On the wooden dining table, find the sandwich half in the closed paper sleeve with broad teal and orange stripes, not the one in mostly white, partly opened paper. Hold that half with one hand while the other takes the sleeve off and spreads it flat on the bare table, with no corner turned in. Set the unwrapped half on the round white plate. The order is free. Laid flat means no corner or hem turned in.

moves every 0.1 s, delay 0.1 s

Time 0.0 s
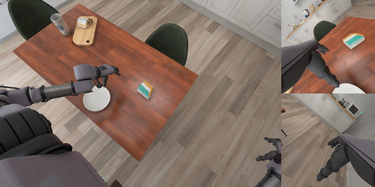C568 R649671248500600500567500574096t515488623i526605624m505606625r484606622l460602603e568637184 L451678345500600500433500426096t515512623i526395624m505394625r484394622l460398603e368609283

hold
Lm500502500
Lm500519499r501511501l500502501
Lm500544485r504542494l505524507
Lm500555462r505563467l511553495
Li500501500m500541456r503550447l512560467
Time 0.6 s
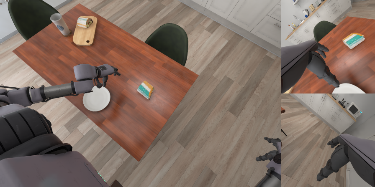C568 R649671248500600500567500574096t515488623i526605624m505606625r484606622l460602603e568637184 L451678345500600500433500426080t515512623i526395624m505439609r488438614l466425610e368609283

Lm500518469r501522457l507538454
Lm500504487r500504479l501510466
Li500499500m500501494r500501493l499499485
Lm500500496r500500495l500499494
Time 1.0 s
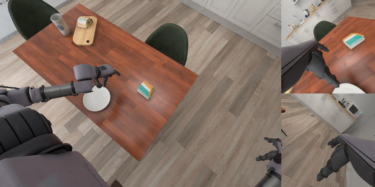C568 R649671248500600500567500574096t515488623i526605624m505606625r484606622l460602603e568637184 L451678345500600500433500426071t515512623i526395624m505457578r489461570l473462563e368609283

Lm500500497l500500496
Rr501490501l500498501
Rr504458494l505476507
Rr505437467l511447495
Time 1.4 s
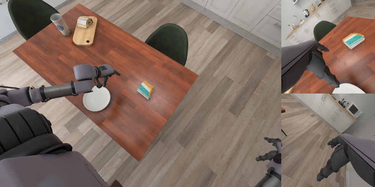C568 R649671247500600500567500574096t515488623i526605624m505606625r485590623l462595606e568637184 L451678345500600500433500426072t515512623i526395625m505457575r489460566l473462560e368609283

Rr503449447l512440467
Rr501478457l507462454
Rr500496479l501490466
Rr500499493l499501485
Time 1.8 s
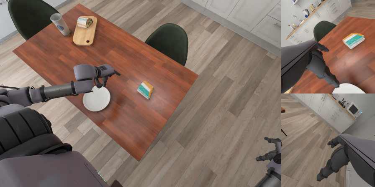C568 R649671247500600500567500574096t515488623i526605624m505606625r489540571l473537566e568637184 L451678345500600500433500426072t515512623i526395625m505457575r489460566l473462560e368609283

Rr500500495l500501494
Rl500500496 B502502500
B507508501
B514517503
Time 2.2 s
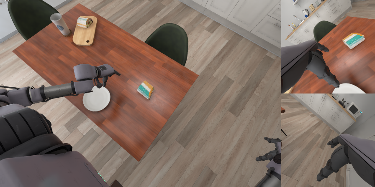C568 R649671249500600500567500574096t515488623i526605624m505606625r489540566l473538560e568637185 L451678346500600500433500426072t515512623i526395625m505457575r489460566l473462560e368609284

B521526504
B527533505
B532539505
B537544506
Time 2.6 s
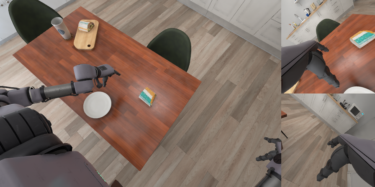C568 R648671251500600500567500574096t515488623i526605624m505606625r489540566l473538560e567636189 L451678350500600500433500426072t515512623i526395625m505457575r489460566l473462560e368609289

B540548507
B542550507
B543552507
B542551507
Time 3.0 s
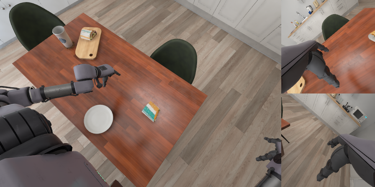C568 R653671254500600500568500573096t515488623i526605624m505606625r489540566l473538560e571636192 L456678354500600500432500427072t515512623i526395625m505457575r489460566l473462560e373609294

B542550508
B538546507
B534541506
B531537505
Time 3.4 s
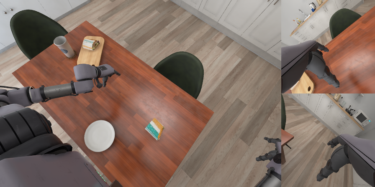C568 R655668253500600500567500574096t515488623i526605624m505606625r489540566l473538560e574633190 L457674351500600500433500426072t515512623i526395625m505457575r489460566l473462560e374605289

B526530504
B519523503
B512514502
B505506501
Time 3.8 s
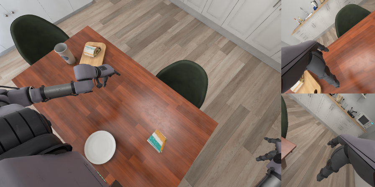C569 R651673244500600500569500573096t515488623i526605624m505606625r489540566l473538560e568639182 L455680346500600500431500427072t515512623i526395625m505457575r489460566l473462560e371611286

hold
hold
hold
hold
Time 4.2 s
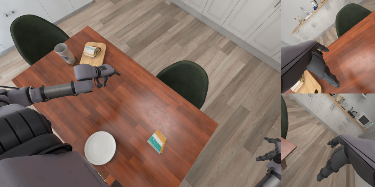C569 R649673244500600500568500574096t515488623i526605624m505606625r489540566l473538560e567638182 L452679344500600500432500426072t515512623i526395625m505457575r489460566l473462560e368610283

hold
R480505498502499503500 L506501493494496500500
R460511496504498505500 L512503486487492500500
R451514494505497506500 L514504481485490499500
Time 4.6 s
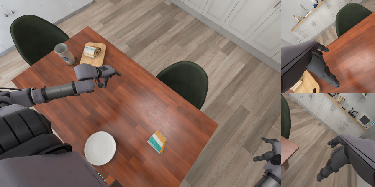C568 R640675243497600503567500575096t515488623i526605624m505606625r489540566l473538560e562641176 L454680340500600491437493423072t515512623i526395625m505457575r489460566l473462560e371616281

R452513496505497507500 L514503482485490499500
R452513496505498508500 L515503482485491499500
R452513496505498507500 L515503482485491500500
R452513495505497507500 L514503482484491500500
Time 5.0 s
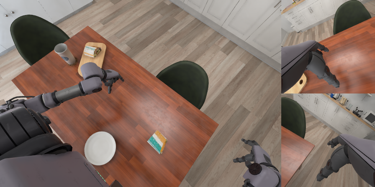C569 R619681242487599510564501577096t515488623i526605624m505606625r489540566l473538560e550646165 L461681332505595469448476418072t515512623i526395625m505457575r489460566l473462560e380628276

R452513496505497507500 L514503482485491499500
R452513496505497507500 L514504482485490499500
R452513495506497507500 L514504481484490500500
R453513496506497507500 L514504482485491500500
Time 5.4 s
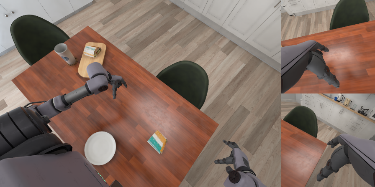C569 R598686240477596516561501580096t515488623i526605624m505606625r489540566l473538560e537649156 L467683323512585449460457419072t515512623i526395625m505457575r489460566l473462560e388635274

R452513496505497508500 L514504482485491499500
R452514496505498508500 L513504482485491499500
R452514495505498507500 L514504482485490500500
R452513495505497507500 L513505482485490500500
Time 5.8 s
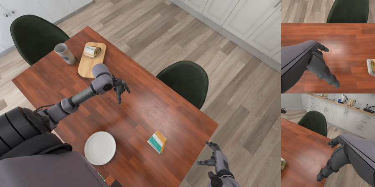C569 R577692238467592522558501582096t515488623i526605624m505606625r489540566l473538560e522649151 L473684314521572434470440426072t515512623i526395625m505457575r489460566l473462560e396641271

R452513496505497507500 L514505481484491499500
R451514496505497507500 L513505481484491499500
R452513496505497507500 L513504481485490500500
R453513495505498507500 L513505481485490500500
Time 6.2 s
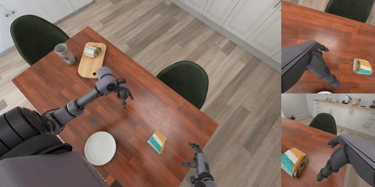C569 R555697237457586527554501584096t515488623i526605624m505606625r489540566l473538560e505647148 L479685305532555423480424438072t515512623i526395625m505457575r489460566l473462560e401644267

R456514496505498506500 L514505481485491499500
R470518500503498504500 L513505481485491499500
R487522503 L513505481485491499500
R496523505 L514505481485490500500
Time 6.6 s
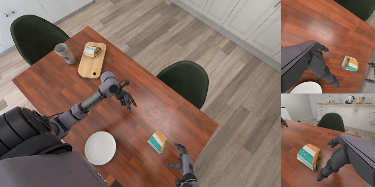C569 R542705236451582530552500585096t515488623i526605624m505606625r489540566l473538560e495645149 L486687297544536417486412454072t515512623i526395625m505457575r489460566l473462560e405647263

R496522505 L513505480485490500500
R497514503 L513505479485491499500
R499505501 L513505480485491499500
L513505480485490500500
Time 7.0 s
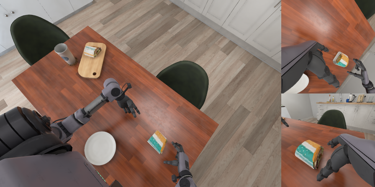C569 R541711238451582530552500585096t515488623i526605624m505606625r489540566l473538560e495646152 L492688288556517419491404474072t515512623i526395625m505457575r489460566l473462560e408648258

L513505479485490500500
L513505479486491499500
L513505479486491499500
L513505479485490499500
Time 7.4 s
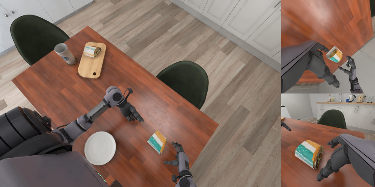C569 R541711238451582530552500585096t515488623i526605624m505606625r489540566l473538560e495646152 L499690279567499426492400495072t515512623i526395625m505457575r489460566l473462560e411650250

L513506481486491500500
L511513485491494500500
L508520491
L506524494
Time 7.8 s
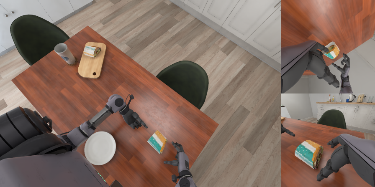C569 R541711238451582530552500585096t515488623i526605624m505606625r489540566l473538560e495646152 L503695273574488433491401508072t515512623i526395625m505457575r489460566l473462560e416650244

L506523495
L504515497
hold
hold
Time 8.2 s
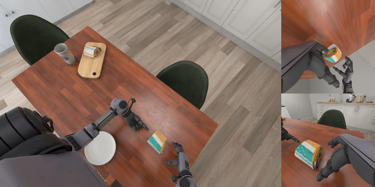C569 R541711238451582530552500585096t515488623i526605624m505606625r489540566l473538560e495646152 L505701272573489433491401508072t515512623i526395625m505457575r489460566l473462560e420651244

hold
R498503502499501501500 L507507497499501500500
R495507504 L515515494498502499500
R495509506498501501500 L519517493498502498500
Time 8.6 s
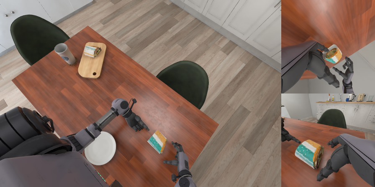C569 R540712238451582530553501585096t515488623i526605624m505606625r489540566l473538560e494646154 L508704270572487432491401509072t515512623i526395625m505457575r489460566l473462560e424652244

R495509505498501501500 L517516493499502498500
R494508505498501501500 L514511492499501499500
R494508505498501501500 L511507491499501499500
R494508505498501502500 L509504491499500499500
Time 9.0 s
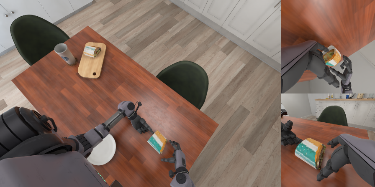C569 R537716241450582528554505584096t515488623i526605624m505606625r489540566l473538560e492647158 L514709267570484431488401511072t515512623i526395625m505457575r489460566l473462560e432653244

R494508505498501501500 L508504493499500499500
L505505495499500499500
L502506498
R500500500 L500506499
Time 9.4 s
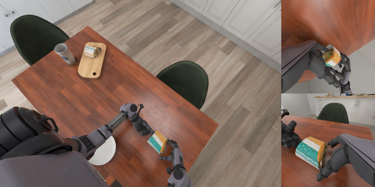C569 R536718242449582527555507583096t515488623i526605624m505606625r489540566l473538560e490647161 L516711265570482431487402513072t515512623i526395625m505457575r489460566l473462560e434653244

L501506500
L500504500
hold
hold
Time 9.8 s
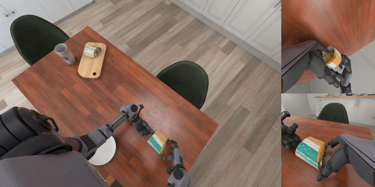C569 R536718242449582527555507583096t515488623i526605624m505606625r489540566l473538560e490647161 L517713265570482431487402512070t515512623i526398626m505457575r489460566l473462560e435653245

Li500496498
Li500495498
Li501494498
R501500499 L500500500
Li501493497
Li501493497
Li501492497
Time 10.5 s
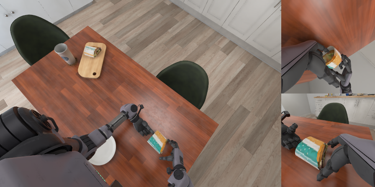C569 R536718242449582527555507583096t515488623i526605624m505606625r489540566l473538560e491647161 L517713265570482431487402513070t515512623i526398626m505457575r489460566l473462560e435653245

hold
Li501491497
hold
R498502502 Li501490496
R495503505500499500500
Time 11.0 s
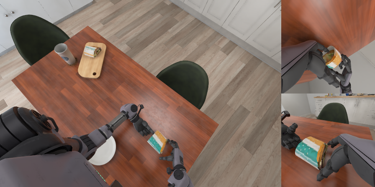C569 R536718242449582527555507583096t515488623i526605624m505606625r489540566l473538560e490647161 L517713265570482431487402513070t515512623i526398625m505457575r489460566l473462560e435653245

R493504507
R493504507500499500500 Li501489496
R495503505
Li501488495
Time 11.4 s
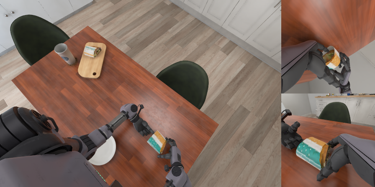C569 R533720245449582526554507584096t515488623i526605624m505606625r489540566l473538560e489647164 L517713265570482431487402513070t515512623i526397625m505457575r489460566l473462560e435653245

R499500500
Rt500501500i500499500m500499500
Rt500504501i500496501m500496500 Li501488495
Rt500507501i499493501m500492500
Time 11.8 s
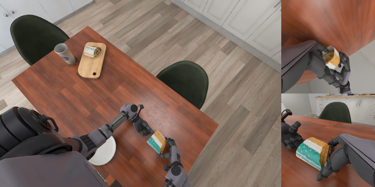C569 R533720245449582526554507584096t515489623i526604625m505605625r489540566l473538560e488647165 L517713265570482431487402513071t515512623i526397625m505457575r489460566l473462560e435653245

Rt500509501i499491501m500490500
Rt500510500i499490500m500489500 Li501487494
Rt500511500i499490500m500490500
Rt500511500i499489500m500489500
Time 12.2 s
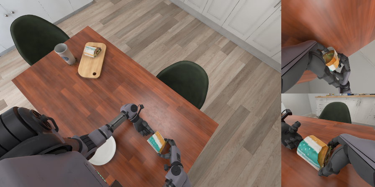C569 R533720245449582526554507584077t515501624i525593625m505592625r489540566l473538560e488647164 L517712265570482431487402513071t515512623i526396625m505457575r489460566l473462560e435653245

Rt500507500i499489500m500489500 Li501487494
Rt500507500i500495500m500495500
Ri500495500m500496500 Li501486494
Rt500506500i500495500
Rt500506500
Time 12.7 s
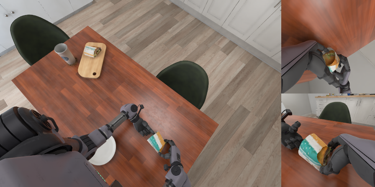C569 R533720245449582526554507584064t515507624i524587625m505583625r489540566l473538560e488647165 L517712265570481431487402513071t515512623i526396625m505457575r489460566l473462560e435653245

hold
Rt500503500i500499500 Li501485493
Rt500507500i500497500m500496499r500500499l500500499
Rt501512500i500494500m500494499r500500497l500500497
Rt501513500i499493500m500494499
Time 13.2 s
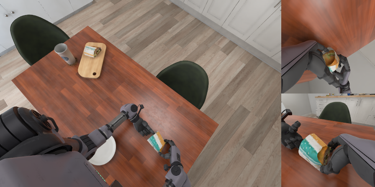C569 R533720245449582526554507584059t515510624i524587625m505581625r489540566l473538559e488647164 L517712265570481431487402513071t515512623i526396625m505457575r489460566l473462560e435653245

Rt501512499i499492500m500495499r500500497
Ri499492500m500496500r500500497l500500498 Li502485493
Rt500505499m500498500r500500497l500500498
Rt500502500r500500497l500500498
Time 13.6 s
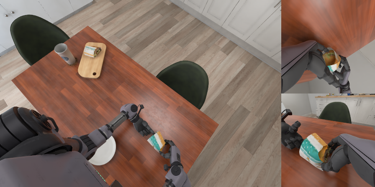C569 R533720245449582526554507584046t515518624i524583626m505575624r489540562l473538556e488647164 L517712265570481431487402513071t515512623i526396625m505457575r489460566l473462560e435653245

Rt500501500i500495499r500501498l500501498
R501500499t500501500i500496500m500500501l500501499 L499503500i502484493
R502500498t500501500m500501501r500501501l500501501 L499504500
R504500496r500500503l500500502
R505500495t500501500l500499502
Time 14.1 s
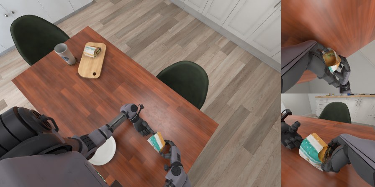C568 R533720244449582526554507584049t515515624i524583626m505575625r488541560l473539555e489647164 L517713265570481431487402513070t515512623i526398625m505457575r489460566l473462560e435653245

R506500493r500500503l500499502 Li502482492
R507500492r500500502 Li502482491
R508500492l500500502
R508500492 Li502482492
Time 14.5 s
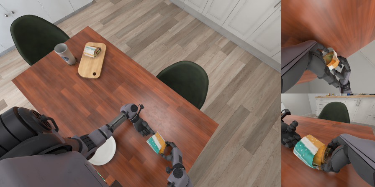C569 R536720242449582526553507584049t515514624i524582626m505575625r489541563l473538557e492648160 L517712265570482431487402513070t515512623i526398625m505457575r489460566l473462560e435653244

R509500491r500500501 Li502485494
R510500490 Li501487495
R510499491 Li501488496
R509500491i500498500 Li501489496
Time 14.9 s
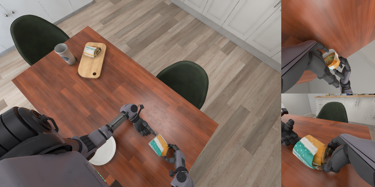C569 R540720238449582526554507584049t515514624i524582626m505575625r489541564l473538558e496648156 L517712265570482431487402512070t515512623i526398625m505457575r489460566l473462560e435653244

R506500493 Li501490496
L499503500i501491496
Li501490496
Li501491497
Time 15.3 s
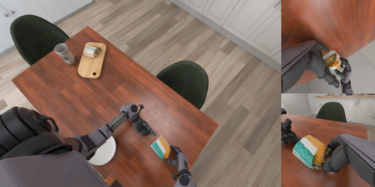C569 R542720236449582526554507584049t515514624i524582626m505575625r489541564l473538558e498648154 L517713265570482431487402512069t515512623i525400625m505457575r489460566l473462560e435653244

Li501493498
Li501494498
hold
Li500495499
Li500496499
hold
L499500500500500501500i500497499
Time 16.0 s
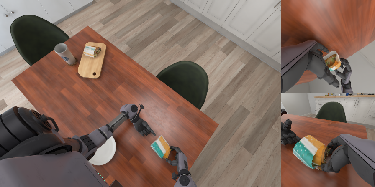C569 R542720236449582526554507584049t515514624i524582626m505575625r489541564l473538558e498648154 L517713265570482431487402512068t515512623i525401626m505457575r489460566l473462560e435653245

L498496499503500504500i500497499
R500500500 L498491498506500506500
L499488497507500507500
L500490498506500506500i500497500
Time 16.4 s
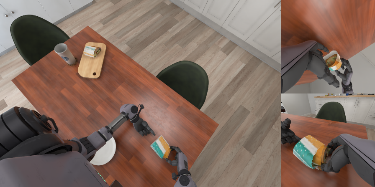C569 R542720236449582526554507584049t515514624i524582626m505575625r489541564l473538558e498648154 L516711264571491430493400506070t515512623i526398625m505457575r489460566l473462560e435652239

L500494499503500504500
hold
hold
hold
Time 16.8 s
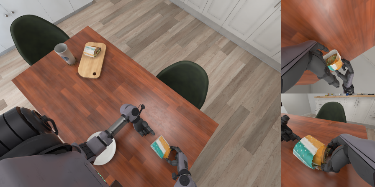C569 R542720236449582526554507584049t515514624i524582626m505575625r489541564l473538558e498648154 L516709264572497430499400502071t515512623i526395625m505457575r489460566l473462560e435652236

R499500501 B500498500
R497500503 B500496500
R495500504 B500493500
R493500506 B500490500
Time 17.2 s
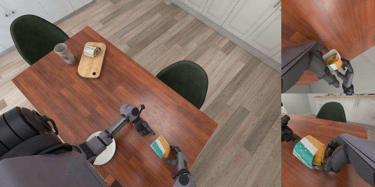C569 R545720235449582526554507584049t515514624i524582626m505575625r489541564l473538558e501648153 L521709262571497430498400502071t515512623i526395625m505457575r489460566l473462560e440652234

R492500508 B500488500
R491500509 B500487500
R490501509 B500486500
R490500509 B500486500
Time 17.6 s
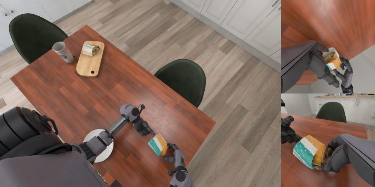C569 R540720242449582526554507584049t515514624i524582626m505575625r489541564l473538558e496648160 L519709265571497430498400502071t515512623i526395625m505457575r489460566l473462560e439652237

R492500508 B500488500
R493500507 B500491500
R494500505 B500493500
R497500502 B500496500
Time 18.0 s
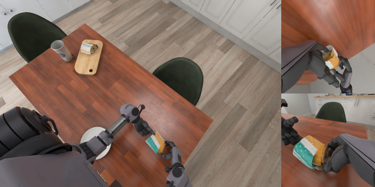C569 R537722242449582526554507584049t515514624i524582626m505575625r489541564l473538558e493649161 L520711262571497430498400502071t515512623i526395625m505457575r489460566l473462560e439653234

hold
hold
hold
hold
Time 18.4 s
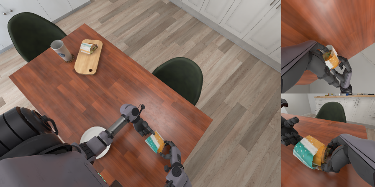C569 R537722242449582526554507584049t515514624i524582626m505575625r489541564l473538558e492649162 L519711262571497430498400502071t515512623i526395625m505457575r489460566l473462560e439653235

L502503497501500501500
L503507494502500501500
L503509494
L500509498
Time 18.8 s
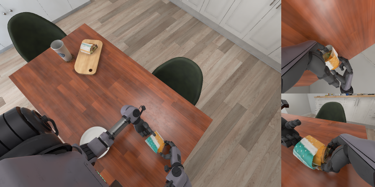C569 R537722242449582526554507584049t515514624i524582626m505575625r489541564l473538558e492649162 L520713260571499430499400501071t515512623i526395625m505457575r489460566l473462560e440653233

hold
Li500497499
hold
L500501500i500495498
Li501494498
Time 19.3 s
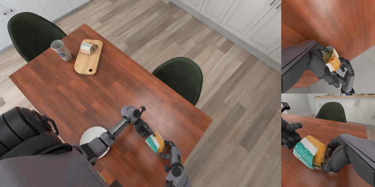C569 R537722242449582526554507584049t515514624i524582626m505575625r489541564l473538558e492649162 L520714261571499430499400500069t515512623i525399626m505457575r489460566l473462560e440653234

R501500499 Li501493498
L500502500i501492497
R503500497 Li501491497
R504500496 Li501490496
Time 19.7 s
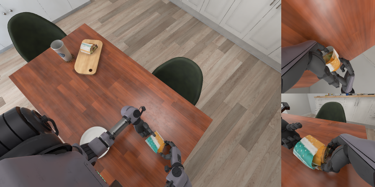C569 R537722242449582526554507584049t515514624i524582626m505575625r489541564l473538558e493649161 L520715261571499430499400501069t515512623i525400626m505457575r489460566l473462560e440653234

R505500495 Li501489496
R505500495 Li501488495
R506500494 Li501487495
R506500494 Li501486494
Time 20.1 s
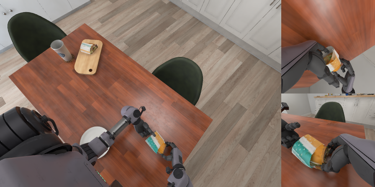C569 R539722240449582526553507584049t515514624i524582626m505575625r489541564l473538558e495649159 L520714261571499430499400501069t515512623i525400626m505457575r489460566l473462560e440653234

R505499495 L498501501i501485494
R504499496 L497501503i502485494
R502500498 L495501505i502484493
L493502506
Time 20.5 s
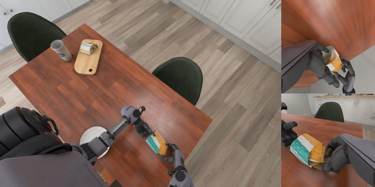C569 R541722238449582526553507584049t515514624i524582626m505575625r489541564l473538558e497649157 L520714261571498430499400501070t515512623i526399626m505457575r489460566l473462560e440653235

L494502504i502484493
Li502484493
Li502483492
hold
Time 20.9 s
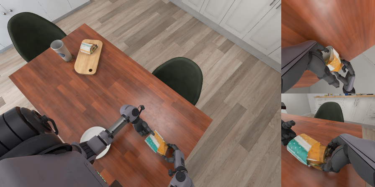C569 R541722238449582526554507584049t515514624i524582626m505575625r489541564l473538558e497649157 L519714262571498430498400501070t515512623i526397625m505457575r489460566l473462560e439654235

Li502483492
Li502482492
R499500501
Li502482491
Li502481491
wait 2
L498499501500501501500i502481490
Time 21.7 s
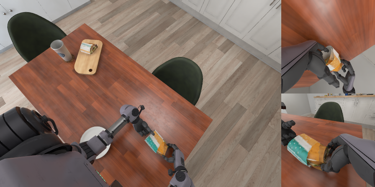C569 R541722238449582526554507584049t515514624i524582626m505575625r489541564l473538558e497649157 L519714262571498430498400501071t515512623i526397625m505457575r489460566l473462560e439654235

L499495501
L499493501500502501500i502482491
L499492502499502500500
L493494506497501498500i501489494
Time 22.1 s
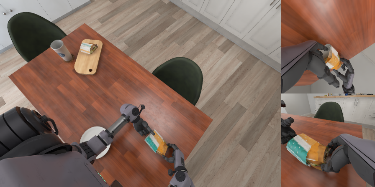C569 R541722238449582526554507584049t515514624i524582626m505575625r489541564l473538558e497649157 L519711262570497428498400502076t515512623i527385620m505457575r489460566l473462560e439654236

L485497511495500496500i501495497
L480498513494500495500i500499499
L482498513494500494500i499505503
R500500500 L486497507493500496500i499510504
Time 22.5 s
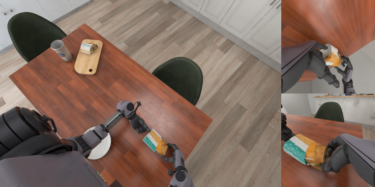C569 R541721238449582526554507584049t515514624i524582626m505575625r489541564l473538558e497649157 L512709267569486429491401510076t515512623i527385620m505457575r489460566l473462560e431654244

L489496502491500499500i499509504
L490496499490500500500i499507503
L491496500491499500500
L494498500494500500500
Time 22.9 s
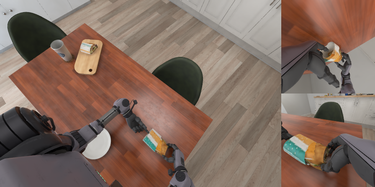C569 R541722238449582526554507584049t515514624i524582626m505575625r489541564l473538558e497649157 L508707268569476432490403523072t515512623i526395624m505457575r489460566l473462560e426654248

hold
L501500500500500500500
L500500500
hold
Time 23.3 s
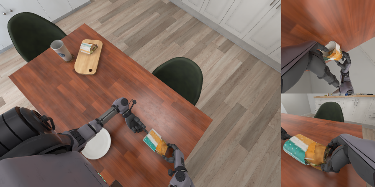C569 R541722238449582526554507584049t515514624i524582626m505575625r489541564l473538558e497649157 L507707268569475432490404525071t515512623i526395625m505457575r489460566l473462560e426654248

L500499499
L500494495499498501500
L500489491497496503500
L500487489496495503500
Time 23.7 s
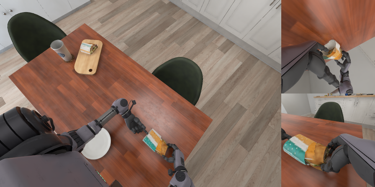C569 R541722238449582526553507584049t515514624i524582626m505575625r489541564l473538558e497649157 L507704266572475435491404527071t515512623i526395625m505457575r489460566l473462560e424653245

L501488489496496503500
L504492490496497503500
L509497491496498502500
L511499492496499502500
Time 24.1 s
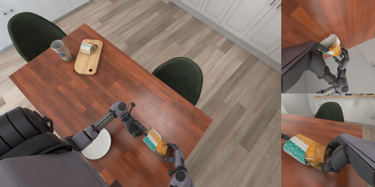C569 R541722238449582526553507584049t515514624i524582626m505575625r489541564l473538558e497649157 L509701262576475440494405532071t515512623i526395625m505457575r489460566l473462560e423653239

L511499492496499502500
L512499493495498503500
L513499495494498503500
L513499496493498503500
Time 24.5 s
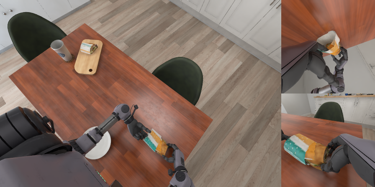C569 R541722238449582526554507584049t515514624i524582626m505575625r489541564l473538558e497649157 L514700259578473444496408539071t515512623i526395625m505457575r489460566l473462560e428653237

L513499496493498503500
L515499497494499502500
L517499500494499502500
L517499501494499502500
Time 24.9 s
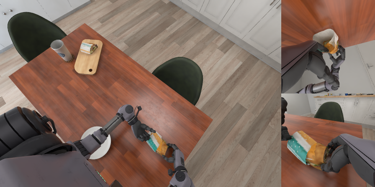C569 R541722238449582526554507584049t515514624i524582626m505575625r489541564l473538558e497649157 L521700258581471448499412548071t515512623i526395625m505457575r489460566l473462560e434654237

L516498501495499502500
L510499500497500501500
hold
L500500500
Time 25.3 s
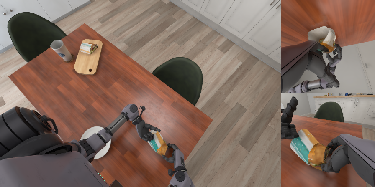C569 R541722238449582526554507584049t515514624i524582626m505575625r489541564l473538558e497649157 L525699258581470450500415552071t515512623i526395625m505457575r489460566l473462560e438654238

hold
hold
hold
L505502505
L511504510
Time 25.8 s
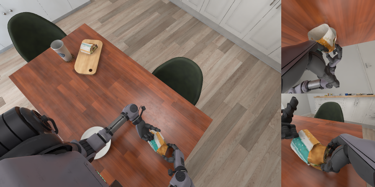C569 R541722238449582526554507584049t515514624i524582626m505575625r489541564l473538558e497649157 L526700259581470450500415552071t515512623i526395625m505457575r489460566l473462560e439654239

L514505513
L513505511
L510508509500500501500
L510510508
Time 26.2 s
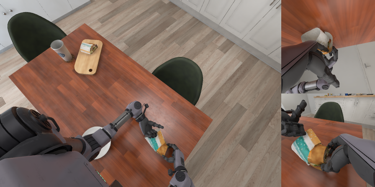C569 R541722238449582526554507584049t515514624i524582626m505575625r489541564l473538558e497649157 L532702264581470450500415552071t515512623i526395625m505457575r489460566l473462560e444655245

L509512508501500501500
L509511507501501501500
L510508507
L512504508500502501500
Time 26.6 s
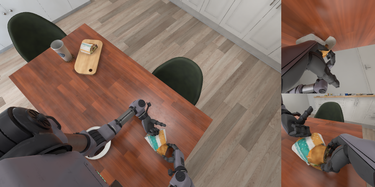C569 R541722238449582526554507584049t515514624i524582626m505575625r489541564l473538558e497649157 L536706267581471449501414551071t515512623i526395625m505457575r489460566l473462560e450654251

L512502509500502501500
L512501508501502500500
L511493504500501499500
L510486501499500499500
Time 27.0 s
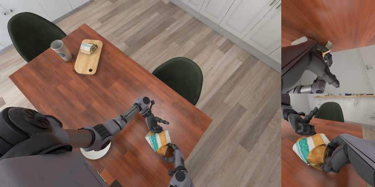C569 R541722238449582526554507584049t515514624i524582626m505575625r489541564l473538558e497649157 L541706270579470447502414551071t515512623i526395625m505457575r489460566l473462560e455653256

L505489500
hold
hold
hold
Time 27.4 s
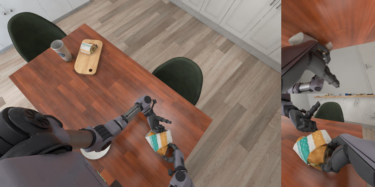C569 R541722238449582526554507584049t515514624i524582626m505575625r489541564l473538558e497649157 L542703270580470447502415552071t515512623i526395625m505457575r489460566l473462560e455653255

hold
L500500500
L500501500498500502500
L500502499493501506500
L500503499488502510500
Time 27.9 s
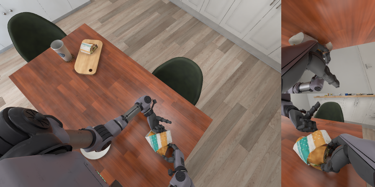C569 R541722238449582526554507584049t515514624i524582626m505575625r489541564l473538558e497649157 L542703270580470448504416554071t515512623i526395625m505457575r489460566l473462560e456653255

L500504500487503511500
L500504499487504511500
L500503497488504510500
L501502495490504510500
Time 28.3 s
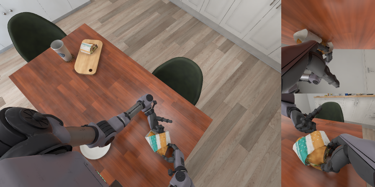C569 R541722238449582526554507584049t515514624i524582626m505575625r489541564l473538558e497649157 L542705270582473450519430569071t515512623i526395625m505457575r489460566l473462560e461652261

L501503493490504510500
L501500494492503507500
L501492497495500501500
L501485498499497495500
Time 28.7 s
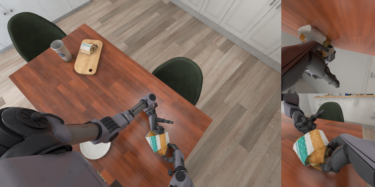C569 R541722238449582526554507584049t515514624i524582626m505575625r489541564l473538558e497649157 L542705267583476449530442576071t515512623i526395625m505457575r489460566l473462560e463651263

L500480498502496491500
L499481498503496490500
L499489499
hold
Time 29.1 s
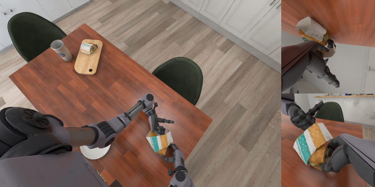C569 R541722238449582526553507584049t515514624i524582626m505575625r489541564l473538558e497649157 L543697267582468453519437576071t515512623i526395625m505457575r489460566l473462560e458653257

hold
hold
hold
hold
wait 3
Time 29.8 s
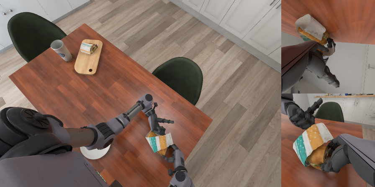C569 R541722238449582526554507584049t515514624i524582626m505575625r489541564l473538558e497649157 L542697267582467453518437576071t515512623i526395625m505457575r489460566l473462560e458653257

hold
L498498500501500499500
L496496501502501498500
L495495501502501497500
L495495501502501497500
L493495499503501496500
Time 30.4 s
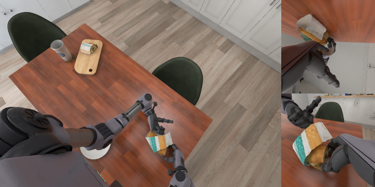C569 R541722238449582526554507584049t515514624i524582626m505575625r489541564l473538558e497649157 L541695267581466452517435574071t515512623i526395625m505457575r489460566l473462560e456653256

L492494499503501495500
L492494499503501495500
L493494499502500495500
L496496500501500497500
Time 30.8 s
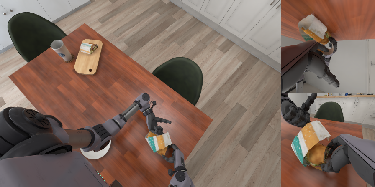C569 R541722238449582526554507584049t515514624i524582626m505575625r489541564l473538558e497649157 L537693266578463449513430571071t515512623i526395625m505457575r489460566l473462560e452654254

L498499500
hold
hold
hold
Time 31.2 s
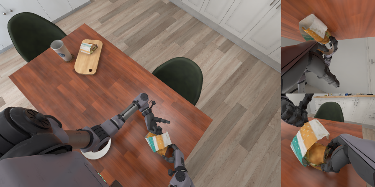C569 R541722238449582526554507584049t515514624i524582626m505575625r489541564l473538558e497649157 L537692266577462449512430570071t515512623i526395625m505457575r489460566l473462560e452654254

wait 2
L495495500500501500500
L488490499500502500500
L483488497500502500500
L483489496500502499500
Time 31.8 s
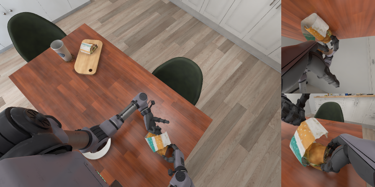C569 R541722238449582526553507584049t515514624i524582626m505575625r489541564l473538558e497649157 L533689266576462447514430570071t515512623i526395625m505457575r489460566l473462560e447655252

L489492497
L496497499500501500500
hold
hold
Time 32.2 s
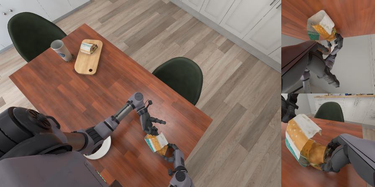C569 R541722238449582526554507584049t515514624i524582626m505575625r489541564l473538558e497649157 L529687265575462446515430570071t515512623i526395625m505457575r489460566l473462560e445655251

hold
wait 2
L497500501500499499500
L494500502500498498500
L492500502501498497500
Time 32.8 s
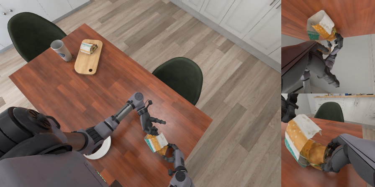C569 R541722238449582526554507584049t515514624i524582626m505575625r489541564l473538558e497649157 L529687265575461447513430570071t515512623i526395625m505457575r489460566l473462560e443655251

L493500502501498497500
L492500502501498497500
L491499502501498497500
L491499502501499497500
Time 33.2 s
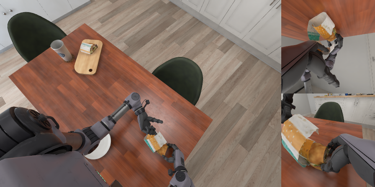C569 R541722238449582526554507584049t515514624i524582626m505575625r489541564l473538558e497649157 L525686266575459448508428569071t515512623i526395625m505457575r489460566l473462560e439655251

L492500502501499497500
L495500502501499498500
hold
hold
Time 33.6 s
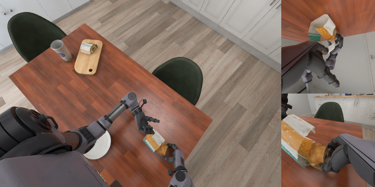C569 R541722238449582526554507584049t515514624i524582626m505575625r489541564l473538558e497649157 L522686267574457449505427568071t515512623i526395625m505457575r489460566l473462560e436655251

hold
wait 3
L490495496501500498500
L480490493502500497500
L479491491502500498500
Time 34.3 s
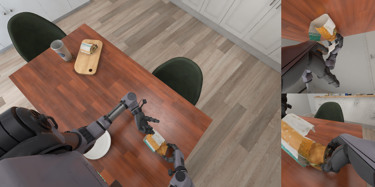C569 R541721238449582526554507584049t515514624i524582626m505575625r489541564l473538558e497649157 L520685266574456448503426567071t515512623i526395625m505457575r489460566l473462560e432655249

L484493492502500498500
L488494492501500497500
L487495491501500498500
L483495487501499499500
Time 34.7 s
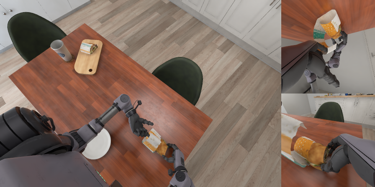C569 R541722238449582526553507584049t515514624i524582626m505575625r489541564l473538558e497649157 L513682262572455447501424565071t515512623i526395625m505457575r489460566l473462560e424653246

L481495483500498499500
L487497487
L495499495
hold
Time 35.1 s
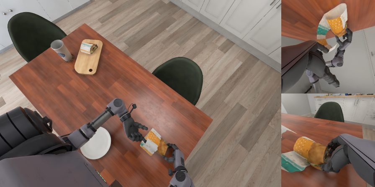C569 R541722238449582526553507584049t515514624i524582626m505575625r489541564l473538558e497649157 L507680257573455448499424565071t515512623i526395625m505457575r489460566l473462560e418652241

hold
hold
hold
hold
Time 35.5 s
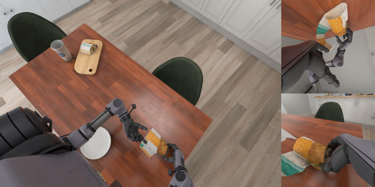C569 R541722238449582526554507584049t515514624i524582626m505575625r489541564l473538558e497649157 L507680257573455448499424565071t515512623i526395625m505457575r489460566l473462560e418652241

L503502498500500502500
L506503496499501504500
L508503495499501505500
L507503496499501505500
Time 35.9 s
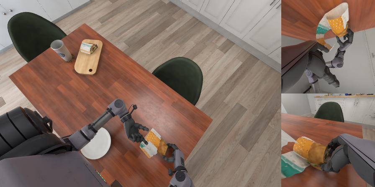C569 R541722238449582526554507584049t515514624i524582626m505575625r489541564l473538558e497649157 L509681255574458448503425566071t515512623i526395625m505457575r489460566l473462560e421652239

L505504496498502505500
L505506495498502505500
L505507494499501505500
L504506494499501505500
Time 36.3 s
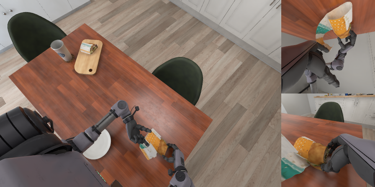C569 R541722238449582526554507584049t515514624i524582626m505575625r489541564l473538558e497649157 L511683253576462448510427568071t515512623i526395625m505457575r489460566l473462560e425653237

L502504497
hold
L500500500
hold
hold
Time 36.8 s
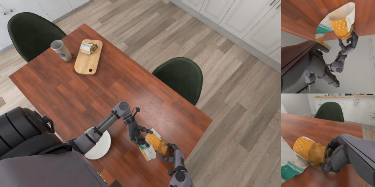C569 R541722238449582526554507584049t515514624i524582626m505575625r489541564l473538558e497649157 L512684253577464447513428568071t515512623i526395625m505457575r489460566l473462560e426653237

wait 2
L495502497
L490504493
L485507489500500501500
L482510487500499503500
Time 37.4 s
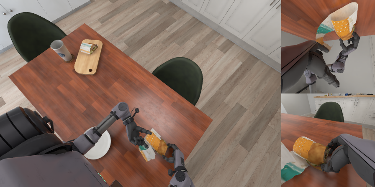C569 R541722238449582526553507584049t515514624i524582626m505575625r489541564l473538558e497649157 L509686251577464447513428568071t515512623i526395625m505457575r489460566l473462560e423652235

L479513485500499503500
L478514486500499503500
L486509492
L496503497
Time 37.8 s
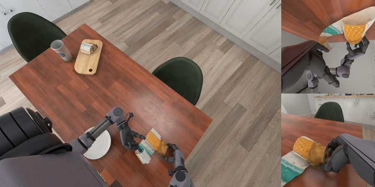C569 R541722238449582526553507584049t515514624i524582626m505575625r489541564l473538558e497649157 L500691245579467448515428568071t515512623i526395625m505457575r489460566l473462560e417650231

hold
L501500500
hold
L498501499
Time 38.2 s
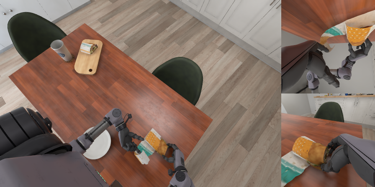C569 R541722238449582526554507584049t515514624i524582626m505575625r489541564l473538558e497649157 L500691244579467448515428568071t515512623i526395625m505457575r489460566l473462560e417650231

L489509491500498503500
L480519484499497505500
L474526479499496506500
L475528480500496506500
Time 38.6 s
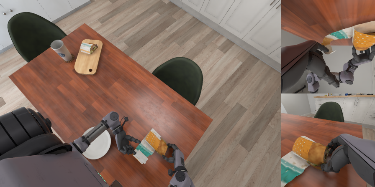C569 R541722238449582526554507584049t515514624i524582626m505575625r489541564l473538558e497649157 L493699239583471452516430569071t515512623i526395625m505457575r489460566l473462560e412647227

L478527481501497506500
L483524484501498505500
L491515490501499503500
hold
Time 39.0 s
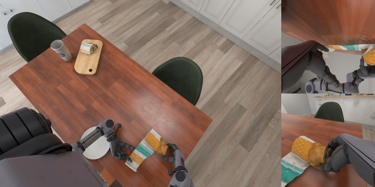C569 R541722238449582526554507584049t515514624i524582626m505575625r489541564l473538558e497649157 L486709232586477455518430569071t515512623i526395625m505457575r489460566l473462560e410645223

L500500500
hold
hold
hold
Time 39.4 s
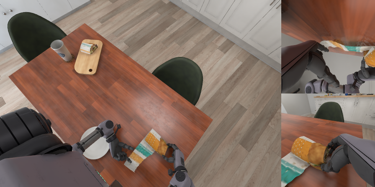C569 R541722238449582526554507584049t515514624i524582626m505575625r489541564l473538558e497649157 L486709232586478454519430569071t515512623i526395625m505457575r489460566l473462560e410645223

hold
hold
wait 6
L503504496503499500500
L505508492505498500500
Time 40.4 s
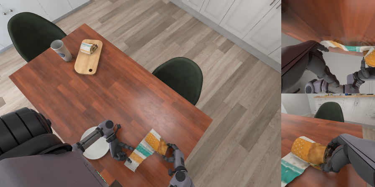C569 R541722238449582526554507584049t515514624i524582626m505575625r489541564l473538558e497649157 L486709232586479454518429568071t515512623i526395625m505457575r489460566l473462560e411645222

L506509490506498499500
L505509491507499499500
L502507492505499499500
L500505493503499499500
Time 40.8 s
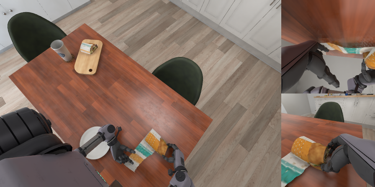C569 R541722238449582526554507584049t515514624i524582626m505575625r489541564l473538558e497649157 L489713228587481455516423562071t515512623i526395625m505457575r489460566l473462560e413644218

L498505494503500498500
L497504494503500498500
L495503493
L493501492500500501500
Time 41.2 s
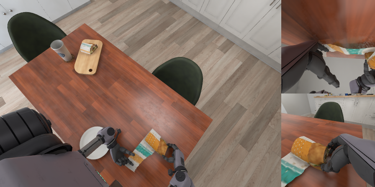C569 R541722238449582526554507584049t515514624i524582626m505575625r489541564l473538558e497649157 L487715225587481454514421559071t515512623i526395625m505457575r489460566l473462560e413643216

L493500492499500501500
L493500491498500501500
L494501491
L494500491499500501500
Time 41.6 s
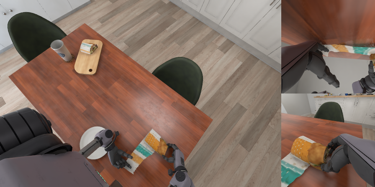C569 R541722238449582526554507584049t515514624i524582626m505575625r489541564l473538558e497649157 L484715221587481455515422561071t515512623i526396625m505457575r489460566l473462560e412642214

L493500491499500501500
L493500492499500501500
L493501492499500501500
L493501491498500501500
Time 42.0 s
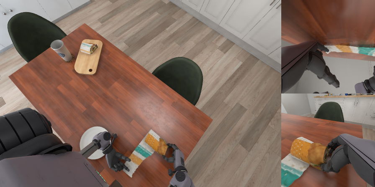C569 R541722238449582526554507584049t515514624i524582626m505575625r489541564l473538558e497649157 L481715218587482455516423562071t515512623i526396625m505457575r489460566l473462560e410640212

L493500491
L493500491498500501500
L493499491497500502500
L493497492496500503500
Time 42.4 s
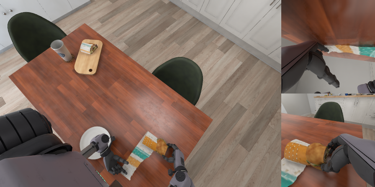C569 R541722238449582526554507584049t515514624i524582626m505575625r489541564l473538558e497649157 L478715214588482456517426565071t515512623i526396625m505457575r489460566l473462560e409638210

L495492496
L497487501500500500500
L497484504502501499500
L498484506502501498500
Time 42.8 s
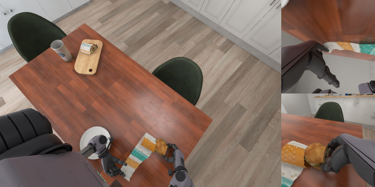C569 R541722238449582526554507584049t515514624i524582626m505575625r489541564l473538558e497649157 L476710213588483455519426565071t515512623i526395625m505457575r489460566l473462560e406635208

L506486514503500497500
L514488523504501496500
L517489527505502495500
L516490526505502495500
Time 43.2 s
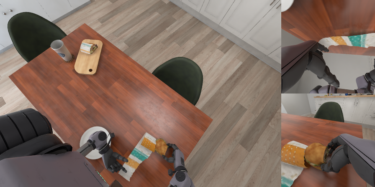C569 R541722238449582526554507584049t515514624i524582626m505575625r489541564l473538558e497649157 L481704222586481453516422560071t515512623i526395625m505457575r489460566l473462560e405637210

L510493516
L504498505
L500500500500499499500
L500500500
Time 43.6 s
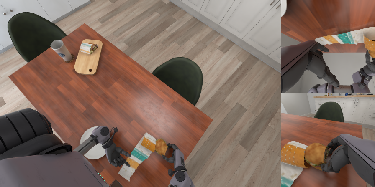C569 R541722238449582526554507584049t515514624i524582626m505575625r489541564l473538558e497649157 L483703226585479452514420558071t515512623i526395625m505457575r489460566l473462560e406638212

L500500500500500500500
hold
Rt500501500m500501500
Rt500496501i500503501m500507501r500499501l500500501
Rt500485501i501512501m500518501
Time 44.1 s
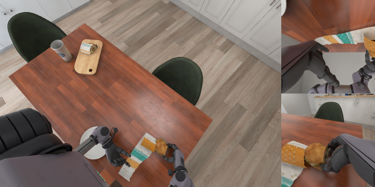C569 R541722238449582526554507584050t514514624i524582626m505576625r489541564l473538558e497649157 L483703226585479452514420558071t515512623i526395625m505457575r489460566l473462560e406638212

Rt501480500i501514500m500524500r500500502
Rt501483499i501515499m500519499r500500501l500500501
hold
R499500501
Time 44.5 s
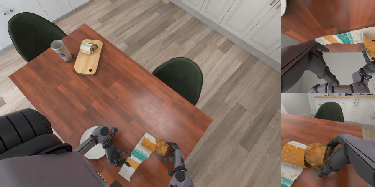C569 R541722238449582526554507584092t515493625i525600626m505600626r489540566l473538559e497649157 L484703226585479452514420558071t515512623i526395625m505457575r489460566l473462560e406638212

R496502503501497498500
R492503506502494497500
R490504508503493496500
R489505508503494496500
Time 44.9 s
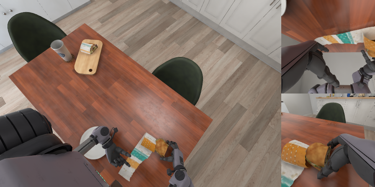C569 R539722240450583525549503587096t515491624i526602626m505602625r489540566l473538560e496649159 L484703226585479452514420558071t515512623i526395625m505457575r489460566l473462560e406638212

R489505508
R490505508500499499500
R494503505
R498501502t500501500
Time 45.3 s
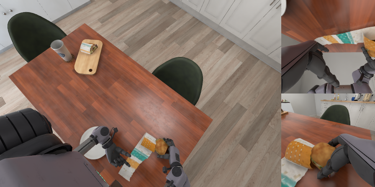C569 R534724243452584524545500589096t515491624i526602626m505602625r489540566l473538560e493649163 L484703226585479452514420558071t515512623i526395625m505457575r489460566l473462560e406638212

hold
Rt500503501m500498500
Rt500506500i500496500m500495500
Rt500509500i499492500m500491500
Rt500511500i499490500m500489500
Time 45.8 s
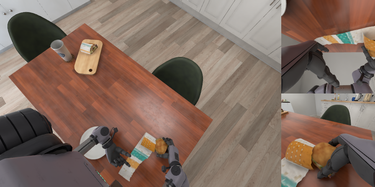C569 R534725243452584525545500589090t515495625i525600626m505600625r489540566l473538560e493649163 L484703226585479452514420558071t515512623i526395625m505457575r489460566l473462560e406638212

Rt500511500i499489500m500488500
Rt500512500i499488500m500487500
Rt500507500i499488500
Rt500501500i500495500m500495500
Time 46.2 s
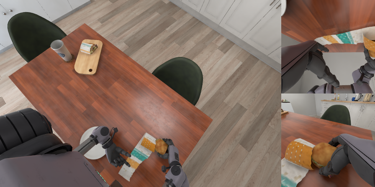C569 R534725244452584525545500589070t515504624i524590625m505588625r489540566l473538560e493649163 L484703226585479452514420558071t515512623i526395625m505457575r489460566l473462560e406638212

Ri500495500m500495500
Ri500495500
hold
Rt501505501i500499500m500499500
Rt501510501i500497500m500497500r500500499l500500499
Rt501514501i500495500m500495500r500500497l500500497
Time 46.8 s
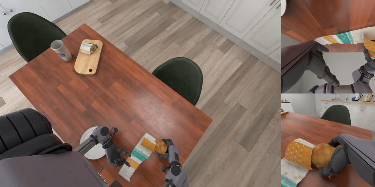C569 R534725243452584525545500589070t514502624i524588625m505587625r489540566l473538560e493649163 L484703226585479452514420558071t515512623i526395625m505457575r489460566l473462560e406638212

Rt501515500i499493500m500494499
Rr500500497
Rt501510500i499493500m500493500r500500497l500500498
Rt501510500i499492500m500493500l500500498
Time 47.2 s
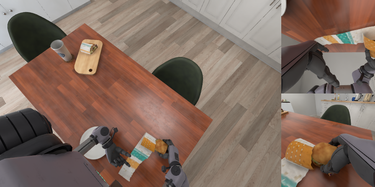C569 R534725243452584525545500589059t514511625i524585625m505584625r489540562l473538556e493649163 L484703226585479452514420558071t515512623i526395625m505457575r489460566l473462560e406638212

Rm500492500r500500497l500500498
Rt501510499i499492499l500500498
R500500500m500493499r500501497l500501498 L499500502
R504498499t501507499l500501498 L499500513504497497500
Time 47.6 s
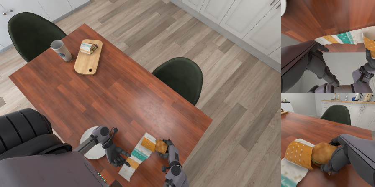C569 R534725243452584525545500589051t514515624i524581625m505580625r489540559l473538554e493649163 L483703226585479452514420558071t515512623i526395625m505457575r489460566l473462560e406638213

R508494497t501505500m500495500r500501498l500501498 L498500525509495494500
R512486495t501503500i500495500r500501499l500501499 L498500531510494493500
R511480492500499500500t501503500i500496500m500498500r500501501l500500501 L499500532510493493500
R503473485500497500500t501503500r500500503l500500502 L498501531510493493500
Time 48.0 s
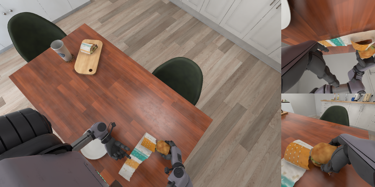C569 R539719241452584524545500589052t515513624i524581625m505578625r488542557l472539552e495649159 L483703238587478456501412547071t515512623i526395625m505457575r489460566l473462560e399639220

R492471479500495500500t501502500r500499504l500499503 L499501530510493494500
R481479476500494500500i500497500 L505504528509495495500
R474491476500494501500r500499503l500499502 L512507524506498496500
R470496476500494501500t500503500m500499500l500500502 L516509523505500496500
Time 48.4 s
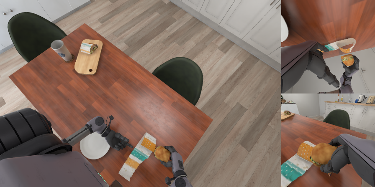C569 R532711231450584520538500593054t515511625i524581625m505579625r489541561l473538555e489645150 L485704250588476459491407535071t515512623i526395625m505457575r489460566l473462560e397641228

R469498476501494500500r500500502l500500502 L515509521505500497500
R463504475501494500500 L516509523506500498500
R460511475500494501500r500500501 L515509521505500498500
R464516481500495501500r500500501l500499501 L509506514503500498500
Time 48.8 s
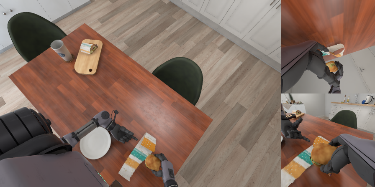C569 R516712220448584516529500596055t514510624i524581625m505579626r489541563l473538557e479637144 L492708260587475457487405528071t515512623i526395625m505457575r489460566l473462560e404646235

R473516488500496500500
R486510494r500500501
R496504498
hold
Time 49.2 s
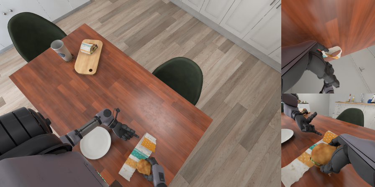C569 R509717217448584514526500597055t514510624i524581625m505579626r489540564l473537558e476635144 L492709261586475456486405527071t515512623i526395625m505457575r489460566l473462560e405646236

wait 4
R501499500
hold
hold
hold
L501500499 B500501500
L503500497 B500503500
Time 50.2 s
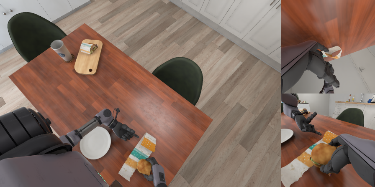C569 R509717217448584514526500597055t514510624i524581625m505579626r489540565l473537558e476635144 L492709261586475456486405527071t515512623i526395625m505457575r489460566l473462560e405646236

L505500495 B500506500
L507500494 B500510500
L509500493 B500512500
L509500492 B500513500
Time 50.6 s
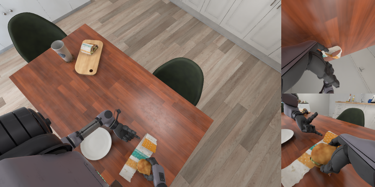C569 R502716220448584515528500596055t514510624i524581625m505579626r489540565l473537558e467634148 L488708262586475455487405528071t515512623i526395625m505457575r489460566l473462560e400646238

L510500490 B500514500
R500500500 L509500491 B500513500
L508500493 B500512500
L507500494 B500509500
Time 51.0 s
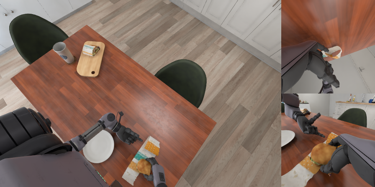C569 R511715219448584514527500596055t514510624i524581625m505579626r489540565l473537558e477633146 L500706256586475456486405527071t515512623i526395625m505457575r489460566l473462560e413645231

L505500496 B500506500
L503500497
hold
hold
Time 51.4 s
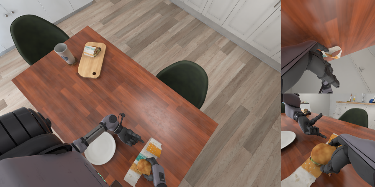C569 R510715217448584514527500596055t514510624i524581625m505579626r489540565l473537558e476634144 L501707253586475456486405527071t515512623i526395625m505457575r489460566l473462560e413646228

hold
hold
R500510500 L510498500503501499500
R500520500 L520496500505501497500
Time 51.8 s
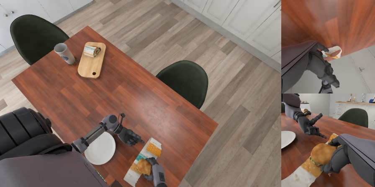C569 R509717217448584515527500596055t514510624i524581625m505579626r489540565l473537558e477634144 L502707253586475455486404526071t515512623i526395625m505457575r489460566l473462560e414646228

R501519500 L526496496506501495500
R500512500 L525499492505500495500
R500507499 L523502491504500497500
R501504500 L522504492
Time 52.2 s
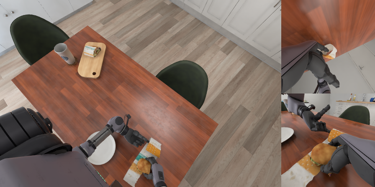C569 R510723217448584515527500596055t514510624i524581625m505579625r489540565l473537558e480636145 L513706250584473453480404519071t515512623i526395625m505457575r489460566l473462560e424647224

R500503499 L517508496502500500500
L511511501501500501500
L507511504500500503500
L507509506500500503500
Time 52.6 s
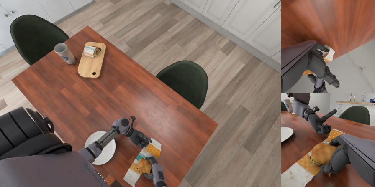C569 R510723217448584515527499596055t514510625i524581625m505578625r489540565l473537558e480636145 L519710250584475452482403518071t515512623i526395625m505457575r489460566l473462560e430649225

L507505508500500502500
L508502511
L509500512500501501500
L509500511
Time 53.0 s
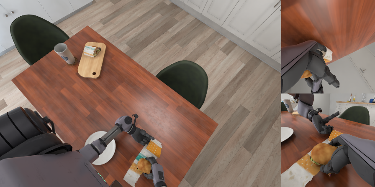C569 R510723217448584515527499596055t514510625i524581625m505579625r489540565l473537558e480636145 L522712254584477452483403518071t515512623i526395625m505457575r489460566l473462560e434650229

L508500511
L508500511
L508500511500501500500
L508500511
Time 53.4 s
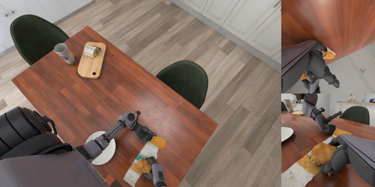C569 R510723217448584515527499596055t514510625i524581625m505579625r489540565l473537558e480636145 L526712259584477451484403518071t515512623i526395625m505457575r489460566l473462560e437652234

L505500507
hold
hold
hold
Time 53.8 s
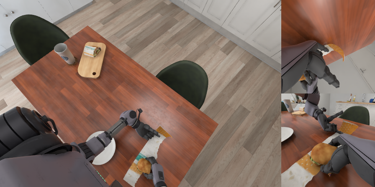C569 R510723217448584515527499596055t514510625i524581625m505579625r489540565l473537558e480636145 L527712261584477451484403518071t515512623i526395625m505457575r489460566l473462560e438652235

hold
hold
hold
hold
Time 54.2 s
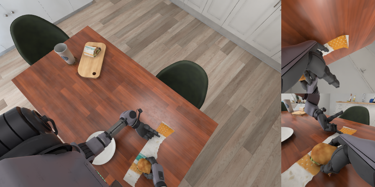C569 R510723217448584515527499596055t514510625i524581625m505579625r489540565l473537558e480636145 L527712261584477451484403518071t515512623i526395625m505457575r489460566l473462560e438652235

hold
L502500503
L505501505
L506501507
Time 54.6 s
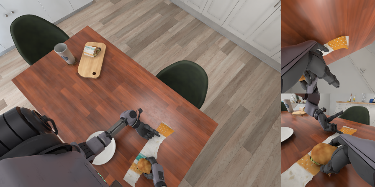C569 R510723217448584515527499596055t514510625i524581625m505579625r489540565l473537558e480636145 L528712262584477451484403518071t515512623i526395625m505457575r489460566l473462560e439652236

L506500506
L505500506
L506500506
L507500508
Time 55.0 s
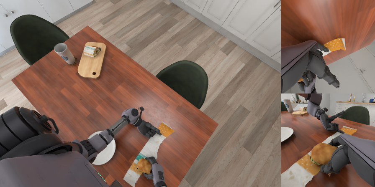C569 R510723217448584515527499596055t514510625i524581625m505579625r489540565l473537558e480636145 L530712265584477451484403518071t515512623i526395625m505457575r489460566l473462560e441653239

L508500509
L509500510
L509500510
L508500510
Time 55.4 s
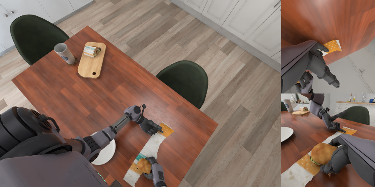C569 R510723217448584515527499596055t514510625i524581625m505579625r489540565l473537558e480636145 L534712269584477451484403518071t515512623i526395625m505457575r489460566l473462560e444653243

L509500510
L509500510
L509500510
L508500509
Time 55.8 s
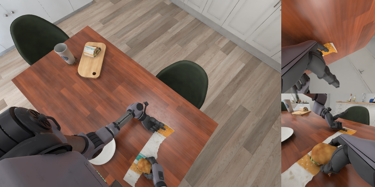C569 R510723217448584515527499596055t514510625i524581625m505579625r489540565l473537558e480636145 L538712273584477451484403518071t515512623i526395625m505457575r489460566l473462560e447653248

L509500509
L509500510
L508500510
L508499511
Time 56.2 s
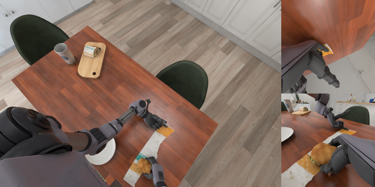C569 R510723217448584515527499596055t514510625i524581625m505579625r489540565l473537558e480636145 L541712278584477451484403518071t515512623i526395625m505457575r489460566l473462560e451653253

L507496511
L503484509
L494475506501500502500
L479478504500499502500
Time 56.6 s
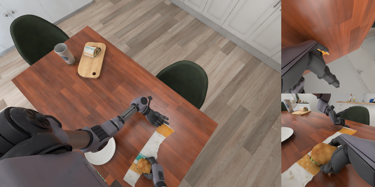C569 R510723217448584515527499596055t514510625i524581625m505578625r489540565l473537558e480636145 L542706282584478450485403517071t515512623i526395625m505457575r489460566l473462560e450653252

L467486505498499501500
L460490505497499501500
L459491505497499501500
L459491505497498501500
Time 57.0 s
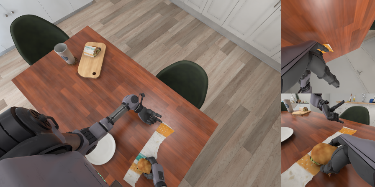C569 R510723217448584515527499596055t514510625i524581625m505579625r489540565l473537558e480636145 L527701284586479453487403520071t515512623i526395625m505457575r489460566l473462560e435653251

L462492505497498501500
L477495503
hold
hold
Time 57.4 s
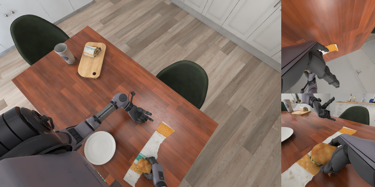C569 R510723217448584515527499596055t514510625i524581625m505578625r489540565l473537558e480636145 L516698285587479455488403522071t515512623i526395625m505457575r489460566l473462560e424652251

hold
R499499499 L494489499499500501500
R499495499 L488478498498500502500
R499491499 L485474497497501503500
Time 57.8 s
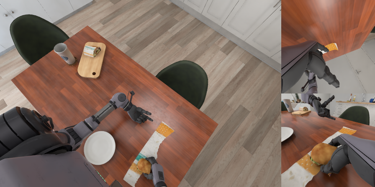C569 R510722217448584515526499596055t514510624i524581625m505579626r489540565l473537558e479636145 L514694285587480455489403523071t515512623i526395625m505457575r489460566l473462560e419651251

R501489500 L486475497497501503500
R506484503 L487474498497500502500
R510479505 L487474498497500502500
R517476509 L486474498498501502500
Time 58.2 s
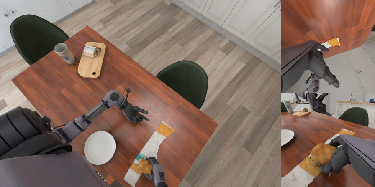C569 R512715218448584515527500596055t514510624i524581625m505579626r489540565l473537558e478635144 L508683284588482456494404528071t515512623i526395625m505457575r489460566l473462560e409648252

R519477510 L488477498498501502500
R513485507 L493486499
L497495499499500500500
hold
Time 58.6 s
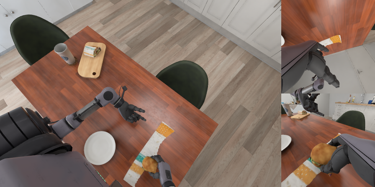C569 R517709221448584514527500596055t514510624i524581625m505579626r489540565l473537558e480636145 L505676283588483455496405530071t515512623i526395625m505457575r489460566l473462560e403645254

R500500500 L500500500
hold
B497505500
B492514500
B487525500
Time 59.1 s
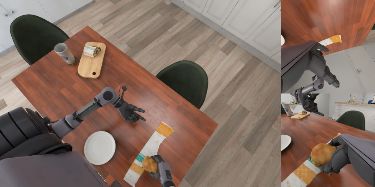C569 R517709221448584514527500596055t514510624i524581625m505579626r489540565l473537558e477636145 L504676284588482455496405530071t515512623i526395625m505457575r489460566l473462560e400645254

B482535501
B477543501
B474549500
B471554500
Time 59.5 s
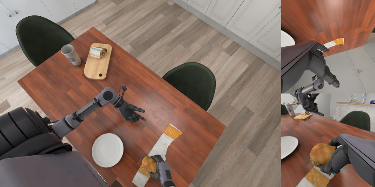C569 R510708224448584515527500596055t514510624i524581625m505579626r489540565l473537558e470635149 L498675287588482455496405530071t515512623i526395625m505457575r489460566l473462560e392644258

B469558501
B469558501
B470558501
B472555500
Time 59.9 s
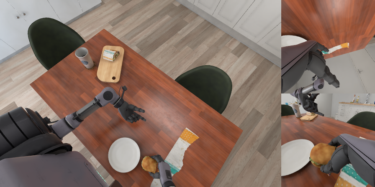C569 R511707223448584514526500597055t514510624i524581625m505579626r489540565l473537558e471634148 L498674286588483456496405530071t515512623i526395625m505457575r489460566l473462560e393643256

R501500500 B473551500
B476543500
B481536501
B486528501
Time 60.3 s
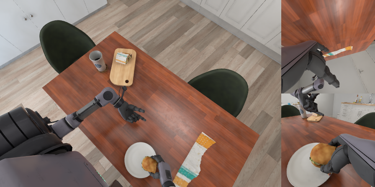C569 R510707225448584514527500596055t514510624i524581625m505579626r489540565l473537558e471634150 L498674288588482455496405530071t515512623i526395625m505457575r489460566l473462560e394642259

B491518500
B496507500
hold
hold
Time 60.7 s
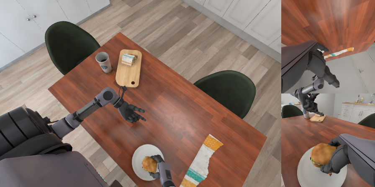C569 R516709221448584514526500597055t514510624i524581625m505579626r489540565l473537558e479636145 L503676284588483456496405530071t515512623i526395625m505457575r489460566l473462560e401645254

hold
hold
hold
R498507502
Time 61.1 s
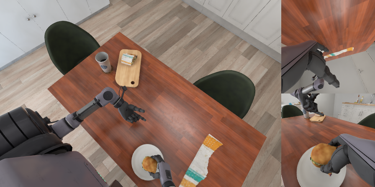C569 R516709222448584514526500597055t514510624i524581625m505579626r489540565l473537558e479636146 L503676284588482456496405530071t515512623i526395625m505457575r489460566l473462560e401645254

R495515503
R494518504
R495517503
R498513502
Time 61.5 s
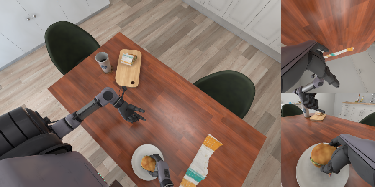C569 R514715223448584514526500597055t514510624i524581625m505579626r489540565l473537558e479638148 L503676284588482456496405530071t515512623i526395625m505457575r489460566l473462560e401645254

R499509501
R500507500
R500506500
R501506500
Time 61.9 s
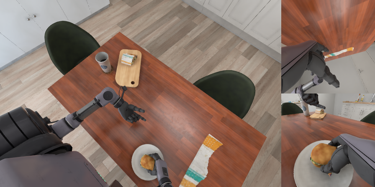C569 R513720223448584514526500597055t514510624i524581625m505579626r489540565l473537558e481639149 L503676284588482456496405530071t515512623i526395625m505457575r489460566l473462560e401645254

R501506500
R500504500
hold
hold
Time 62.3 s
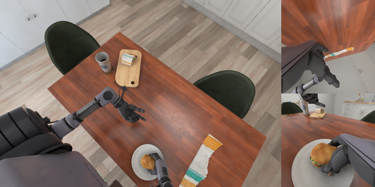C569 R514721223448584515526499597055t514510624i524581625m505579625r489540565l473537558e482639149 L503676284588482456496405530071t515512623i526395625m505457575r489460566l473462560e401645254

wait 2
Rt501501500i500500501m500501500
Rt501493501i501509501m500510501r500500501l500500501
Rt501485500i502516500m500519500
Rt501485500i502517499m500521500r500500501l500500501
Rt500488499m500519499
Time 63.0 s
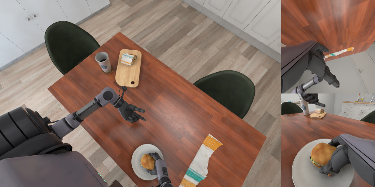C569 R513721223448584515526499597078t515499625i525594626m505590626r489540565l473537559e481639149 L503676284588482456496405530071t515512623i526395625m505457575r489460566l473462560e401645254

Rt500496499m500513499
Rm500508499
hold
R502494499m500501500
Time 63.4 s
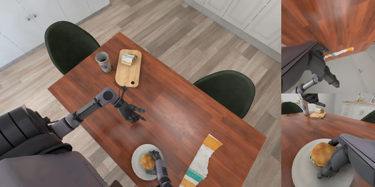C569 R513721223448584514526500597096t515492624i526601625m505607624r489540566l473537559e481639149 L503676284588482456496405530071t515512623i526395625m505457575r489460566l473462560e401645254

R504484497m500499500
R506478495m500495501
R507476495
R511474495t500499500i500501500
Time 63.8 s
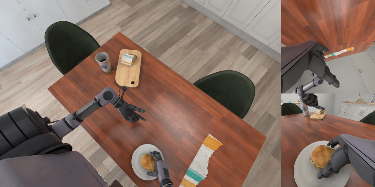C569 R515714222448584514526500597096t515492624i526601625m505604625r489540566l473537559e480637146 L503676284588482456496405530071t515512623i526395625m505457575r489460566l473462560e401645254

R517473495t500500501i500500501m500498500
R522473496t500499500i500501500m500501500
R524472496m500500501
R523472495t500498499i500502499m500502500
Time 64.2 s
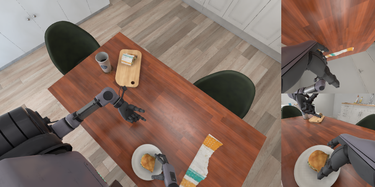C569 R523703220448584514526500597095t515491624i525601626m505603625r489540566l473537559e487637138 L503676284588482456496405530071t515512623i526395625m505457575r489460566l473462560e401645254

R523473495
R516480497
R507491499
hold
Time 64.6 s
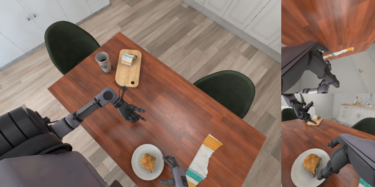C569 R531693218448584514526500597096t515490623i525599626m505604625r489540566l473537559e497636131 L503676284588482456496405530071t515512623i526395625m505457575r489460566l473462560e401645254

hold
hold
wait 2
R501500499
hold
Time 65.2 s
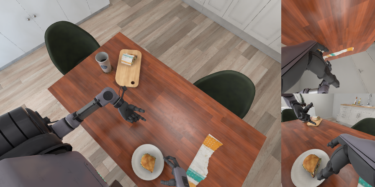C569 R531693218448584514526500597096t515489623i525599626m505604625r489540566l473537559e497636130 L503676284588482456496405530071t515512623i526395625m505457575r489460566l473462560e401645254

hold
hold
hold
hold
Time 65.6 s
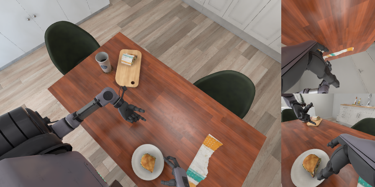C569 R531693218448584514526500597096t515489623i525599626m505604625r489540566l473537559e497636130 L503676284588482456496405530071t515512623i526395625m505457575r489460566l473462560e401645254

hold
hold
hold
hold
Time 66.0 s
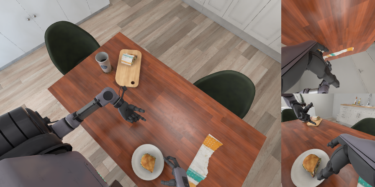C569 R531693218448584514526500597096t515489623i525599626m505604625r489540566l473537559e497636130 L503676284588482456496405530071t515512623i526395625m505457575r489460566l473462560e401645254

hold
hold
hold
hold
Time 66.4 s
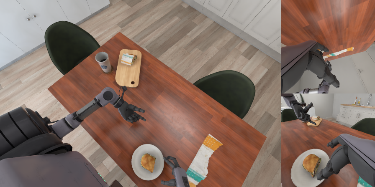C569 R531693218448584514526500597096t515489623i525599626m505604625r489540566l473537559e497636130 L503676284588482456496405530071t515512623i526395625m505457575r489460566l473462560e401645254

done
